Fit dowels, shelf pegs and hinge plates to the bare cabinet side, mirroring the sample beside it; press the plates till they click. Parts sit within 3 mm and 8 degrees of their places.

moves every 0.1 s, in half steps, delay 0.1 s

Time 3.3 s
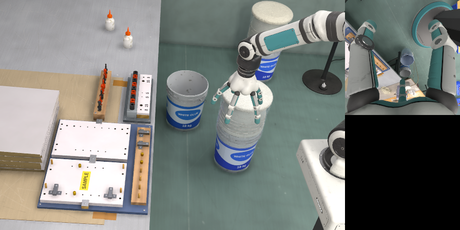C541 R586790596500600500511500401158t500410647i585472647m553573647r447573647l415472647e645666539

hold
R499498490500504500500t500504500i496501500m498497500r502497500l504501500
R496496476500510500500t500507500i493502500m496494500r504494500l507502500
R491492457500518500500t500510500i491503500m494492500r506492500l509503500
R487488439500524500500t500510500i491503500m494492500r506492500l509503500
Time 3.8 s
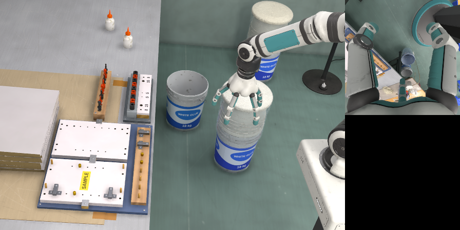C541 R585789592500600500505500400152t500416647i580474647m549568647r451568647l420474647e646666538

R483486423500526500500t500508500i490503500m494492500r506492500l510503500
R479484410500526500500t500506500i490503500m494492500r506492500l510503500
R476484402498526501500t500505500i490504500m494491500r506491500l510504500
R475482399498528501500t500506500i490504500m494491500r506491500l510504500
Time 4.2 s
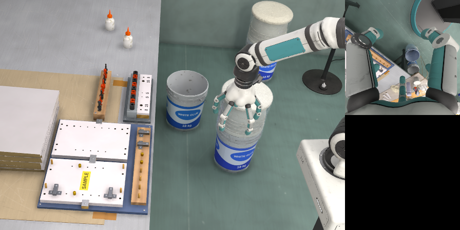C541 R581786575500600501486501401128t500426647i568478647m542558647r458558647l432478647e651665531

R477482398498528501500t500507500i490504500m494491500r506491500l510504500
R477484398498526501500t500508500i489503500m493491500r507491500l510503500
R475484399498526501500t500508500i489503500m493491500r507491500l511503500
R475482399498528501500t500508500i489503500m493491500r507491500l511503500
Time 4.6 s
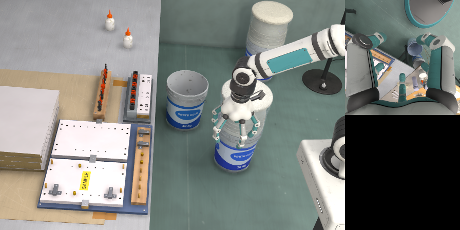C541 R576783552500600501466501406104t500435647i555482647m534547647r466547647l444482647e656664526

R475482399498528501500t500508500i495502500m497496500r503496500l505502500
R475482399498526501500t500508500i495502500m497496500r503496500l505502500
R475482399498526501500t500509500m498497500r502497500l504501500
R475484399498528501500t500505500
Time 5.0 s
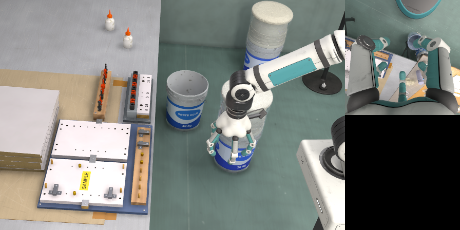C541 R570779530500600501447501415087t500446647i547485647m529540647r471540647l453485647e658664525

R475484399498528501500t500505500
R473482399498526501500t500503499i495502499m497496499r503496499l505502499
R473482401498526501500t500507498i489503497m493491497r507491497l510503497
R475484405497528499500t500502500i500500499m500500499r500500499l499500500
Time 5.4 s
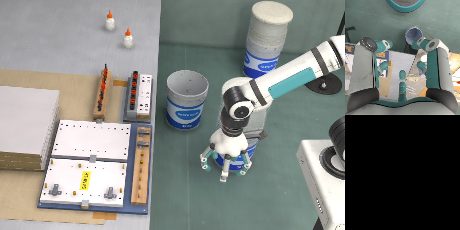C541 R565775507500600501431501428076t500452646i543486647m527537647r473537647l457486647e654664524

R481488424496524499500i504499501m502503501r498503501
R487490452498518501500
R495494479498512501500
R498496494
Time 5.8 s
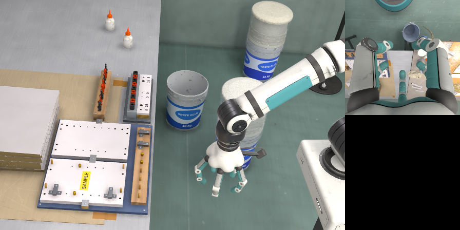C541 R561773493500600501420501440077t500453647i544486647m527537647r473537647l456486647e648665521

hold
hold
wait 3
R504498505
hold
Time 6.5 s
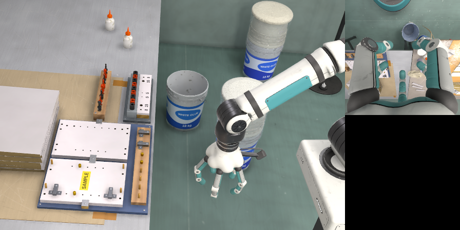C541 R561773492500600500419500441077t500453647i545486647m527538647r473538647l455486647e647665521

hold
hold
B502498500
B506492500
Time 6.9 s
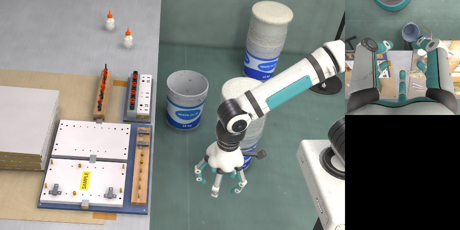C541 R561773493500600500419500441077t500453647i545486647m527538647r473538647l455486647e648665521

B512484500
B518476500
B524468500
B528462499
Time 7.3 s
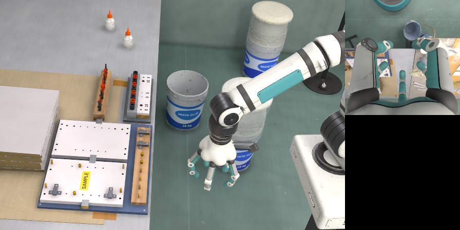C541 R555773500500600500419500441077t500453647i545486647m527538647r473538647l455486647e643665527

B532457499
B536452500
B539449500
B540447499
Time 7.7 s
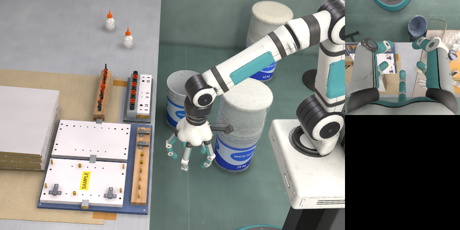C541 R538773518500600500419500441077t500453647i545486647m527538647r473538647l455486647e627665543

B541446499
B541446500
B539447500
B537449499
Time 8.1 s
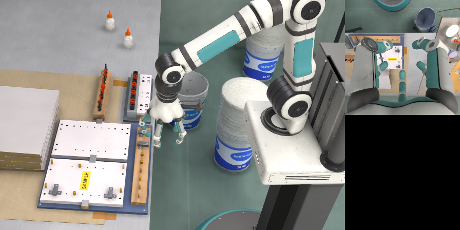C541 R517773540500600500419500441077t500453647i545486647m527538647r473538647l455486647e607665565

B535453499
B532458500
B527464500
B522471500
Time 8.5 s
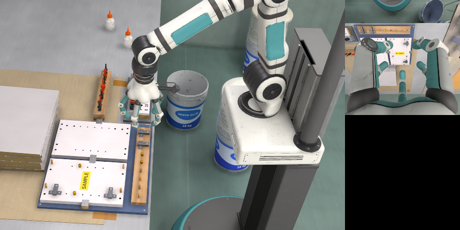C541 R500773558501600500419500441077t500453647i545486647m527538647r473538647l455486647e589665584

B516478500
B511486500
B505493499
hold
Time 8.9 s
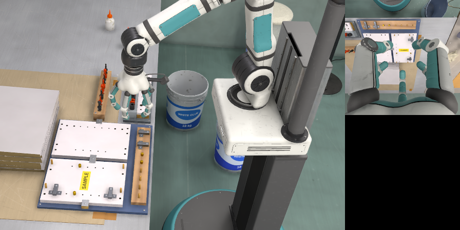C541 R493773566500600500419500441077t500453647i545486647m527538647r473538647l455486647e581665594

hold
hold
hold
hold
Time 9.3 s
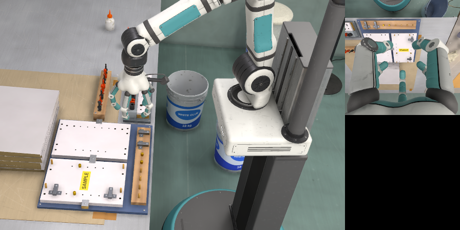C541 R494773566500600500419500441077t500453647i545486647m527538647r473538647l455486647e580665594

hold
hold
hold
R501502502
R501512502e500514500
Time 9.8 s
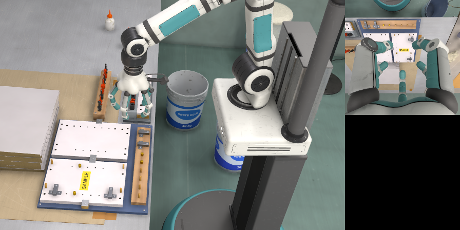C541 R493773566500600500419500441077t500453647i545486647m527538647r473538647l455486647e580665594

R501524504e502526499
R503532503e503536501
R503540501e500540500
R501550502e496544499
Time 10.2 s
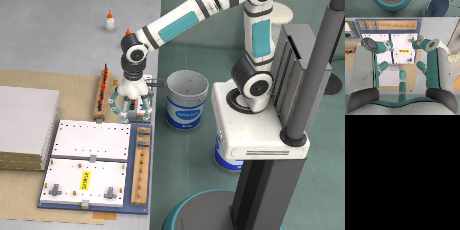C541 R493779566500600500419500441077t500453647i545486647m527538647r473538647l455486647e580670594

R501548502e496544499
R501546504e498542501
R503538503e502540499
R503536503e500540500
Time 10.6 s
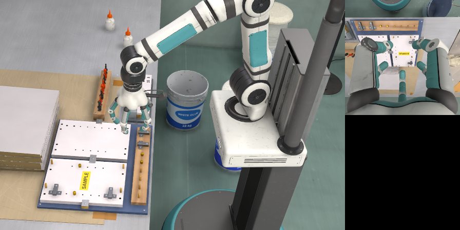C541 R493790566500600500419500441077t500453647i545486647m527538647r473538647l455486647e579679594

R501534502e500540500
R501538502e500540500
R501540502e500540500
R501540502e500540500
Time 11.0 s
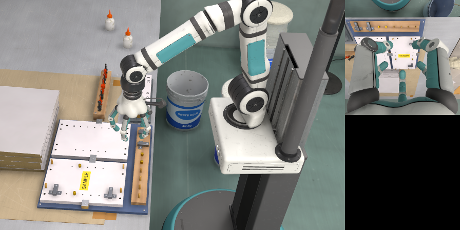C541 R493799566500600500419500441077t500453647i545486647m527538647r473538647l455486647e579688594

R501538504e500540500
R503538503e500540500
R503536501e503540501
R501538502e500542500
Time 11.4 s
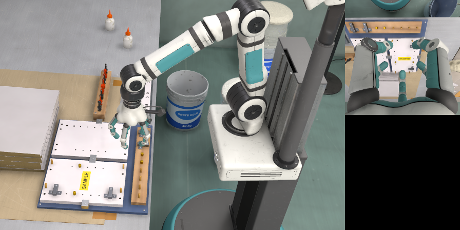C541 R493808566500600500419500441077t500453647i545486647m527538647r473538647l455486647e579697594

R501538502e500542500
R501540502e500542500
R501540502e500542500
R501538504e500542500
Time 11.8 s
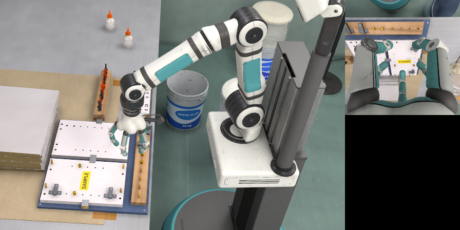C541 R493817566500600500419500441077t500453647i545486647m527538647r473538647l455486647e579706594

R503532503e504540501
R503522501e507534502
R501510502e503520501
hold
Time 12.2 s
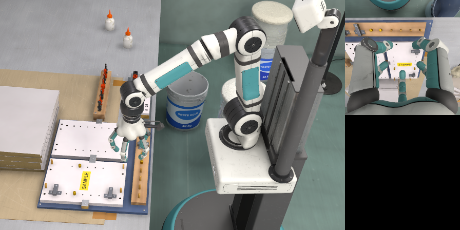C541 R493823566500600500419500441077t500453647i545486647m527538647r473538647l455486647e580714594

hold
hold
hold
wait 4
R503504497500504500500t500504500i496501500m498497500r502497500l504501500
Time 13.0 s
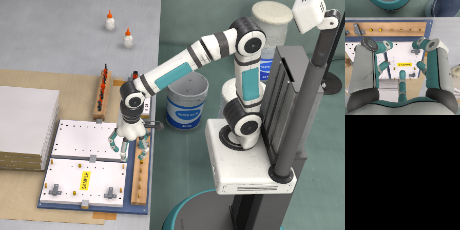C541 R493823566500600500419500441077t500453647i545486647m527538647r473538647l455486647e580715594

R506510494500510500500t500507500i493502500m496494500r504494500l507502500
R509518488500516500500t500510500i490503500m494491500r506491500l510503500
R512522485500518500500t500511500i489503500m493490500r507490500l511504500
R514528480500520500500t500511500i489503500m493490500r507490500l511504500
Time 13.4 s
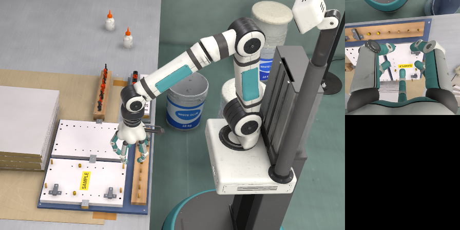C541 R495826564501600500414501449061t500462647i537488647m523531647r477531647l463488647e579715593

R515532477498520501500t500511500i489504500m493491500r507491500l511504500
R518536474498520501500t500511500i489504500m493491500r507491500l511503500
R519540470500520500500t500506500m496495500r504495500
R520546467500520500500t500506499i494502499m496495499r504495499l506502499
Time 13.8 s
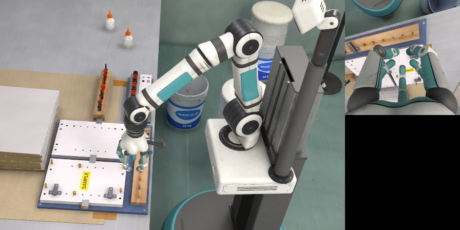C541 R498834558500600500407500463033t500476647i524492647m515520647r485520647l476492647e577716592

R520550467498520501500t500502499i496501498m498497498r502497498
R521552469498520501500t500506497i491503496m494492496r506492496l508503496
R520552474500520500500t500502500i498500500m499498500r501498500l502501500
R515554477500520500500t500503499i496501498m497496498r503496498l505502498
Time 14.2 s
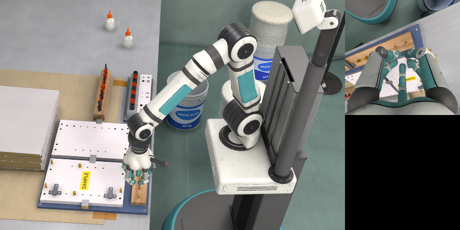C541 R502845551500600500403501477020t500481645i517495645m510514645r490514645l483494645e572717588

R513554483498520501500t500506497i491503495m495492495r505492495l510503495
R509546490498520501500t500498501i502500501m501501501r499501501l499499501
R505536496500520500500t500501500i498501500m499498500r501499500l502500500
R502524499500516500500t500504498i494502497m496495497r504495497l505502497
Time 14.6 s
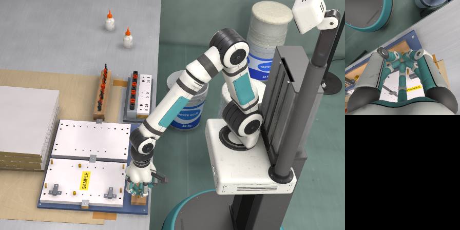C541 R504856547500600500400500492014t500483645i514496644m508511644r492511644l486495644e566720583

R500512500499512503500t500498501i504499502m503504502r497504502l496499502
R503504501
R503500501500502500500t500495503
R501498502i503499502
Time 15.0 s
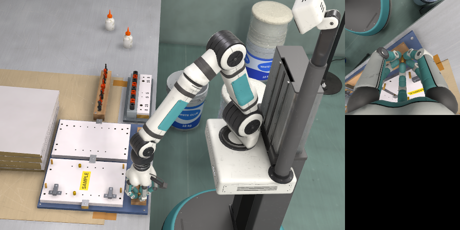C541 R504859547500600500400500500020t500482646i517495645m510514646r490514645l484495646e564721581

hold
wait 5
R503500501
R503502501498500501500t500502500i498500500m499499501r500499501l501500501
Rt500505500i495501500m497497501r502497501l504501501
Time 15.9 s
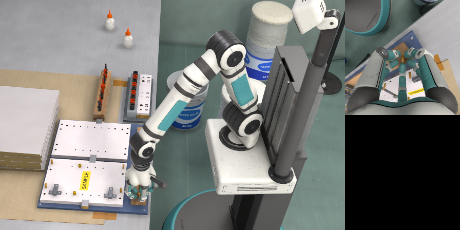C541 R504859547500600500400500500023t500480647i519494647m512516646r489516646l482494646e564721581

Rt500505500i495502500m497496500r503496500l505502500
Rt500505500i494502500m496495500r504495500l506502500
Rt500505499i494502499m496495499r504495499l506502499
Rt500505500i494502500m497495500r504495500l506502500
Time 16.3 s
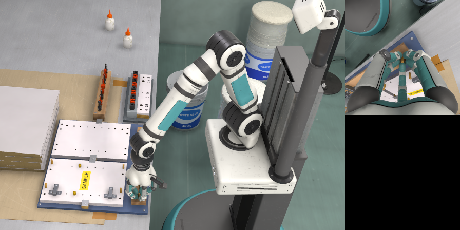C541 R504859547500600500400500500014t500485647i514496647m509512647r491512647l486495647e564721581

Rt500505500i494502499m497495499r504495499l506502499
Rt500505500i493502501m496494500r504495499l508503501
R501496502t500507499i493502501m496494501r504494501
R501484502t500504497i493502495m496495496r504495496l508502495
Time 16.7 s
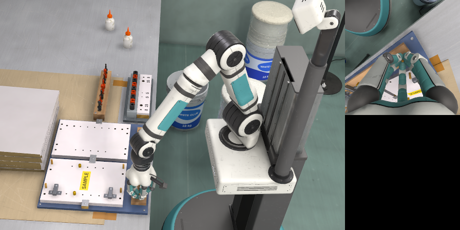C541 R504859547500600500400500500005t500490648i510497649m506508648r494508648l491497649e564721581

R501474504t500508494i485505488m491488489r509488490l515505488
R498458513t500513491i479507482m487483483r512483484l521507482
R494450525
R486462554i480506486m489484487
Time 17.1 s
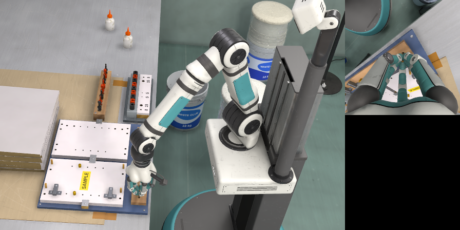C541 R504854548500600500400500500002t500491647i508498648m505507647r495507647l492497648e567719584

R476482581r511485487
R472494593
R471498596l520507486
R471498598
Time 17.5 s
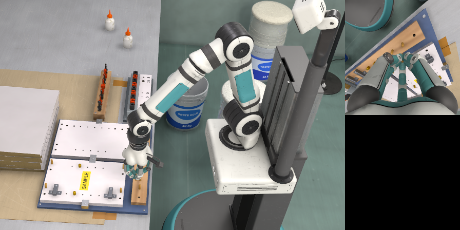C541 R499849563500600499400500500002t500491647i508497647m505507647r495507647l492497648e570717590

R471498598
R471500598
R471502596
R472512589
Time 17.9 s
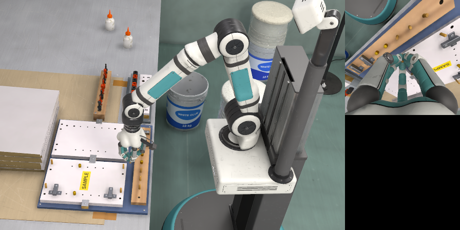C541 R493849584500600499400500500002t500491647i508497647m505507647r495507647l492497648e568718595

R477522576
R487526547
R497522516
R503512501
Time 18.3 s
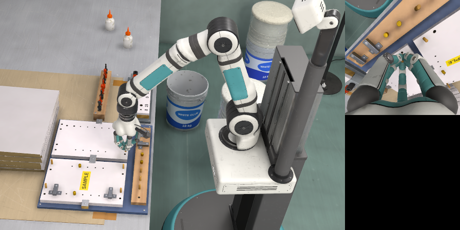C541 R488853600500600499400500500002t500491647i508498647m505507647r495507647l492497648e561720599

R502504499
hold
hold
R500502500499500496500
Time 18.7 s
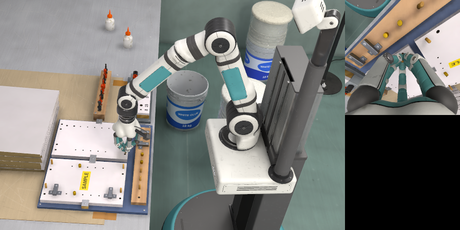C541 R488855600500600499400500500002t500491647i508497647m505507647r495507647l492497648e560720599

R498504501499500492500
R499506503
R499504503
R499504503
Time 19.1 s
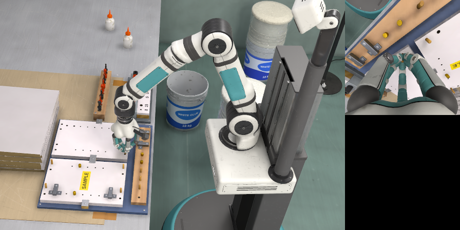C541 R487856600504600499400504500002t500491647i508498647m505507647r495507647l492497648e558721599

R499504503
R501506502
R503506501
R503508501
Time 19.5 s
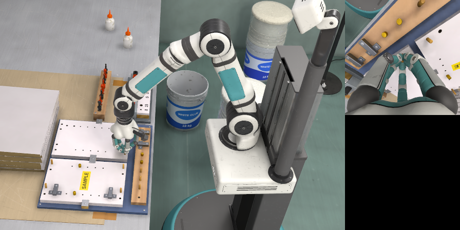C541 R487857600504600499400504500001t500491647i508497647m505507647r495507646l492497648e556722599

R503510501i480507486m489485488r511485489l521507485
hold
hold
hold
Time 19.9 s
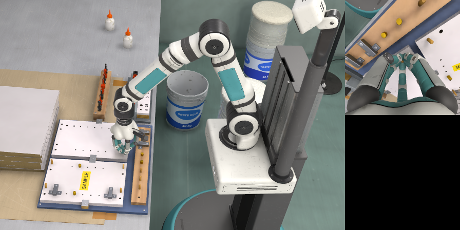C541 R487858600503600499400503500002t500491646i508498647m505507647r495507647l492497647e556722599

R504512501
R504518501
R504520501
R506520500
R506518500
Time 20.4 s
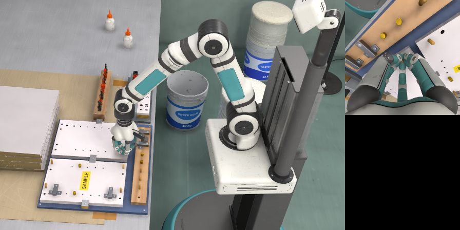C541 R487860600503600499400503500001t500491646i508498647m505507647r495507647l492497647e554723599

Ri481506486m489484487r511484487l520506486
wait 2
R503506501
R502500499t500509494i485504491m491488491r509488491l515505490
R502498499t500503498i495502497m497496497r503496497l505502497
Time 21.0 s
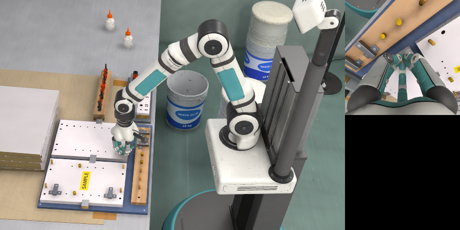C541 R487860600503600499400503500001t500491646i508498647m505507647r495507646l492497647e554723599

Rt500500499i500501500m500501500r500501500l500500499
Rt500499500i501500500l500500499
R501500502m500500499r500500499l500500499
Rt500499500i501500499m501500499r500500499l500500499
Rt500497500i502499499m502502500r498502500l498499500
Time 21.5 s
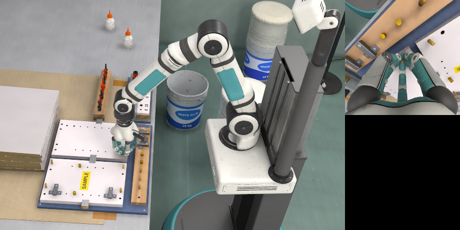C541 R487860600504600499400504500005t500489646i510497647m506509647r494509647l490497647e555723599

Rt500493500i507498499m504506500r496506500l493498500
Rt500493500i507498500r496506500
Rt500496500i505498500m503504500r498504500
R503496501t500499500i502499500m501501500l498499499
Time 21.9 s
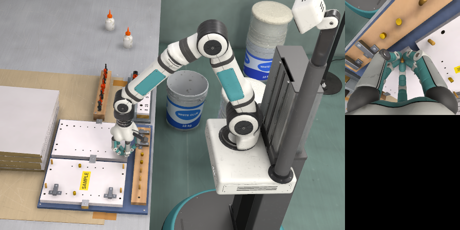C541 R487860600504600499400504500016t500483646i515496646m509513646r491513646l485495647e554723599

R503484501
R503472497
R510468480
R517472460
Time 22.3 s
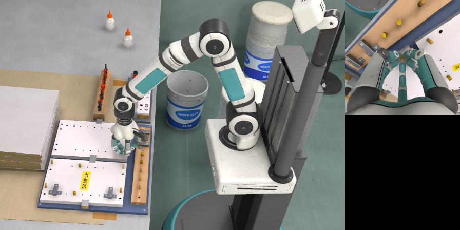C541 R487857600503600499400503500019t500482647i517495646m510514646r490514646l483494646e557722599

R527482439
R533492422t500499500m501501500r499501500
R538498412501500502500
R538498410
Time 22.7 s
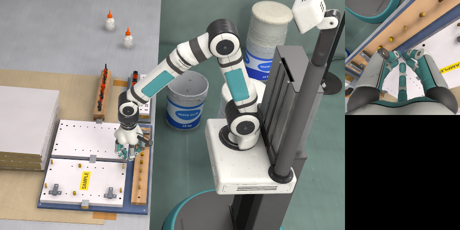C541 R492853587503600500400503500019t500482646i517495646m510514646r490514646l483494646e563719595

R539498409499500503500
R538500412499500503500
R537510419499500503500
R531520432
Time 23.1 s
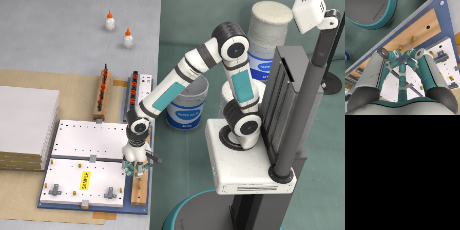C541 R500853567501600501400501500021t500481646i517495646m511515646r489515646l483494646e568718590

R518526462498500501500
R507524489
R501512502498500501500
hold
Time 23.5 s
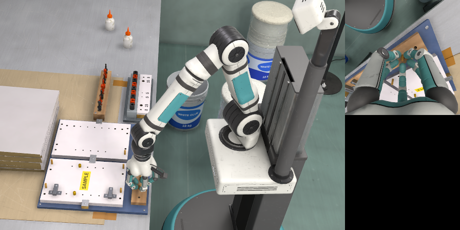C541 R504858557500600501400500500021t500481647i517495646m511515646r489515646l483494646e566719585

hold
hold
R501502504
R501504504t500502500i499500500m499499500r501499500
R501504504t500505500i496501500m497496500r502496500l503501500
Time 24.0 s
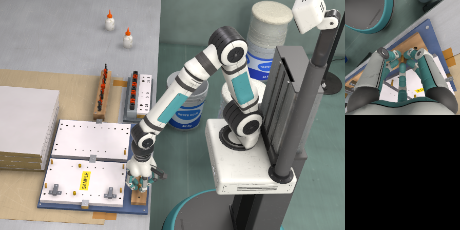C541 R504859557500600500400500500021t500481647i517495646m511515646r489515646l483494646e565719585

hold
Rt500505500i496501500m497496500r503496500l504501500
Rt500505500i496501500m497496500r503496500l504501500
Rt500505500i496501500m497496500r503496500l504501500
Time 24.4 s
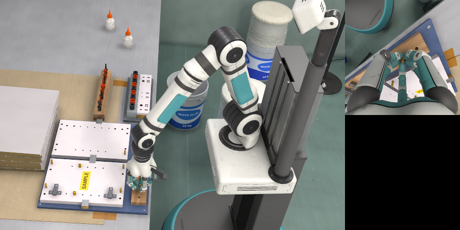C541 R504860558500600500400500500012t500486647i513496646m508511647r491512647l486495646e565720585

Rt500505500i495501500m497496500r503496500l504501500
Rt500506500i495502500m496495500r504495500l505502500
Rt500507499i493502500m495493501r505494501l505502500
Rt500502498i492502501m498497499r501498498l507502500
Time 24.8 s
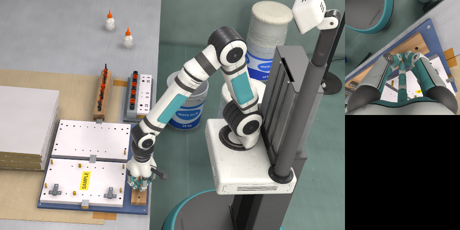C541 R504860558500600500400500500005t500490648i511497648m506509648r494509648l488496647e565720585

Rt500503498m498496497r501497498l509503501
Rt500510494i490503492m493489492r508489492l509503494
Rt500515492i483506486m489483489r512483489l515505488
Rt500518490i479507482m486479485r515480485l520506483
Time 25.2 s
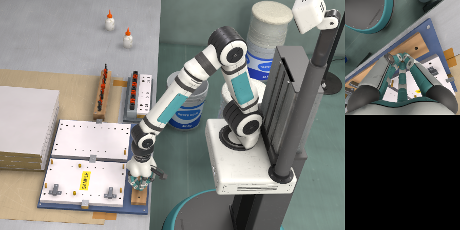C541 R504859558500600500400500500003t500491648i508497651m505508649r494508649l491497650e565720585

R503496501t500517491m486480485l519506485
R503482501i480507485
R501466504l518506487
R498454518
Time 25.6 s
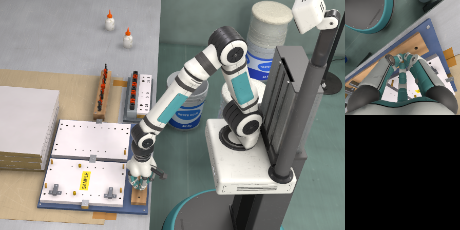C541 R504858558500600500400500500001t500492648i508498648m505507649r495508649l491498647e566719586

R493450534
R487464564
R480482592
R477494606
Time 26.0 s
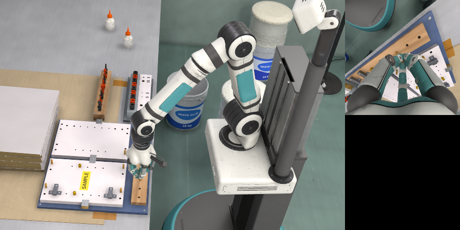C541 R503849565500600500400500500001t500492648i508498648m505507649r495508649l491498647e572717591

R477498606
R477500606
R477500608
R475500609
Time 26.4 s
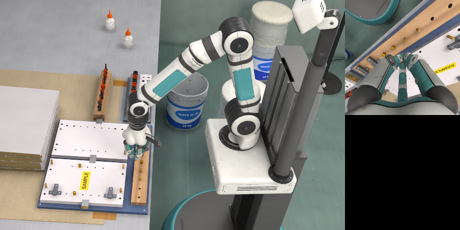C541 R497849588500600499400500500001t500492648i508498648m505507649r495508649l491498647e572717596

R475500609
R475500607
R477502606i480506486m485481485
R479510601
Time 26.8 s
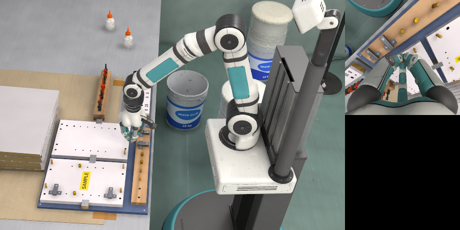C541 R492849611500600499400500500001t500492648i508498648m505507649r495508649l491498647e567718601

R481522590
R487528553
R496526518
R501514502
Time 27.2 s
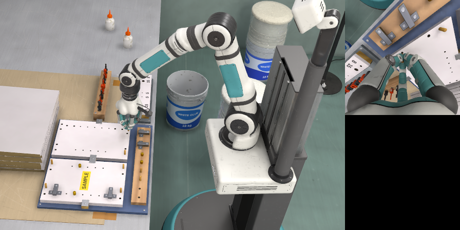C541 R488853629500600499400500500001t500492648i508498648m504507649r495508649l491498647e560721608

hold
R502500499
hold
Rt500517490i481506486l517505488
hold
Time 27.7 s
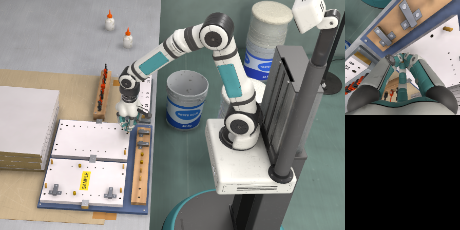C541 R488855629500600500400500500001t500492648i508498648m504507649r495508649l491498647e558722608

R501500502499500503500
R501502502498500505500
R501504502498500505500
R500506500
R500506500
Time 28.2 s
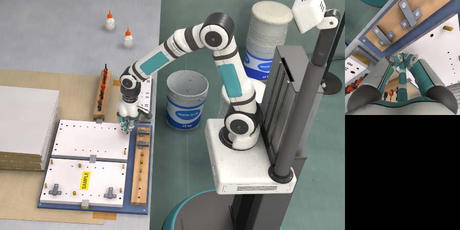C541 R487856629497600499400497500001t500492648i508498648m504507649r495508649l491497647e559722609

R499504503
R499504503
R501504502
R502506499i481506487m484481484l517506488
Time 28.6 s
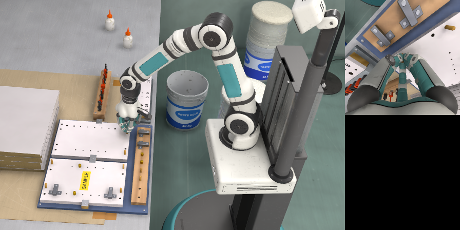C541 R487857629497600499400497500001t500492648i508498648m504507649r495508649l491497647e557722609

R502510499
R502510499
hold
hold
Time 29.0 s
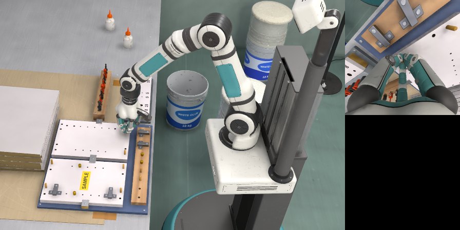C541 R487858629497600499400497500001t500492648i508498648m504508649r495508649l491498647e557723609

Ri482505488m485480484r515480485l517506489
hold
R503506501
R504512501
R504516501
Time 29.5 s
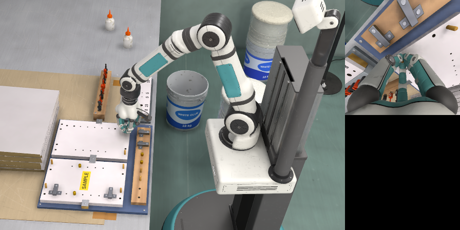C541 R487859629497600499400497500001t500492648i508498648m504507649r495508649l491498647e556723609

R506518498t500517489r515480483
R506516498
hold
R504512501
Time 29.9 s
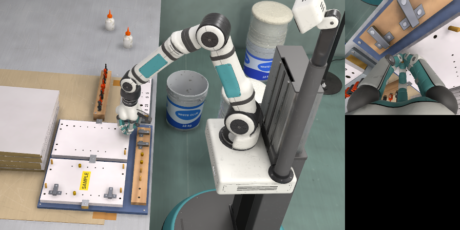C541 R487860629497600499400497500001t500492648i508498648m504507649r495507649l491498647e556723610

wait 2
R503506501
R503500501t500513493i486504492m488485489r512485489l512504492
R501500502t500504498i495501498m496495497r504495497l504501498
Rt500499500i500500499m500500499r500500499l499500500
R503500501i500500499m500501498r500501499
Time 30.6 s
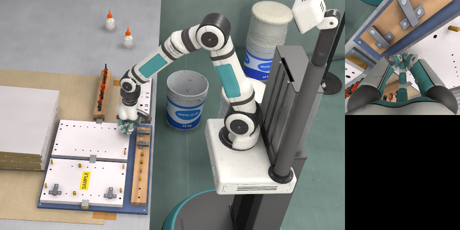C541 R487860629497600499400497500002t500491648i509497648m505508649r495508649l491497648e556723610

Rt500500499i500500499m500501498r500501499
Rt500499499i501500499m500501499r500501499l499500499
Rt500497499i502499499m501502499r498502499l497499499
Rt500493499i506498499m504505499r496504499l494498499
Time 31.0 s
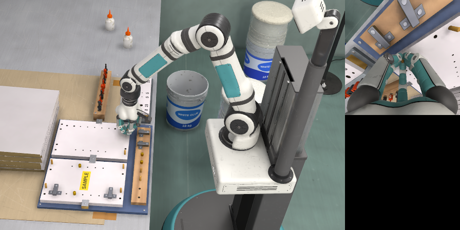C541 R487860629497600499400497500006t500490648i510497648m506510648r494510648l489497648e556723610

Rt500492500i507497500m506506499r494506499l493497500
Rt500495500i505498500m504504499r496504499l495498500
Ri502499500r499502500l499499500
hold
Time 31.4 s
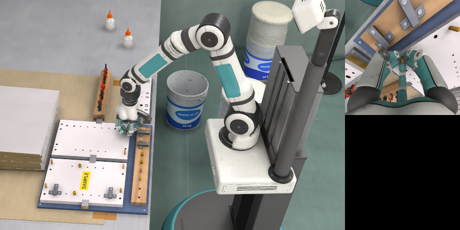C541 R487860629497600499400497500020t500482647i516495647m510514647r490514647l483495647e556723610

R500496500t500501500m500499500
R500484500r500499500
R502470495
R511466473501506504500
R519472446505514507500
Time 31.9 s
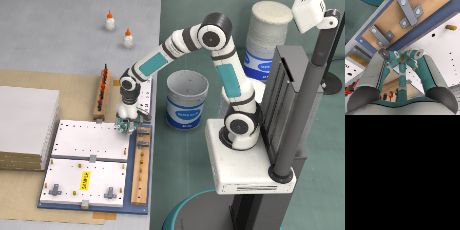C541 R487857629497600499400497500019t500483647i517495647m511514646r490514647l483495646e558722609

R525482421508520510500
R529492404509524514500t500499500i501500500m500501500r500501500l499500500
R532498399507526514500
R532500399505526515500
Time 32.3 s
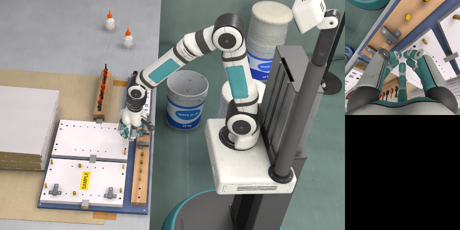C541 R491853613490599505401489513019t500483647i517495647m511514646r490514647l483495646e568718601

R531500404505526515500
R528500407504526516500
R527500409503524514500
R529500411503524514500
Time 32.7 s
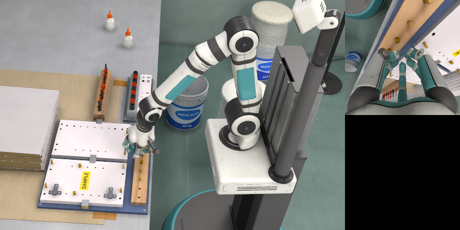C541 R498853592480597513408477531020t500482647i517495647m511515646r490515647l483495646e576716595

R528504411502524516500
R527512416502524516500
R522520426502524516500
R512526457501520515500
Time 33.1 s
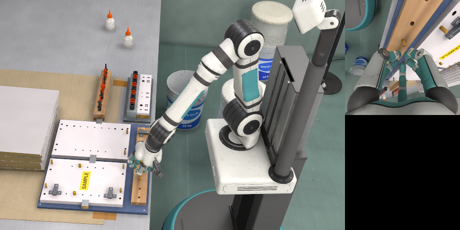C541 R503854573472594520417466545020t500482647i517495647m511515646r490515647l483495646e577716590

R504526488500516511500
R503516501
hold
R501498504498500501500
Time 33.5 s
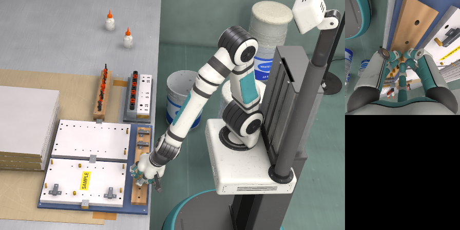C541 R505859567467591525426459553020t500482647i517495647m511515646r490515647l483495646e573718584

hold
hold
R499502503
R499504504t500503500i498500500m499499500r501498500l501500500
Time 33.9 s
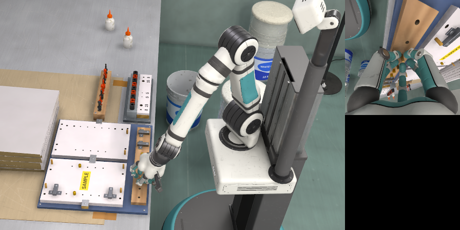C541 R505859567467591524426459554020t500482647i517495647m511515646r490515647l483495646e573717584

Rt500506500i495501500m497496500r503495500l505501500
Rt500506499
Rt500506500i494502500m497496500r503495500l505501500
Rt500506500i494502500m497496500r504495500l505502500
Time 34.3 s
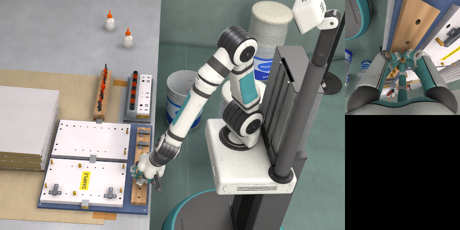C541 R505860567467591524426459554012t500487647i514495647m509512647r492512647l486495647e572718584

Rt500505500i494502500m497496500r504495500l505502500
Rt500502499i492502501m497495500r504495501l506502500
R501500502i491502500m499498499r501498498l508502501
Rt500505498i491503498m497495497r505493495l510503499
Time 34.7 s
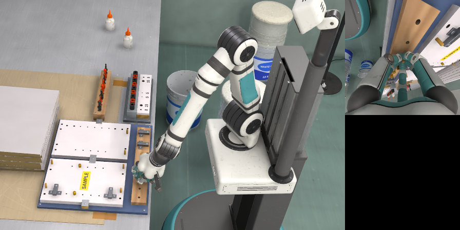C541 R505860567467591524426459554006t500490648i510497649m507510648r494509650l488497648e572718584

Rt500511495i487505489m493489492r509486490l512504491
Rt500515492i480507484m489483488r513481486l517506485
Rt500515491i478508482m487482486r514479484l519507484
R499496503m488483487l519506486
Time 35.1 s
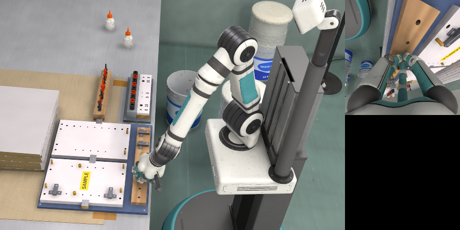C541 R505860567467591524426459554003t500492647i508497649m506509647r494508649l491497648e572718584

R499482503i480507485m489483487r514481485l519506487
R497466503l518505487
R484452510500496500500l520505486
R466448517499492498500
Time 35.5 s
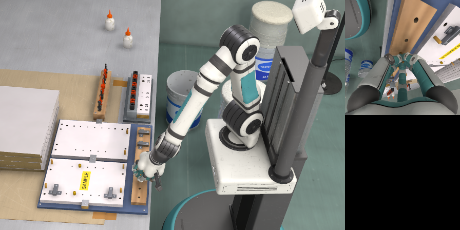C541 R504856567467591524426459553002t500492647i508497648m505509647r494508648l491497648e575717586

R438464529499486496500
R414484538499482496500
R400494542499480496500
R399496545501480497500
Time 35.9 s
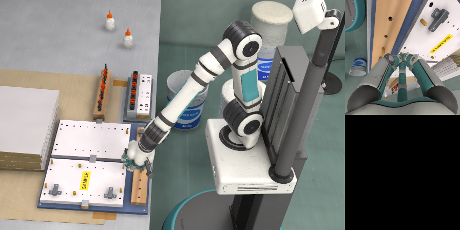C541 R492849573467592520420462546002t500492647i508497648m505508647r494508648l491497647e575716590

R399498545499478498500i480508486m490485488r515482485l519506486
R399498545499478498500
R399498545499480498500
R400498542500480500500
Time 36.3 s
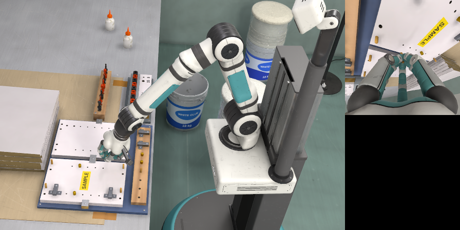C541 R469849582467593514413464534002t500492647i508498648m505509647r494508648l491498647e562720591

R401498544500478500500
R401498544500478500500
R399498545500478500500
R400500542498478501500
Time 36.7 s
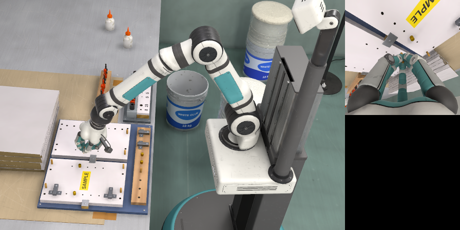C541 R447849591467594508408466520002t500492647i508498648m505508647r494508648l491498647e547727594

R405512538498480501500
R415522531500480500500
R442526517501482502500
R470522506499488503500
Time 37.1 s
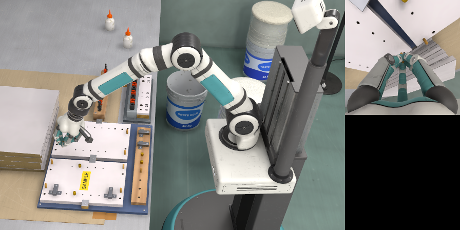C541 R426852599467594502406467506002t500492647i508498648m505508647r494508648l491498647e533738598

R490512502499494503500
R500502500m490485489l518507487
hold
hold
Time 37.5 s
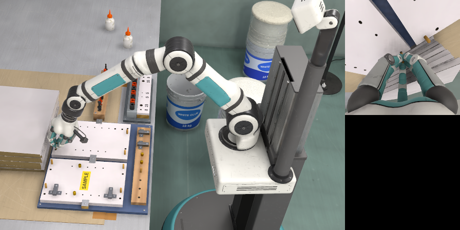C541 R422855599466594500406466500002t500493647i508498648m506508647r494508648l491498647e529741599

hold
hold
R499502503
R495506504
R497506503501498502500
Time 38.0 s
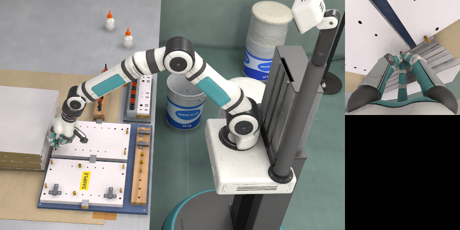C541 R421856600466594500406466500002t500493647i508498648m506508647r494508648l491498647e529741599

R499504503
R501504502500500500500
R503504501t499514491m490486490l519508486
R503504501
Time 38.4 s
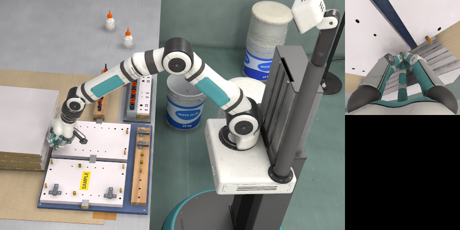C541 R421857600466594500406466500002t500493647i508498648m506509647r494508648l491498647e528742599

R501504502501500504500
R501504502500500506500
R500504500498500507500
R500506500498500507500
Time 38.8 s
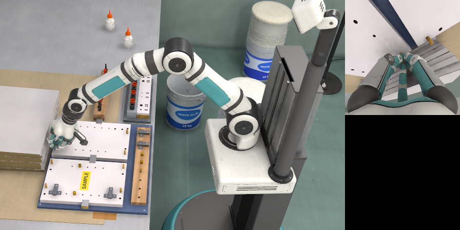C541 R421858600463593500407463500003t500493646i508498648m506509647r495509648l491499647e528742599

R501508502500500506500
R501508502t499513492m489485489
R498504501501500502500
hold
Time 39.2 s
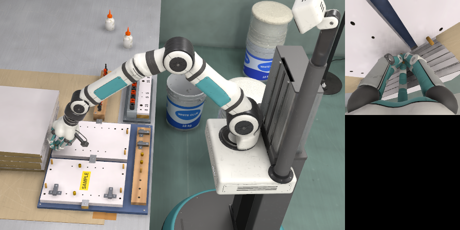C541 R420859600459591500409459500003t500493646i508498648m506509647r495509648l491499647e529742599

R501504502
R501504502
R501508502
R499514503
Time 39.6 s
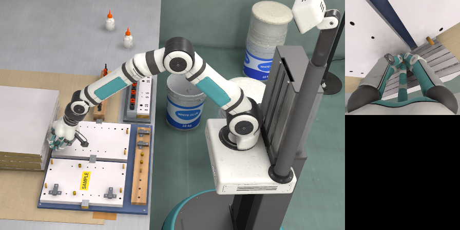C541 R420859600459591500409459500003t500493646i508498648m506509647r495509648l491500647e529742599

R499518503
R499518503
hold
hold
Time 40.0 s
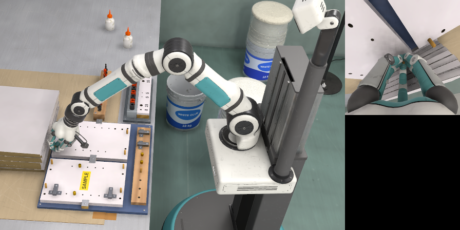C541 R420860600459591500409459500003t500494646i508498648m506510647r495509649l491500646e528743599

R500506500
R500500500t500509495i485506490m491488492r511484489l514506491
R501500502t500503498i495502497m497496498r504494497l505502497
R501500502t500500499i501500500m500500499r501500500l500500499
Rt500500499m500501500r500500499l500500499
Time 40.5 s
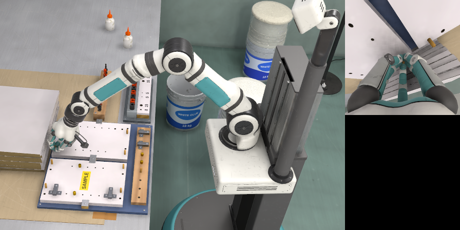C541 R420860600459591500409459500004t500493647i508498648m506510648r495510649l491500647e528742599

Rt500499499i500500499m500500499r500500499l500500499
Rt500499500i500500499m500500499r500501499l499500500
Rt500497500i503499499m502502499r499502499l498499499
Rt500493501i508497499m504505500r496505499l495497500
Rt500491500m504504499r495505498l494496500
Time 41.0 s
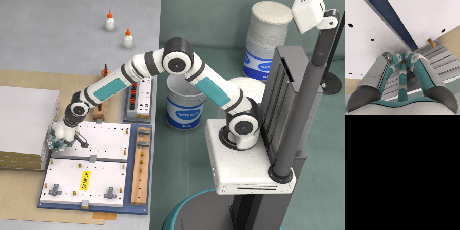C541 R420860600459591500409459500009t500491646i511497648m507512647r493512648l489499647e528742599

Rt500493501i505498500m502502500r497502499l496497501
Rt500494501m500499500l498498500
Rm500499500r500499500
R503496501t500496502
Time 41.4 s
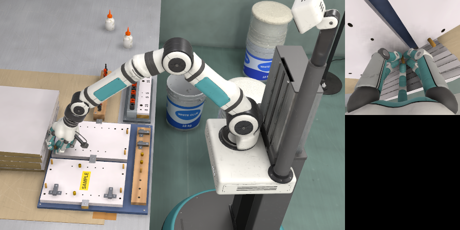C541 R420860600459591500409459500019t500484645i517495647m510515647r490515647l484495646e528742599

R503484501t500496502i499500500
R506470500
R525464493t500501500
R550468486
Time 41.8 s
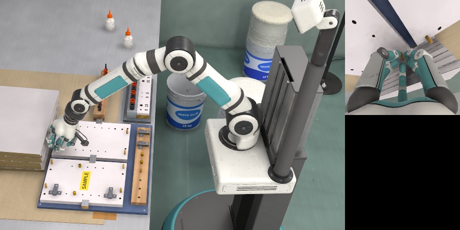C541 R421856600459591500409459500021t500480647i517495647m510514647r490515647l484495646e530741599

R578480480500506500500
R596490476499512498500i501499500r499500500l499499500
R603496473499516498500
R605498473499522498500
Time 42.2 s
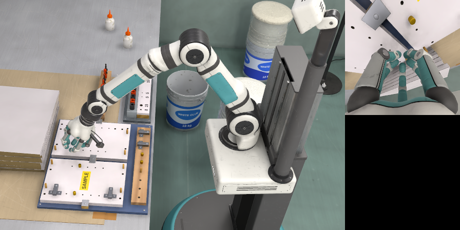C541 R439853595459591502409459505020t500482647i517495647m510514647r489514647l483494646e541731597

R604500471499524496500
R604500471499524496500
R605500473499524498500
R605498473500524500500
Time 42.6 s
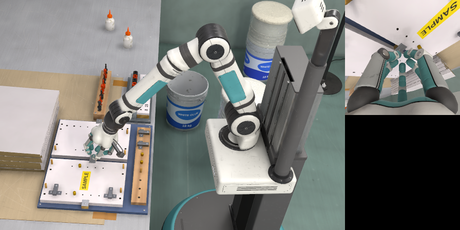C541 R462853589462592509410461521020t500482647i517494647m510514647r489514647l483494646e554723593

R605498473500524500500
R605500473499524498500
R606500475499524498500
R603502473500524500500
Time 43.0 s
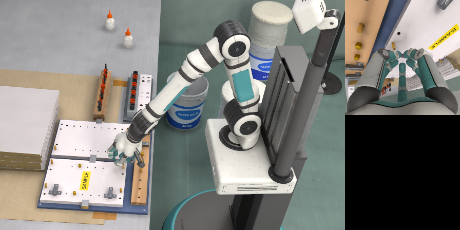C541 R484853583464592516415460536020t500482647i517494647m510514647r489514647l483494646e569718591

R597510475500524500500
R585522478500524500500
R551528488500520500500
R518530498500516500500t500497501
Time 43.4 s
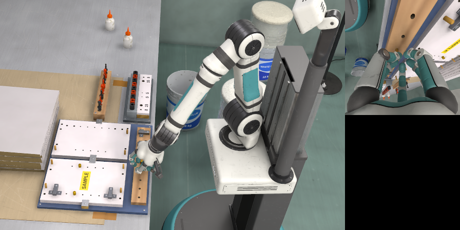C541 R504856577466591522423459549018t500484646i517494647m510514647r489514647l483494646e578716591

R501518502
hold
hold
hold
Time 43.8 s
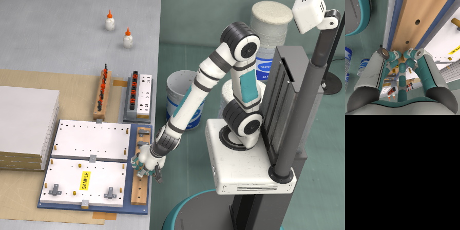C541 R505859577467591524426459553020t500482646i517494647m510514647r489514647l483494646e575717588

R500500500
hold
hold
R499502504
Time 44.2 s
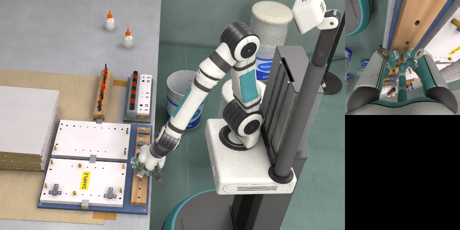C541 R505859577467591524426459553020t500482646i517494647m510514647r489514647l483494646e575717588

R499504504498502501500t500502500i497501500m499498500r502498500l502501500
Rt500505500i495502500m497496500r503496500l504502500
R501500504500500500500i495502500r504496500
Rt500505500i494502500m497496500r504496500l504502500
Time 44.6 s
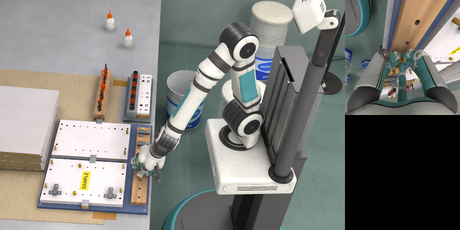C541 R505860578467591524427459554014t500485647i514495647m509512647r491512647l485495646e574717588

R501498502t500505500i494502499m497496499r504495499l504501500
Rt500505500i494502499m497496499r503495499l505501500
Rt500505500i492503502m497495500r504494501l505501500
Rt500500499i496502501m500499500r501499499l506502499
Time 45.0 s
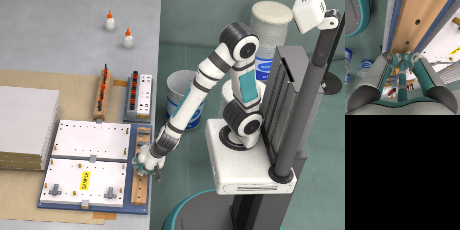C541 R505860578467591524426459554006t500489648i510497648m506509647r494509648l488496647e574717588

Ri499501497l508502501
Rt500504498i495502496m497495497r504494497l509503500
Rt500509496i485505493m493489494r508488494l510503493
Rt500512494i479507490m490485490r511483490l515505486
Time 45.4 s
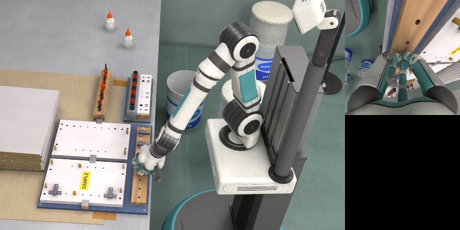C541 R505860578467591524426459554005t500490647i510496650m506509648r495509648l491497651e574717588

R501494502i479508489l514506487
R501480502l514505489
R498466505t500512494i479508488m491486490r511484489l515505490
R486452514500496500500t500513493i477509486m490484489r513483487l517505489
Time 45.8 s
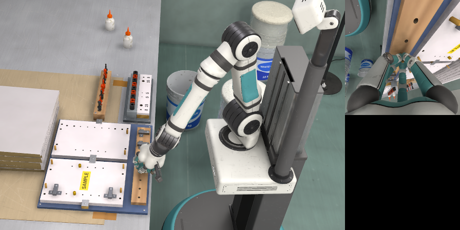C541 R504857578467591524426459554002t500491647i508496651m505508647r495507649l491497647e576716589

R468450524499490498500i477509485m490484488r513483486
R442468540499486496500t500511494i481507488m492487491r511486489l513504492
R422486554499484496500
R411496560501482497500t500512493i480508488r511485489
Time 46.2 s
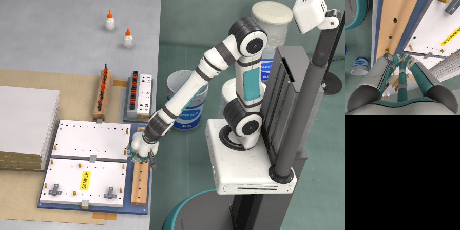C541 R495849584467592520421461548002t500491647i508497651m505508647r495507648l491497647e581715593

R409498560501480497500t500513492i478508486m490486489r512483487l515504490
R411498560499480498500t500514491i476509484m489484488r513482486l516504489
R412498562499482498500t500515491i474509483m489483487r514481485l517505489
R412498562500482500500i475509484m490484488r513481485l516504490
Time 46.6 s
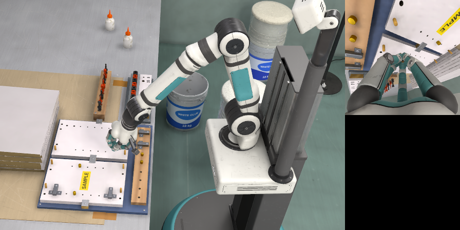C541 R475849597467593515415464537002t500491647i508497650m505508647r495507648l491497647e569718595

R412498562500482500500i476509484
R412498562499480498500i475509483m489483487r514481484
R412498562499480498500i474509483
R411498560500482500500t500513492i478508486m491486490r512484487l513503492
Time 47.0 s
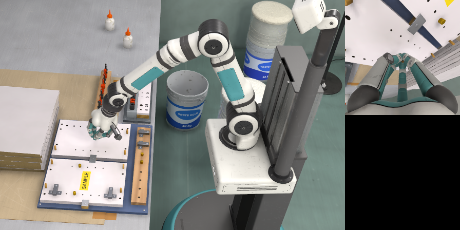C541 R455849610467594510410466525001t500491647i508497650m505507647r495507648l491497647e555723599

R413498559500482500500m492487491r512484488l512503493
R413498559501480502500t499512493i480507488m492488492r511485489l511503494
R414502557501480502500
R418514549500482500500t499513492i478508486m492487490r512483487l513503492
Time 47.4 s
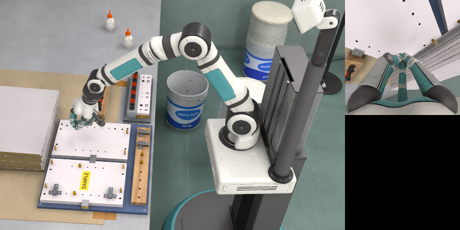C541 R436849622466594505407466512002t500491647i508497650m505508647r495507648l490497648e542731606

R428526537500482500500t499512493i479508487m492487491r512484488l512503493
R452528520501486502500t499512493
R477520506499490503500t499512493m493488491
R494508500t499512493
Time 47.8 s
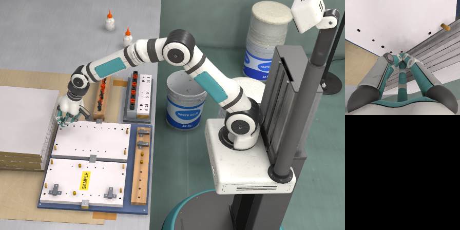C541 R422855629466594501406466501002t500491647i508497650m505508647r495507648l490497648e530742611

Rt499512493
Rt499512493m493488492
Rt499512493i479507487
hold
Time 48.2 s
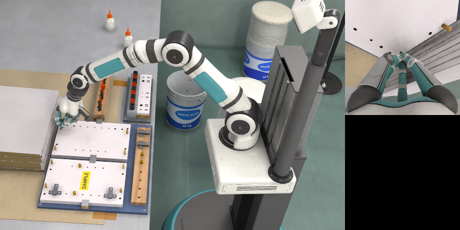C541 R422855629466594500406466500002t500491647i508497650m505508647r495507648l490497648e529743611

hold
R502498499
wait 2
R499500504489494498500
R496502508478490497500
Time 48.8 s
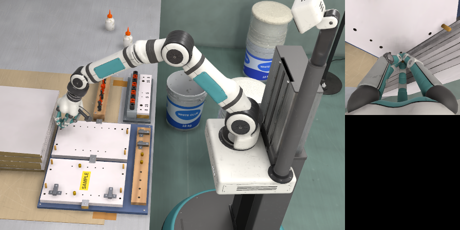C541 R422855628466594499406466500002t500491647i508497650m505508647r495507648l490497648e529743611

R496504508482494498500t499513493i477508486m492488492r512483487
R499504503t499512493i478508487m493489493
R499502498498498501500t499512493
R502504499t499512492
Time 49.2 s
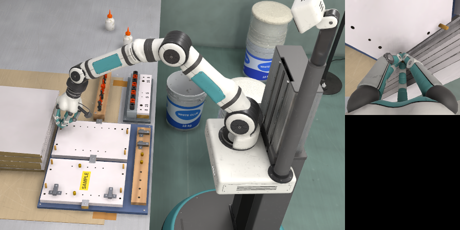C541 R421857629468594488405467500002t500491647i508497651m505508647r495507648l490497648e527746615

R503504501501500502500t499513492
R502504499499502504500t499512492
R499504498498500507500t499512493
R498506501499500509500t498513492i478508485m493488491r513483486l512503492
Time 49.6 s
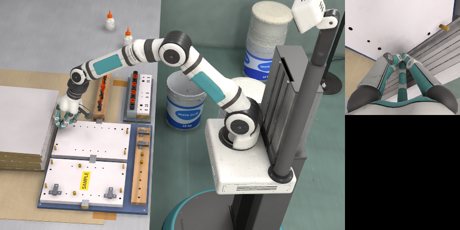C541 R421857629465593487406465500002t500491647i507497651m505508647r495507648l490497648e527746615

R498508501502500510500t498514492i476509484m492486490r514481485l514504492
R498508501501500508500t498515491i474510482m491484489r515479483l515504491
R498508501t498516490i473510481m490483488r515479482
R498506501501500502500t498516490
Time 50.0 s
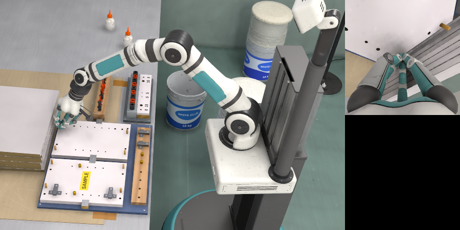C541 R420858629460591487408460500002t500491647i507496650m505508647r495507648l491497647e528745615

R500506500501500502500t498516490
R500504500t498516490
Rt498516491i472510481r516478482
R498504501t498516491
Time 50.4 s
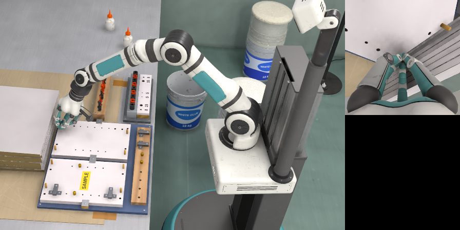C541 R420858629460591488409459500002t500491647i507497650m504508647r495507648l491497647e528745615

R498508501t498516490
R498514501t498516490
R498518501t498516490i472510480r516478481
R498518501t498515490m491482488
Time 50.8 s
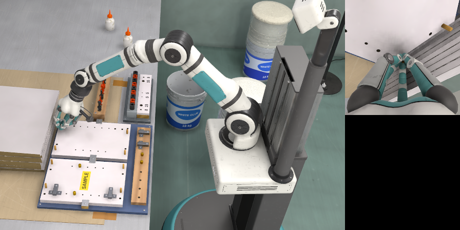C541 R420860629460591488409459500002t500492647i507497650m504509648r495508649l491497647e527746615

R498514501t498515490
Rt498515491
Rt498515491
Rt498515491
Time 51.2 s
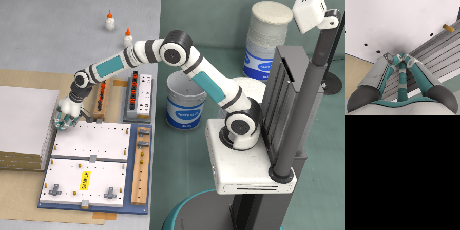C541 R420860629459591488409459500002t500492646i507497650m504509648r495508649l491497647e527746616

Rt498515491r517478481
R500506500t498515491
R502500499t498511493i479508486m493486491r513482486l512503493
R502500499t499504498i492503496m498495497r505494496l504501498
Rt500499500i500500499m500501500r500500499l499500500
R500500500i501500498r500501500
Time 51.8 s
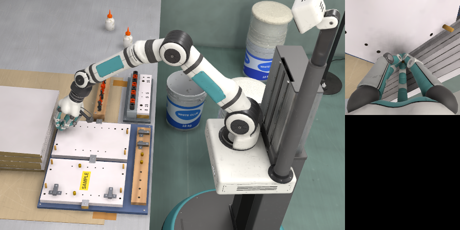C541 R420860629460591488409459500003t500491647i508497650m505509648r495508649l490497647e527746615

R500500500i501500497m500500499r500500499
Rt500499499i501500498m501500499r500500499l499499499
Rt500497500i503499499m502502500r498502499l497499500
Rt500492500i506498499m504504499r495506498l494497499
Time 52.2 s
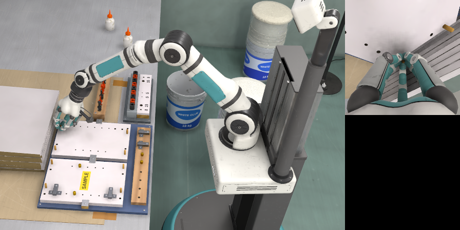C541 R420860629460591488409459500007t500490646i510497649m506511648r493510649l489497647e527746615

Rt500492500i507498498m505504499r494507497l494497499
Rt500495500i505498499m503502499r497504499l496498500
Rt500497501i502499500r499501501
hold
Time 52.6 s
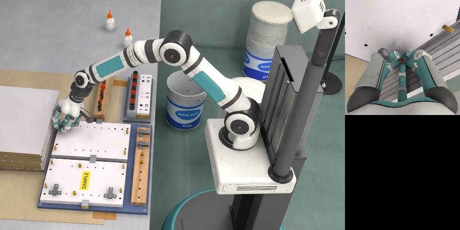C541 R420860629459591488409459500018t500484645i516495647m510514647r489513645l483494646e527746615

R500496500t500497502l501500500
R502484499
R506472498i500500499r501501500
R522466490t500501500r501500500
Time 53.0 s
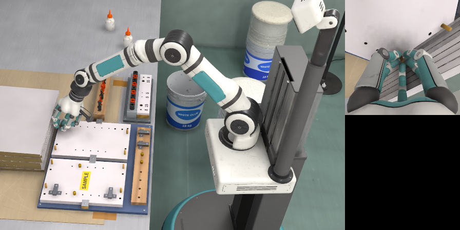C541 R420858629459591488409459500020t500481647i517494647m510514647r489514647l483494647e528745615

R546470479
R569478469501498497500
R584490461504494494500t500499499i502500500m501501500r499501499l498500500
R591498457507492489500
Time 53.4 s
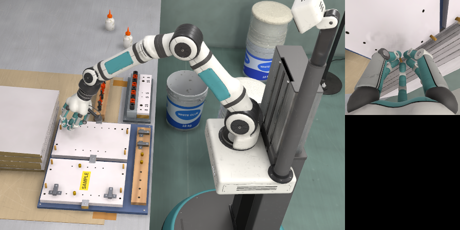C541 R431853624460591488408460498019t500482647i517494646m510514647r490514647l484494647e535737612

R593498456509490488500r499501500
R594498455508488487500t500499500m501501500
R594498455508488487500
R593498456508490487500
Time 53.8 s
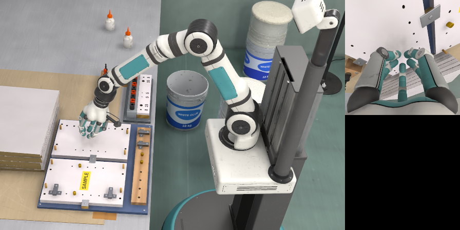C541 R452853614469595491406468489022t500481646i518494646m511515646r489515647l482494647e546728607

R593498456508490487500
R593500456505488485500
R593500456505488485500
R593498458505488485500
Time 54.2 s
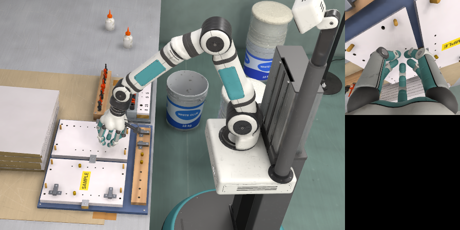C541 R472853604479598494405478480022t500481646i518494646m511516647r489515647l482494647e557722602

R594498455505488485500
R594498455505488485500
R591502457505488485500
R580516463503488486500
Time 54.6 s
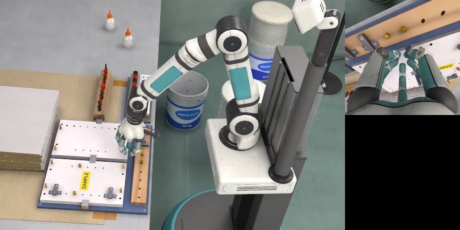C541 R493853595489599497405489470022t500481646i518494646m511516647r489515647l482494647e569717598

R566530470503488486500
R537532485504490488500
R511528496503494490500
R500516500
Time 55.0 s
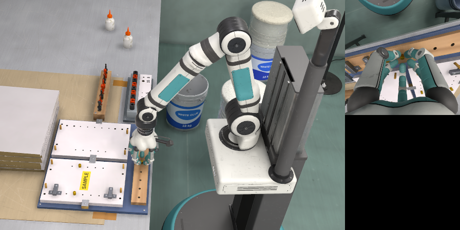C541 R504859589498600500407499463022t500481646i518494646m511516647r489515647l482494647e570717596

R501504502
hold
hold
hold
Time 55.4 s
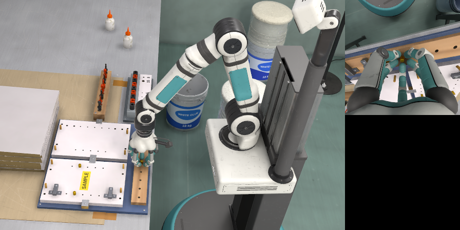C541 R504860589500600500407500462022t500481646i518494646m511516647r489515647l482494647e567718595

hold
hold
R499498503
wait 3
R501502502
R501504502498498501500t500501500i499500500m499499500r501498500l502500500
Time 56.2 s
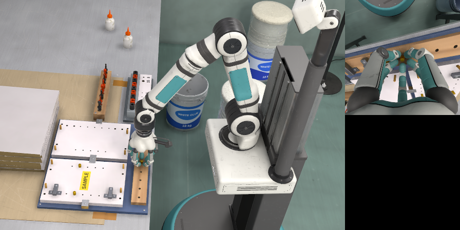C541 R504860589500600500407500462022t500481646i518494646m511516647r489515647l482494647e567718595

R501504502t500504500i496501500m497496500r503495500l505501500
Rt500504500l505502500
Rt500504500i496501500m497496500r504495500l505502500
Rt500504500i495501500m497496500r504495500l505502500
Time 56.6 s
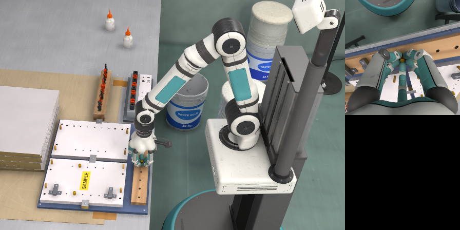C541 R504861590500600500408500461014t500484646i515495646m509513647r491511647l486495647e567718596

Rt500504500m497496499r504495499l506502499
Rt500505500i495502500m497495499r505494500l506502499
Rt500501500i499500500m496495500r501499499l502501499
Rt500503498i495502497m497496497r504495496l506502496
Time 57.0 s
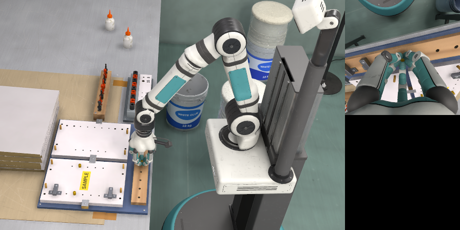C541 R504861590499600500408499461008t500487647i512496648m508510648r494508649l489496648e567718596

Rt500508495i488504492m493491492r508489491l513504492
Rt500513492i482506488m490486487r512483486l519506487
Ri482506488m489485488r512483486l519506487
R503496501
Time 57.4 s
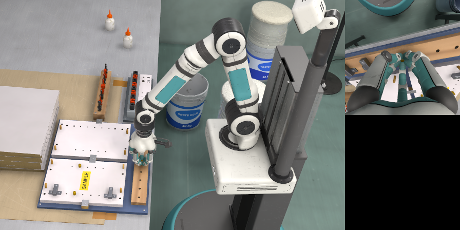C541 R504861590500600500408500461005t500488646i511496646m506508646r494508647l490497647e567718596

R503482501m490486490r512484487
R501468502
R487456505499500498500
R465452508498500494500t500510494i485505490m492489491r510486489l515506490
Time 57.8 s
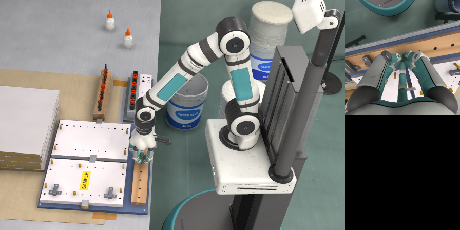C541 R504857590500600500408500461005t500488646i511496646m506508646r495508647l490497647e570717596

R435466515499500492500t500508495i488504492m494491493r508488491l513505492
R412484521498500490500
R397496522498500488500
R396498523497500491500
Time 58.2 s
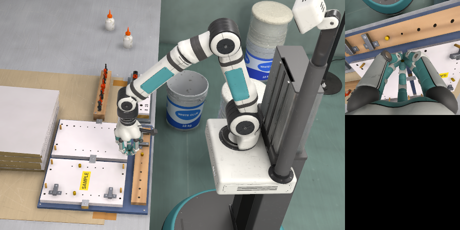C541 R488851593507600498408505461005t500488646i511496646m507508646r494508647l490497647e563719597

R396498523497500491500
R396498525497500491500m493491494
R397500522498500490500t500509495i486504492m493490493r509487491l514505491
R397500522499500492500t500510495m492489493l515505491
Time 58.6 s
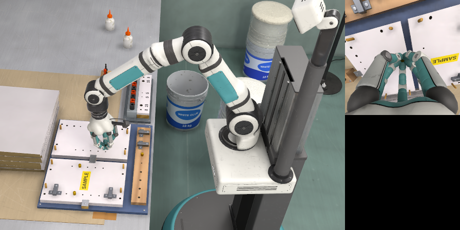C541 R465851598515599496409512461005t500488646i511496646m507509646r494508647l490497647e543730599

R402508523497500492500t500511494i484505490m491488492r510485489l516505490
R414518520497500492500t500512493i482506489m490487490r511483487l518506488
R447526513498500494500
R482524504499500496500
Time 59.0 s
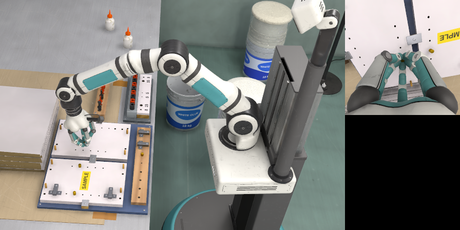C541 R446854602522597495410519461005t500489646i511496646m506508646r494508647l490497647e525746601

R500512500t500510494i485505491m493489492r510485489l516505490
Rt500508495i487504492m494491494r509488491l513505492
hold
Rm494491494
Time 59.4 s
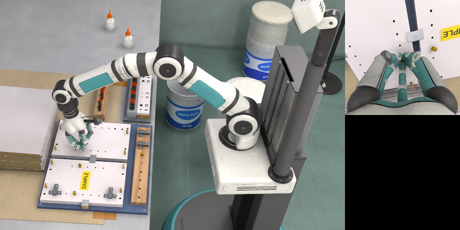C541 R445857602524597494410520461005t500488646i511496646m507508646r494508647l490497647e521750601

Rt500509495
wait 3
R503500501502500506500
R506502500502500512500
R508500499504500516500
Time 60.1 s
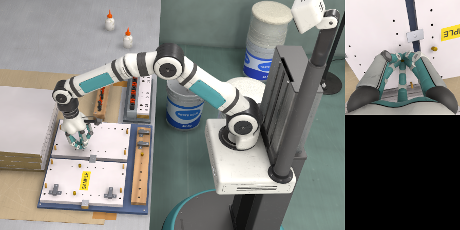C541 R445857602522597495410518461005t500488646i511496646m507509646r494508647l490497647e522749601

R508500499504500516500
R508500499504500516500
R508502499504500516500
R508502499504500516500
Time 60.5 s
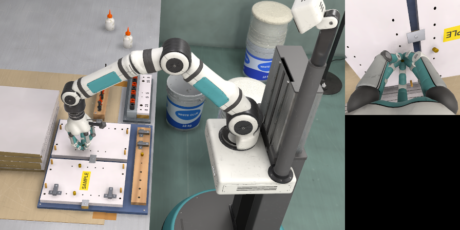C541 R446857602511599497408509461005t500488646i511496646m507509646r494508647l490497647e527743600

R508502499504500516500
R502502499
R496502501
R492504503m495491495r508487491
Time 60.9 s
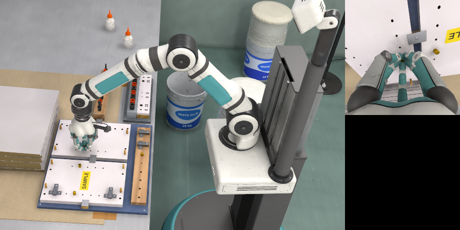C541 R447858601501600500408501461005t500488646i511496646m507509646r494508647l490497647e531739600

R495504504
R501504502
R504506501
R504508501i486504491m494491493r508486490l514504491
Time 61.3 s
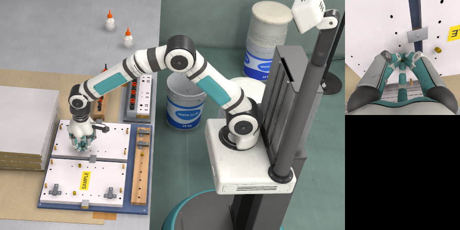C541 R445859602501600500408501461005t500488646i511496646m507508647r494508647l490497647e530740600

R504512501t500511494i484505490m493489492r510485489l516505490
Rt500512493i482505488m492488491r511483487l518506488
hold
R503508501500500500500
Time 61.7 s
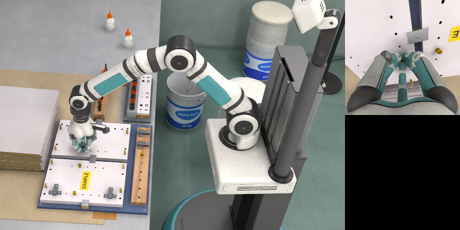C541 R446860602501600500408500461005t500489646i511496646m507508646r494508647l490497647e530740600

hold
hold
R504512501
R506516500
R506520500
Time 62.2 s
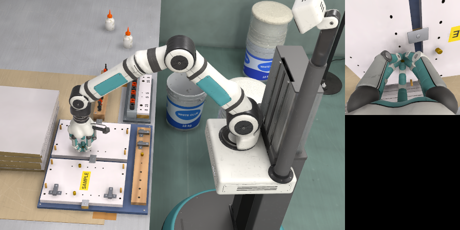C541 R445860602500600500408500461005t500489646i511496646m507508646r494508647l491497646e530741600

R506524500
R506522500
Ri483506489m489486489r512484487l518506488
hold
hold
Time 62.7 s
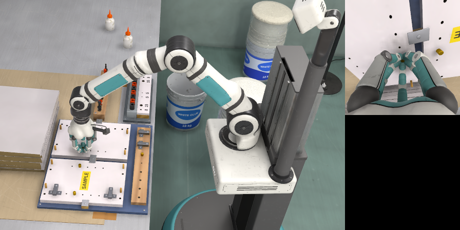C541 R446861602500600500408500461005t500489646i511496646m506508646r494507647l491497646e529741600

R504508501
R503500501t500509495i487504492m492489492r509488491l514505491
R500500500t500503498i495501497m497496497r503495497l505502497
Rt500499500i500499500m501500500r499500500l499500500
hold
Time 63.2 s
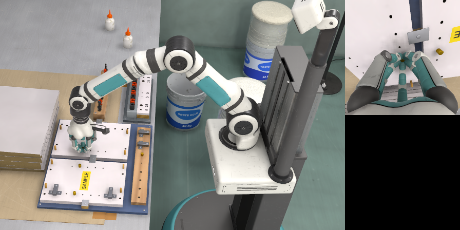C541 R445861602501600500408501461006t500488646i512496646m507508646r494508647l490496647e529741600

R503500501i501500500m500501500r500501500
Rt500500499m500501499r500501499l500500499
Rt500497499i503500499m502502499r499502499l498499499
Rt500494499i506499499m504505499r496506499l493498499
Rt500494501i506499500m503505501r495507500l492498500
Rt500498501i503499501r497505500l495499500
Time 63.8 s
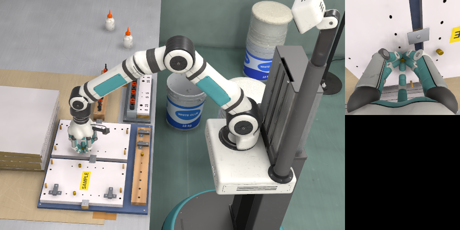C541 R446861602501600500408501461013t500484645i515495645m509511645r492511646l487495646e529741600

R501496502t500500501l498500501
R501484502
R504470501
R521460499l501500500
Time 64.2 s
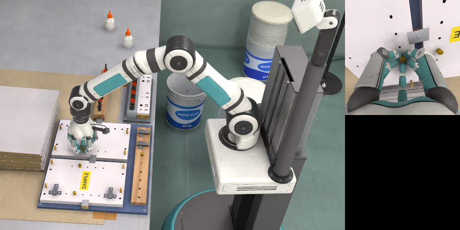C541 R445860602501600500408501461021t500481647i518494646m511515647r489516646l481494647e530741600

R544462499
R572474499500504500500
R593490498500506500500t500499500l499500500
R603496497500508500500l499500500
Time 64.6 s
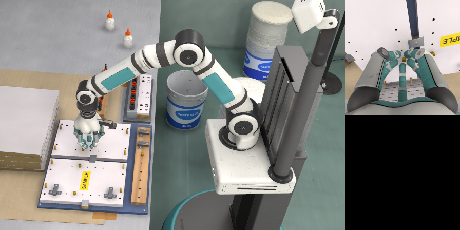C541 R454853601500600500407500462021t500481647i518494646m511515647r489516646l482494647e538733599

R606498498500508500500
R606498498499510498500
R606500498499510498500
R606500498500510500500
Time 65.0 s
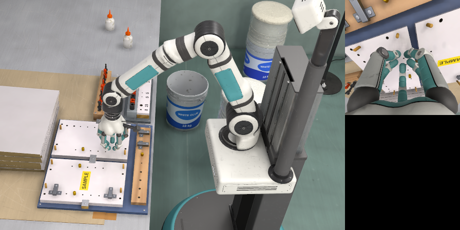C541 R477853601500600500405500468022t500480647i518494646m511515647r489516646l481494647e554723599

R604502499500510500500
R593514498499510498500
R576528498499510498500
R544532499501508497500
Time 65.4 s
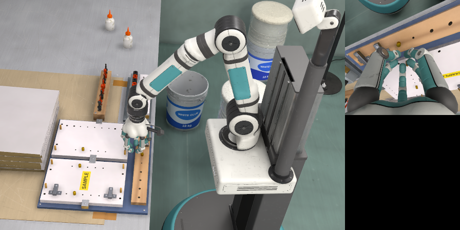C541 R499854600500600500403500476022t500480647i518494646m511515647r489516646l481494647e569717599

R515528501500506500500
R501516502
R501504502
hold
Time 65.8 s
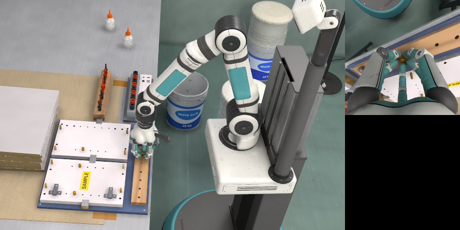C541 R504860600500600500402500480022t500480647i518494646m511515647r489516646l481494647e568718599

hold
R499502503502500499500
R499504503t500502500i499500500m499499500r500499500l502500500
R498504501t500505500i496501500m497496500r502497500l505501500
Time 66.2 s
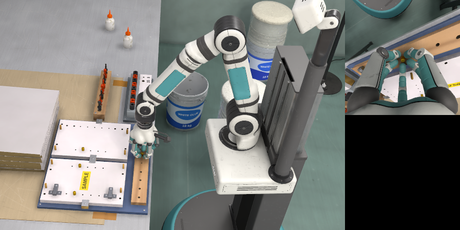C541 R504861600500600500402500480022t500480647i518494646m511515647r489516646l481494647e567718599

Rt500505500
Rt500505500i495502500m497496500r502497500l505502500
Rt500505500i495502500m497495500r502496501l505502500
Rt500505500i495502500m497495500r502496501l505502500
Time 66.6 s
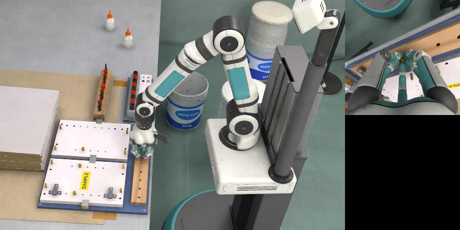C541 R504861600500600500402500480012t500486647i514496647m508511647r491513646l486496647e566718598

Rt500505500i495502500m496495500r503496500l506502500
Rt500500499i494502499m499499499r504495499l501500499
Rt500503499i497501499m497496498r502497499l504501498
Rt500508495i491503494m493491493r506492494l511503493
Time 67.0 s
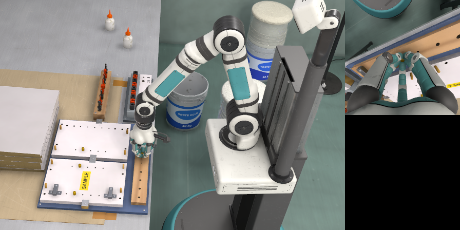C541 R504861600500600500402500480008t500488648i511497648m507510648r492510648l488496648e567718599

Rt500513493i485505489m489485489r510487490l518506489
Rt500515491i481506487m487482486r512484487l521507486
R503496501
R503484501l520506487
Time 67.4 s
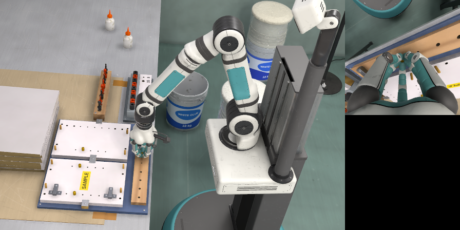C541 R504861600500600500402500480005t500490647i510497647m506508647r493509647l489497647e567718599

R499470503
R490458508499500498500
R476452517499500496500
R450464531498500494500
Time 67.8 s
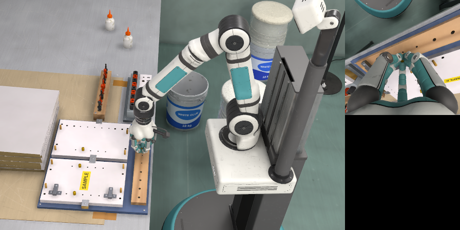C541 R502854601501600500402501480005t500490647i510497647m506508647r493509647l490497647e571717599

R425482546495500493500
R413496555495500491500
R412500555497500492500
R413500553498500494500
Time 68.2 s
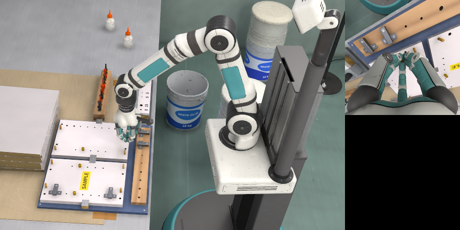C541 R486851611507600497402506480005t500490647i510497647m506508647r493509647l490497647e561720602

R415498554498500494500
R413498555497500492500
R413498555498500494500
R413500553498500494500
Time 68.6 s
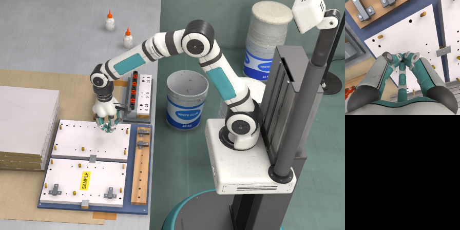C541 R467851622513599495403511480005t500490647i510497647m506508647r493509647l490497647e544730608

R415500552496500495500
R418510551496500495500
R429520545498500494500
R458524526498500494500
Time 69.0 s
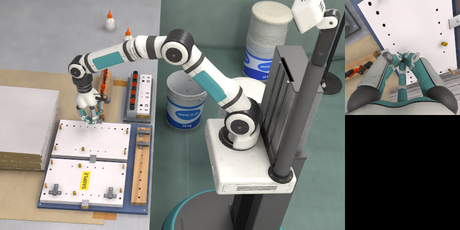C541 R449852633518598492403516479005t500490647i510497647m506508647r493509647l490497647e528744614

R486522509
R501512502500500500500
R502502499
hold
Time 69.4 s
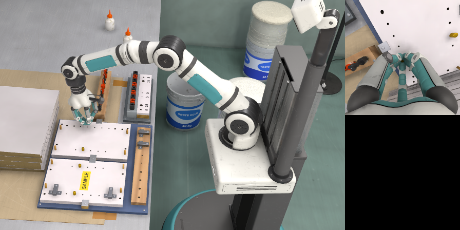C541 R445857636520598491404518479005t500490647i510497647m506508647r493509647l490497647e522753617

hold
hold
hold
R502498499
R504498499
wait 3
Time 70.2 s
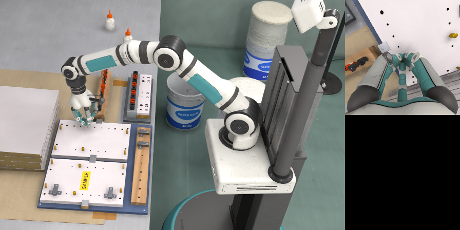C541 R445857635520598491404518479005t500490647i510497647m506508647r493509647l490497647e522752617

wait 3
R504500499502500506500
R506500498504500511500
R507500495505500515500
R507500495505500515500
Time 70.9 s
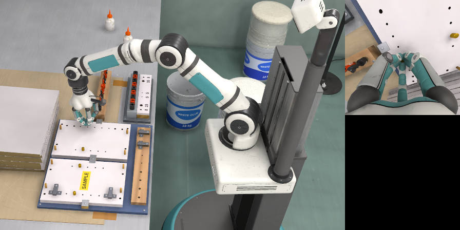C541 R446857635515599493403513480005t500490647i510497647m506508647r493509647l490497647e524750616

R508500497507500512500
R506500498507500512500
R508502497505500513500
R508502497505500513500
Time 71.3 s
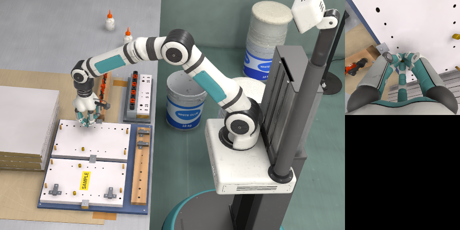C541 R447858634505600498402504480005t500490647i510497647m506508647r493509647l490497647e529744614

R502502499
R496504501
R492504503501500502500
R495504504
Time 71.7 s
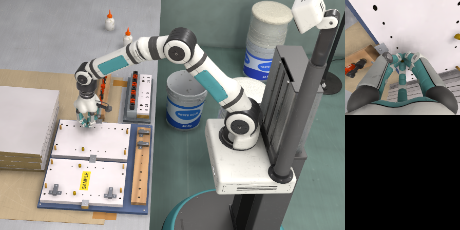C541 R446859634500600500402500480005t500490647i510497647m506508647r493509647l490497647e530742614

R501504502
R504506499
R504508499
R504510499
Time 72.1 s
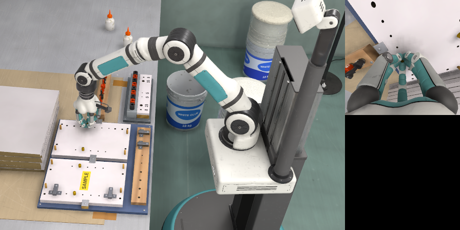C541 R446860635499600500402499480005t500490647i510497647m506508647r493509647l490497647e530742614

R504510499
Ri482505488m488482486r510484488l519506488
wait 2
R504512499
R506516500
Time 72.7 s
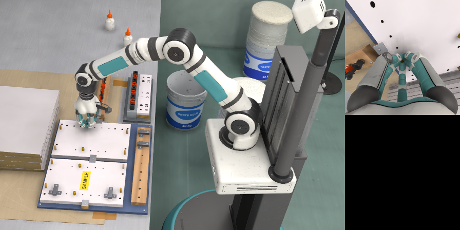C541 R446860635499600500402499480005t500490647i509497647m506508647r493508647l490497647e530743614

R506518500
R506518498
R506518498
Ri482506488m487483487r512485488l520507487
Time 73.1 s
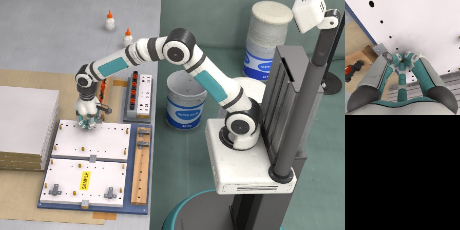C541 R446861635499600500402499480005t500490647i509497647m506508647r493508647l490497647e529743614

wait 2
R504508499
R502500499t500511494i486505491m490487491r509488491l515505491
Rt500504498i495502497m497495497r503496497l505502497
R502500499t500499500i501500500m500500499r500501500l500499500
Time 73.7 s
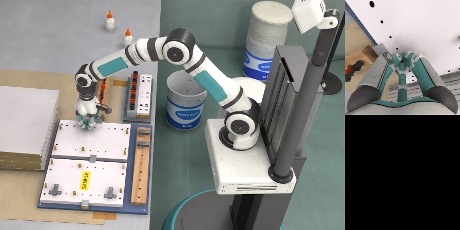C541 R446861635500600500402500480005t500489647i510497647m506508647r493509647l489497647e529743614

Rm501500500
Rm500500499r500500499l500500499
Rt500499499i500500499m500500499r500500499l499500499
Rt500497499i502499499m502502499r498502499l497499499
Rt500493499i507498499m505506499r496505499l494498499
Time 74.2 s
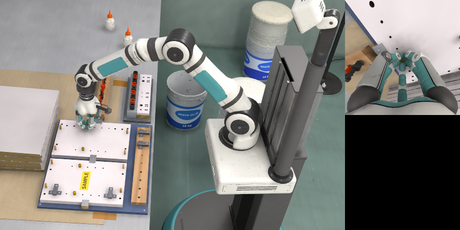C541 R446861635500600500402500480010t500487647i512496647m507510647r492511647l487496647e529743614

Rt500494500m505507500r496506500l493498500
Rt500495500m503505500r498504500l496499500
R503494501i502499501m500502501r500501501
R503482501t500499500
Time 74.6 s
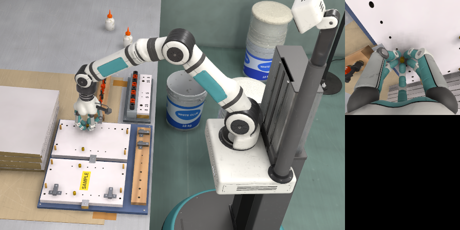C541 R446861635500600500402500480023t500481646i518494646m512516646r489516646l482494646e529743614

R504468499t500502500i497501499m498497499r502498499l503501499
R521462493t500506498i492503496m495493496r504494496l508502497
R543464484t500499500i499500500m500499499r500499500l501500500
R568476476500496500500t500499501i503499501m502502501r498502501l498499501
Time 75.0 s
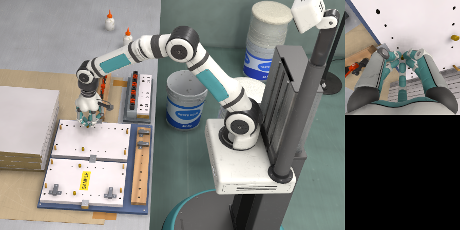C541 R449855634500600500402500480015t500484645i514496645m509512645r491512645l486495645e532740613

R588490466499490498500t500496501i506498502m504505502r497505502l494498502
R597496463499484498500t500494501i508498501m504506501r496506501l492498501
R599498462500480500500t500492500i509497500m505508500r495508500l491497500
R599498462500478500500t500490500i510497500m506509500r494509500l490497500
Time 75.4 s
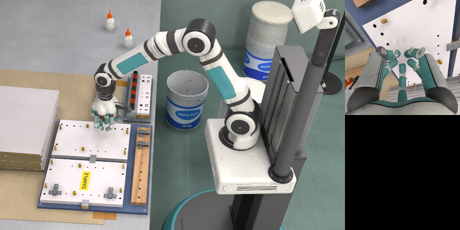C541 R468853626500600500404500471028t500477647i521493646m513517646r487517646l479493646e545729609

R599498462500476500500t500492500i508497500m506507500r494507500l491497500
R599500462499478498500
R598502465499478498500
R587518469499478498500
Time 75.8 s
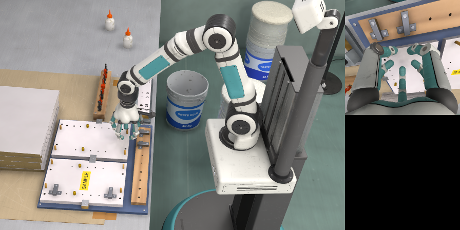C541 R489853618499600500410500456047t500468647i529490646m519525646r481525646l470490646e560721604

R568534476500478500500r500501500
R538536486500482500500
R513530495499488498500
R503516501499494498500
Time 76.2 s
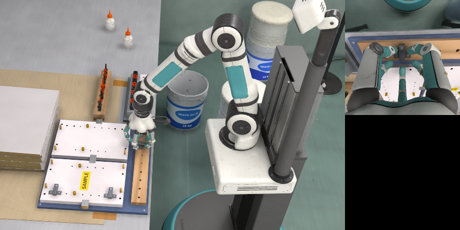C541 R501860613499600500418500443048t500468647i530490646m519525646r481526646l469490646e566718602

R501504502
hold
hold
R499502503
R497504503t500502500i499500500m499500500r501499500l501500500
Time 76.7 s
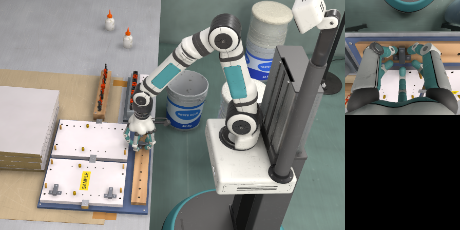C541 R501861613500600500419500441048t500468647i530490646m519525646r481526646l469490646e564719603

Rt500505500i496501500m497497500r503496500l504501500
Rt500505500
Rt500505500i496502500m498497500r503496500l504501500
Rt500505500i496502500m498497500r503496500l504502500
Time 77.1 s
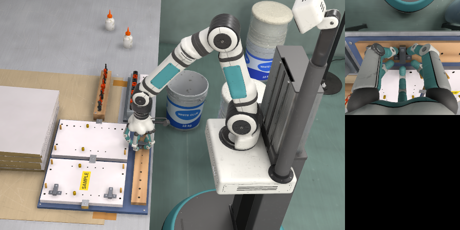C541 R501861614500600500419500441042t500472647i527491646m517524646r483523646l472491646e563719603

Rt500505500i496502500m498497500r503496500l504502500
Rt500505500i496501500m497496500r503496500l504502500
Rt500506500i496501500m500501500r503496500l501500500
Rt500500499i500499500r503496500
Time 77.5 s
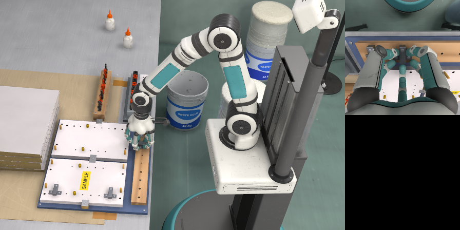C541 R501861614500600500419500441033t500476647i524493647m516522647r486519647l475492647e563719603

Rr503496500l500499500
Ri500499500m500499500r503496500
Rr503496500
Rr503496500
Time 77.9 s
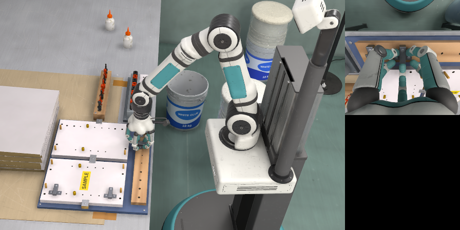C541 R500861614500600500419500441031t500475647i524492647m516523647r490514647l475492647e563719603

Rr503495500
Rt500502499i496501498m498497498r502497498l504502498
Rt500507497i489504495m494491495r506492493l511504495
Rt500512494i483506491m490486492r510486488l517506491
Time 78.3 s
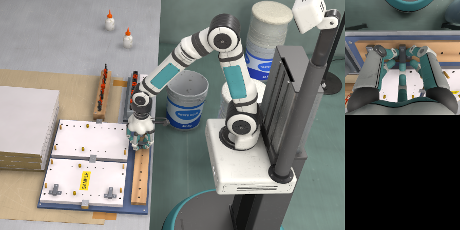C541 R500861614500600500419500441028t500475646i524492647m515521646r491512648l475492647e564719603

R503502501t500512494i482506491m490486492r511485488l517505491
R503498501r510486490
R503486501
R501468502500502500500
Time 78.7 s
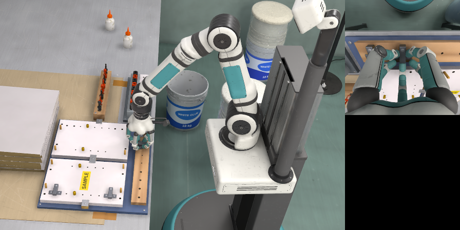C541 R500861614500600500419500441024t500478645i521493646m514520646r492511646l477493646e563719603

R488452507500514500500l517506491
R466448512500528500500
R435464519500542500500
R408484529500552500500i483505491r510487490
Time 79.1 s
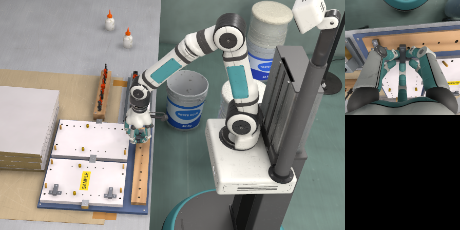C541 R497853615500600500413500450024t500478645i521493646m514520646r492510646l477492646e568718602

R397496533500558500500l517507491
R395498534500558500500
R397498533501558502500
R397500533499558503500
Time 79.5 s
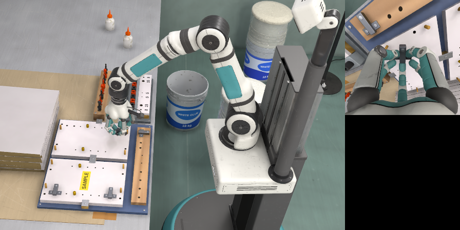C541 R476851621501600500401501490024t500478645i521493646m514520646r492511646l477492646e553724606

R397498533499558503500
R397498533501558502500
R396498531501558502500
R396500531501558502500
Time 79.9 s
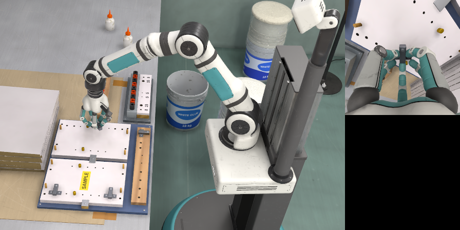C541 R453851628500600500406500533024t500478645i521493646m514520646r492511646l477492646e537735610

R401510532501558502500
R415520529501556502500
R447524517501546502500
R481524507501534502500m490485491l516508491
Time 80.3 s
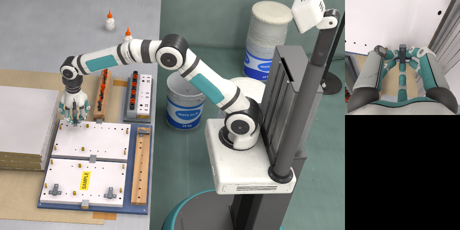C541 R431854635501600500429501570024t500478645i521493646m514520646r492511646l477492646e523751614

R500514500501520502500
hold
hold
hold
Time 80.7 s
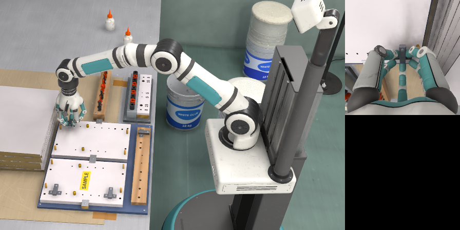C541 R429857636500600500442500581024t500478645i521493646m515520646r492511646l477493646e520755615

R500502500501500502500
R499506498503500503500
R500506500
R501504502
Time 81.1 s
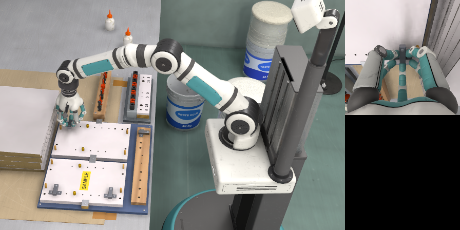C541 R428858636499600502442498581024t500478645i521493646m515520646r492511646l477493646e520754614

R501504504
R501504504
R503504501
R502504499
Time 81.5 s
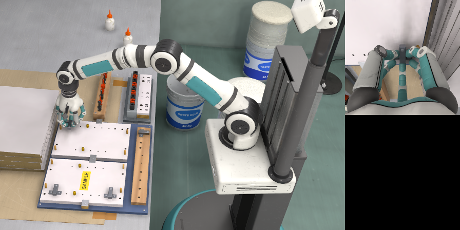C541 R428860636499600502441498581024t500478645i521493646m515520646r492511646l477493646e520755615

R502506499
R502508499
hold
hold
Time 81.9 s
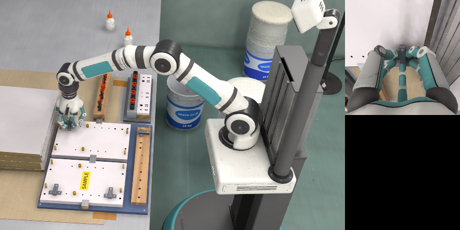C541 R428861636499600502441498581024t500478645i521493646m515520646r492511646l477493646e520756615

Rt500509496m489485491r510488491l516508491
hold
R502502499
R502508499
R502516499
R502524499
R502530499t500510495m490486492r510486489l517505492
R502534499
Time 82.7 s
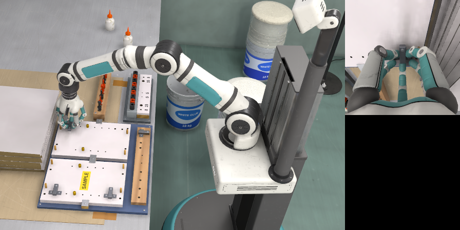C541 R428862636499600502441498581024t500478645i521493646m514520646r492511646l477493645e519756615

R502536499
R502538499
R502536499
R502526499
R502514499
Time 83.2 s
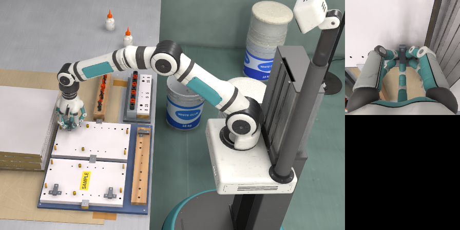C541 R428862636498600502441498581023t500479645i521493646m514520646r492510646l477492645e519757615

R502502499
R502492499
R502490499
R502490499
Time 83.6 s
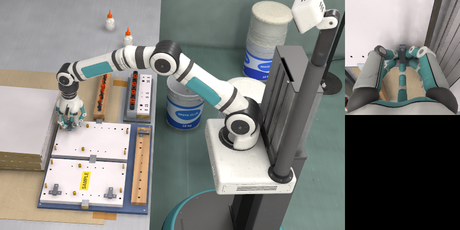C541 R428862636499600502441498581023t500478645i521493646m514520646r492510646l477493646e519756615

hold
hold
R502494499
R500498500t500508497i487504494m492489494r507490493l513504494
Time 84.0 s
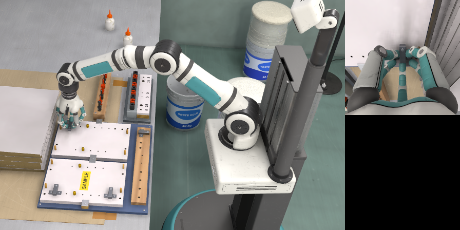C541 R428861636499600502441498581023t500478645i521493646m515520646r493511646l477493646e520756615

Rt500503499i496501498m497496498r503496498l504501498
Rt500500499i501500500m500501500r500501500l499500500
Rt500500499m501501500
Rt500499499i501500500r500501499
Rm501502500r500501499l498499500
Rt500498500i503499500m502503500r498502500l496499500
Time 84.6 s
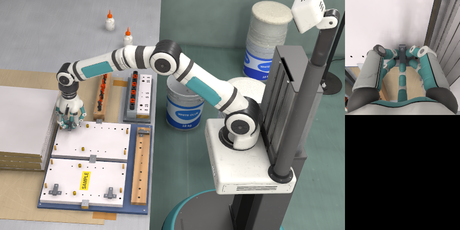C541 R428861636499600502441498581027t500476645i523493646m515521646r491512646l476492646e520756615

Rt500497500
Ri502499500m501501500l498499500
Rm500499500r500501500l501500500
R502496499m499499500
R502486499r499502500
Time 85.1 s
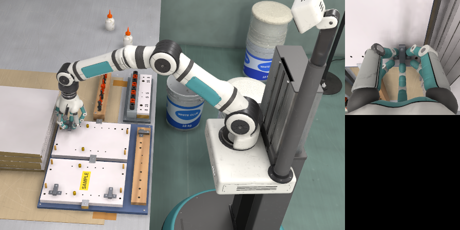C541 R428861636499600502441498581032t500473645i526492646m517523646r490514646l473491646e520756615

R504472501r496505500l500500501
R519464500t500500501i501499500m500501500r494508500
R535462498500498500500t500499501
R560472495500486500500
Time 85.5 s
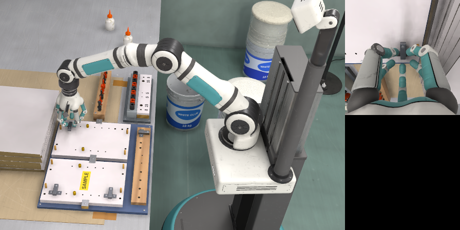C541 R430857636499600502441498581035t500473646i526492646m516522646r487518646l474492647e522752614

R583486495499472498500t500498501i502499501m502502501r497503501l498499500
R595494493499458498500t500495500i505499500m503504500r496505500l495498499
R598498494499448498500r497504500l495498500
R600498494499442498500t500497500i503499500m502502500r498503500
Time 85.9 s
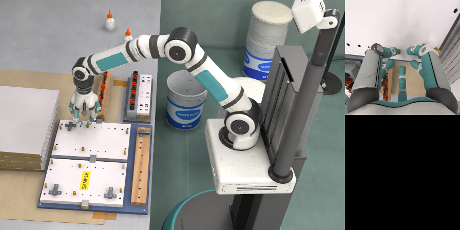C541 R446853635499600501427498568043t500470647i528491647m517524647r483524646l472491646e533739613

R599498492499442498500
R599498492499442498500
R598500494499442498500
R598498494499442498500
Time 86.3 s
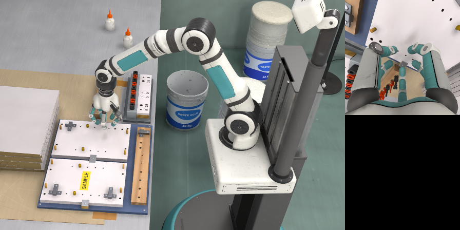C541 R467853633499600501405499530049t500467647i531490647m519526646r481526646l469490647e546728611

R599498492499440498500
R599500492499440498500
R595504493499442498500
R579520495499442498500
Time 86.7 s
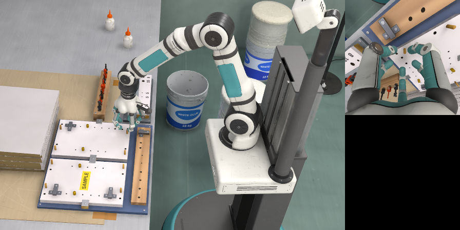C541 R489853632499600500401499486049t500467647i531490647m519526646r481526646l469490647e560721609

R559536498499444498500
R532536499499452498500
R511526500500464500500
R502514499500482500500
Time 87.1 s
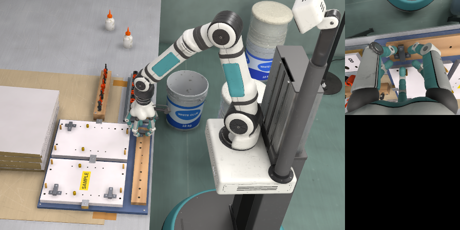C541 R502859631500600499415500448049t500467647i531490647m519526646r481526646l469490647e564720608

R500504500500494500500
hold
hold
R501500502
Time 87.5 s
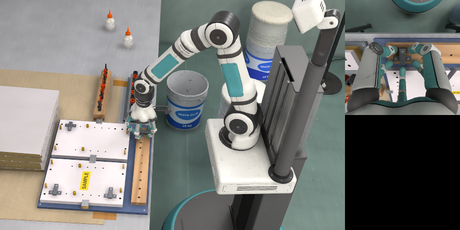C541 R502861631500600499420500441049t500467647i531490647m519526646r481526646l469490647e563720609

R499502503503502501500t500502500i498501500m499499500r501499500l502501500
Rt500505500i495502500m497496500r503497500l505502500
R500502500t500505500
Rt500505500i495502500m497496500r502496500l505502500
Rt500505500i495502500m497496500r502496500l505502500
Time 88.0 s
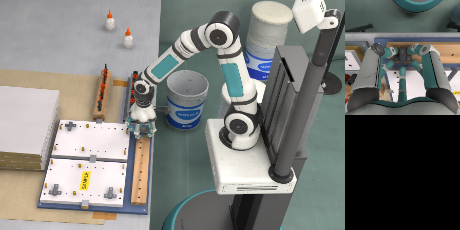C541 R502861631500600500419500441042t500471647i528491647m517524647r483524646l472491647e563720609

Rt500505500i495502500m500501500r502496500l500500499
Rt500505500i495501500m500501500r503496501
Rt500501500i495501500
Ri499500500r503496500
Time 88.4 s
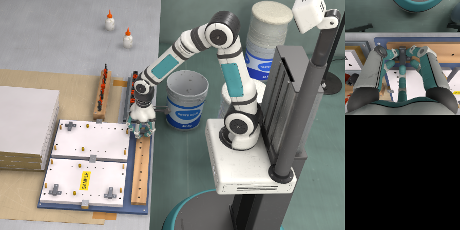C541 R501861631500600500419500441036t500477647i523493647m517523647r485520647l473491647e563720609

Rr504495499l499500500
Rr504495499
Rr504495500
Rt500504498i495501498m497496498r502497498l503501499
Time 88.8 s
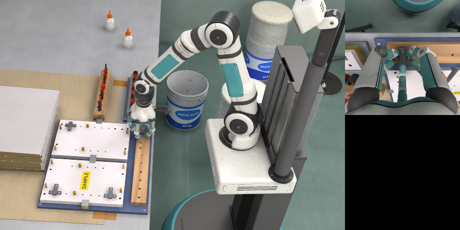C541 R501861631500600500419500441032t500476647i523493647m517524647r488516647l472491646e563720609

Rt500509496i488504494m493490495r506492494l510503496
Rt500513493i481506490m489486492r509487490l516505493
Rt500513494i481506490m490485492r510486490l515505493
Ri483504491m491487493
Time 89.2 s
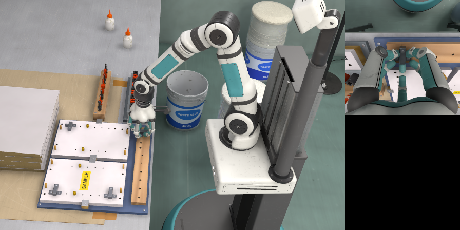C541 R501861631499600500419500441027t500479646i520495646m515521645r490514646l475492645e563720609

R503496501i484503492
R503490501
R502484499r510486490
R502478499499502498500
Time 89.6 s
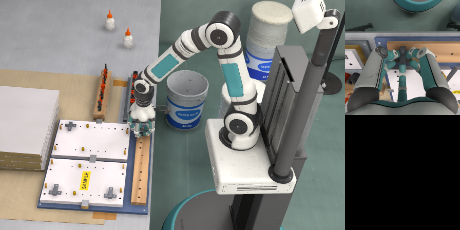C541 R501860631499600500419500441027t500479646i520495646m515521645r490514646l475492645e563720609

R503472501500514500500t500509495i486501493m492489494r509488492l512504495
R499468503500528500500t500507497i488500495m494491496r507491494l509504496
R488470502500542500500
R476474504500554500500r508491493
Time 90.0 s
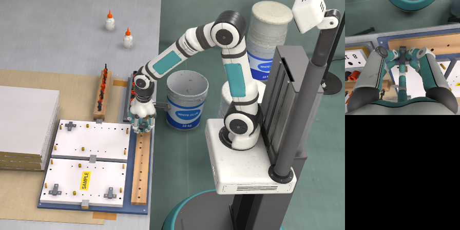C541 R501854631500600500411500454027t500479646i520495646m515521646r489514646l475492645e567718607

R466482506500558500500t500509496i487501494r508490493
R458488507500558500500t500510495i485501493m493490495r509488492l511504495
R452494509500558500500t500511494i483502491m491488493r510487490l513505493
R450498509500558500500t500512494r510486490l514505493
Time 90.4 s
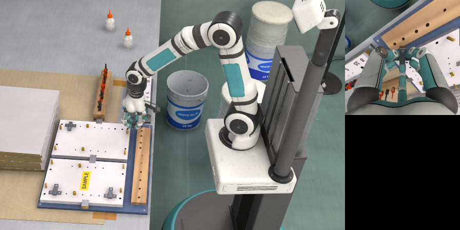C541 R493851632500600501400500495027t500479646i520494646m515520646r490514646l475492645e565719608

R450502509498558501500
R451504507499558503500
R458512507501558502500
R468518505500558500500
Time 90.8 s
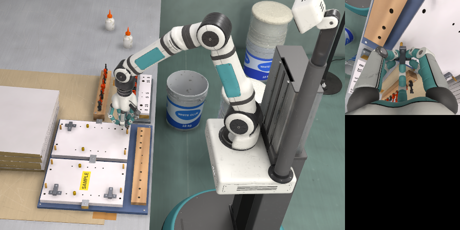C541 R482852634500600500408500538026t500479646i520495646m515521646r490514646l476492645e557723610

R482520504500558500500
R496516501501556502500
R502512499501548502500
R502508499500536500500i483501491
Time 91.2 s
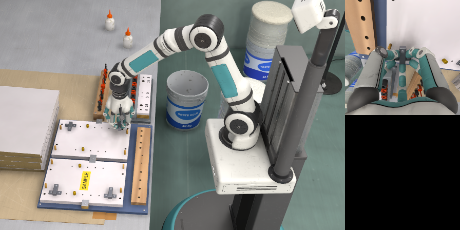C541 R478856635500600500432500573026t500479646i520495646m515521646r490514646l476492645e551726611

R502504499500518500500
Rt500507497i488499495m494492496r507491494l509504496
R503498501
R503498501500500500500t500508496
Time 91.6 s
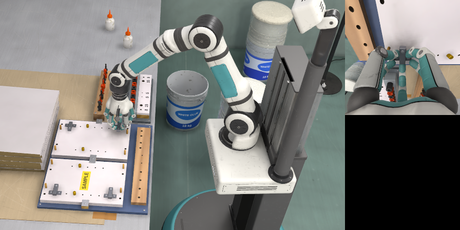C541 R478857634500600500441500581027t500478646i520494646m515520646r490514646l475492645e550726611

Ri487499494m494493496
R500498500
R500502500501498502500
R498504501503496501500
R501506502503498501500
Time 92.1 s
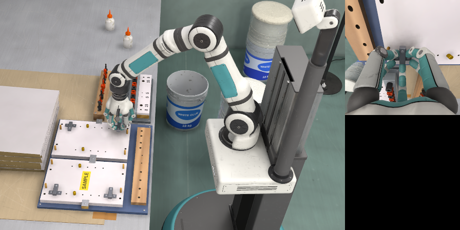C541 R478858635500600501441499580027t500478646i520494646m515520646r490514646l475492645e550726612

R501506504
R502504506
R501502504
R501504502
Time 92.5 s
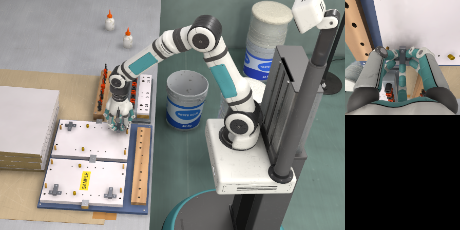C541 R478859635500600502440498580027t500478646i520494646m515520646r490514646l475492645e549727612

R502506499
R502506499
R502506499
R502504499
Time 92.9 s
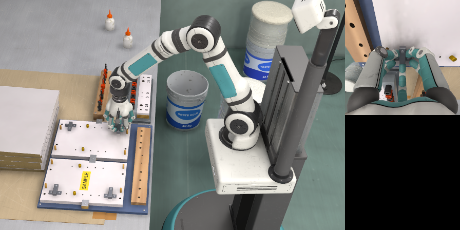C541 R478861635500600502440498580027t500478646i520494646m515520646r490514646l475492645e548727612

hold
Rt500510495i485499492m493492495r508489492l511503494
Rt500511495i483499492m492490495r509487491l513504494
R500502500t500512494i482500491m491489494r510486490l515504493
R502508499t500511495i484499492m492490495r509488491l513504494
R502516499t500512494i482500491m491489494r510486490l515504493
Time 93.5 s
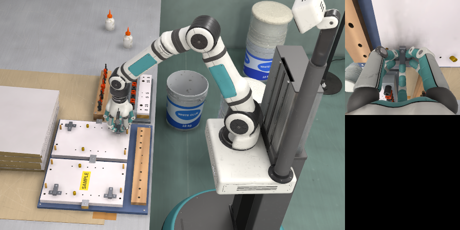C541 R478861635499600502440498580026t500479646i520494646m515520646r490513646l475492645e548728612

R502524499
R502530499i483505490m490487492r510487490l514505493
R502534499i483505491
R502536499
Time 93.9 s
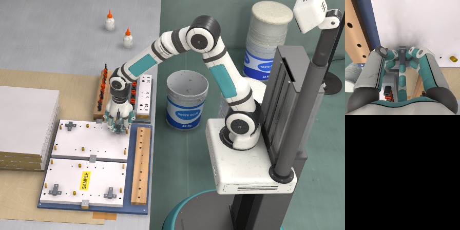C541 R478862635499600502440498580026t500479646i520495646m515520645r490513646l475492644e547728612

R502536499
hold
R502524499
R502512499
R502500499
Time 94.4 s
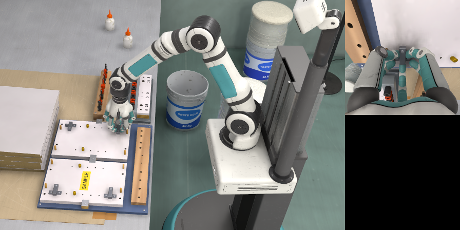C541 R478862635499600502440498580026t500479646i520495646m515521645r490513646l475492644e547728612

R502490499
R502488499
hold
hold
R500494500
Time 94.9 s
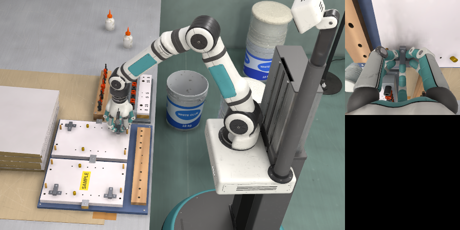C541 R478861635500600502440498580026t500479646i520495646m515521646r490514646l476492645e548728612

R500498500t500509495i487503493m492490494r507490493l511503495
Rt500503498i496501498m497497498r503496498l504501498
Rt500499500i501500500m500501500r500501500l499500500
Rm501501500
Rr500501499l499500500
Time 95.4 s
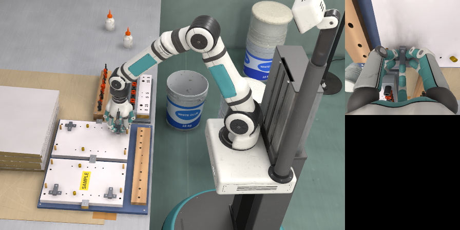C541 R478861635500600502440498580029t500477646i522495646m515521645r489515646l475492645e548728612

Rt500500499i501499499m501502500r500501499l498499500
Rt500497499i503499499m502503500r498502499l497499500
Rt500494500i507497500m503504501r496505500l495498501
Rt500493500i505497501r494508501l495499501
Rt500495501m501502501l497499501
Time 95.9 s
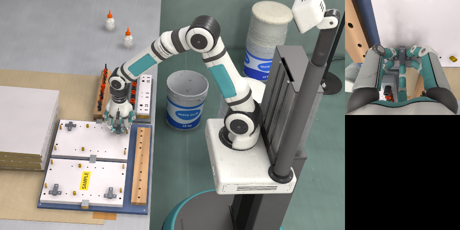C541 R478861635499600502440498580038t500473646i526493646m518524646r487518646l471491645e548728612

R503498501t500499501i501498501m500500501
R503486501i501499500m499499500l500500501
R503470501t500501500l501500501
R502454499l502501501
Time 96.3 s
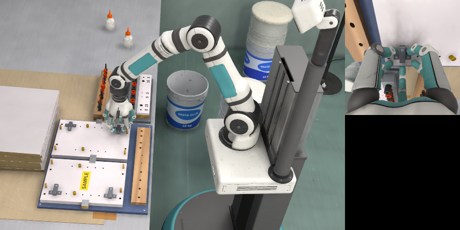C541 R478859635500600502440498580044t500470647i528491647m518525647r483524647l469490646e549727612

R504440501t500498500i502499500m501501500r499502500l501500500
R508426505t500495500i505498500m503504500r497505500l497499500
R517416513497500499500t500491500i508497500m505507500r495507500l493498500
R533418522t500490500i510497500m506508500r494508500l490497500
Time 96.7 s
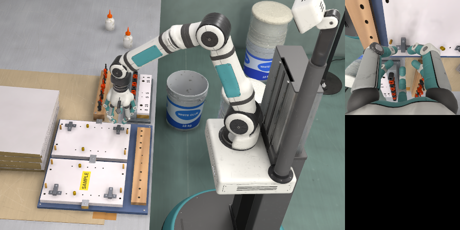C541 R479845636499600502440498580050t500467647i531490646m519527647r481527647l469490647e556723610

R548424532t500492500i509497500m505507500r495507500l492497500
R556436537
R556448537
R540464528497500499500r499501500l499500500
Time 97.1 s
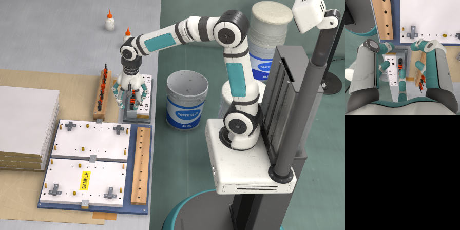C541 R489830643499600501440499580068t500458647i541487646m525534647r476534647l460487647e569718608

R523480515
R511492507
hold
hold
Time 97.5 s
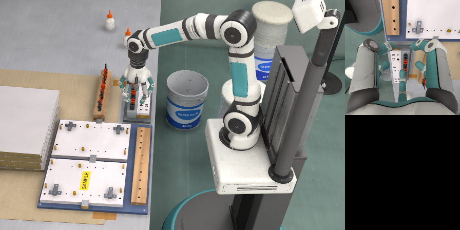C541 R494826646500600499440500580070t500457647i541487646m525535647r475535647l460487647e575716607

hold
R500498500
hold
hold
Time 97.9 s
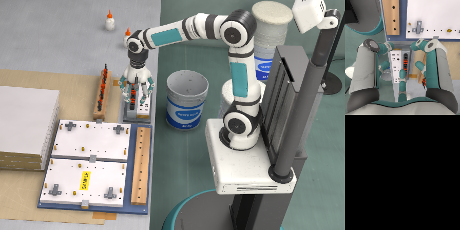C541 R493826646500600499440500580070t500457647i541487646m525535647r475535647l460487647e575716607

hold
hold
hold
hold
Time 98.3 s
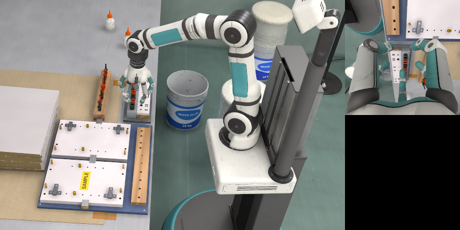C541 R493826646500600500440500580070t500457647i541487646m525535647r475535647l460487647e575716607

done
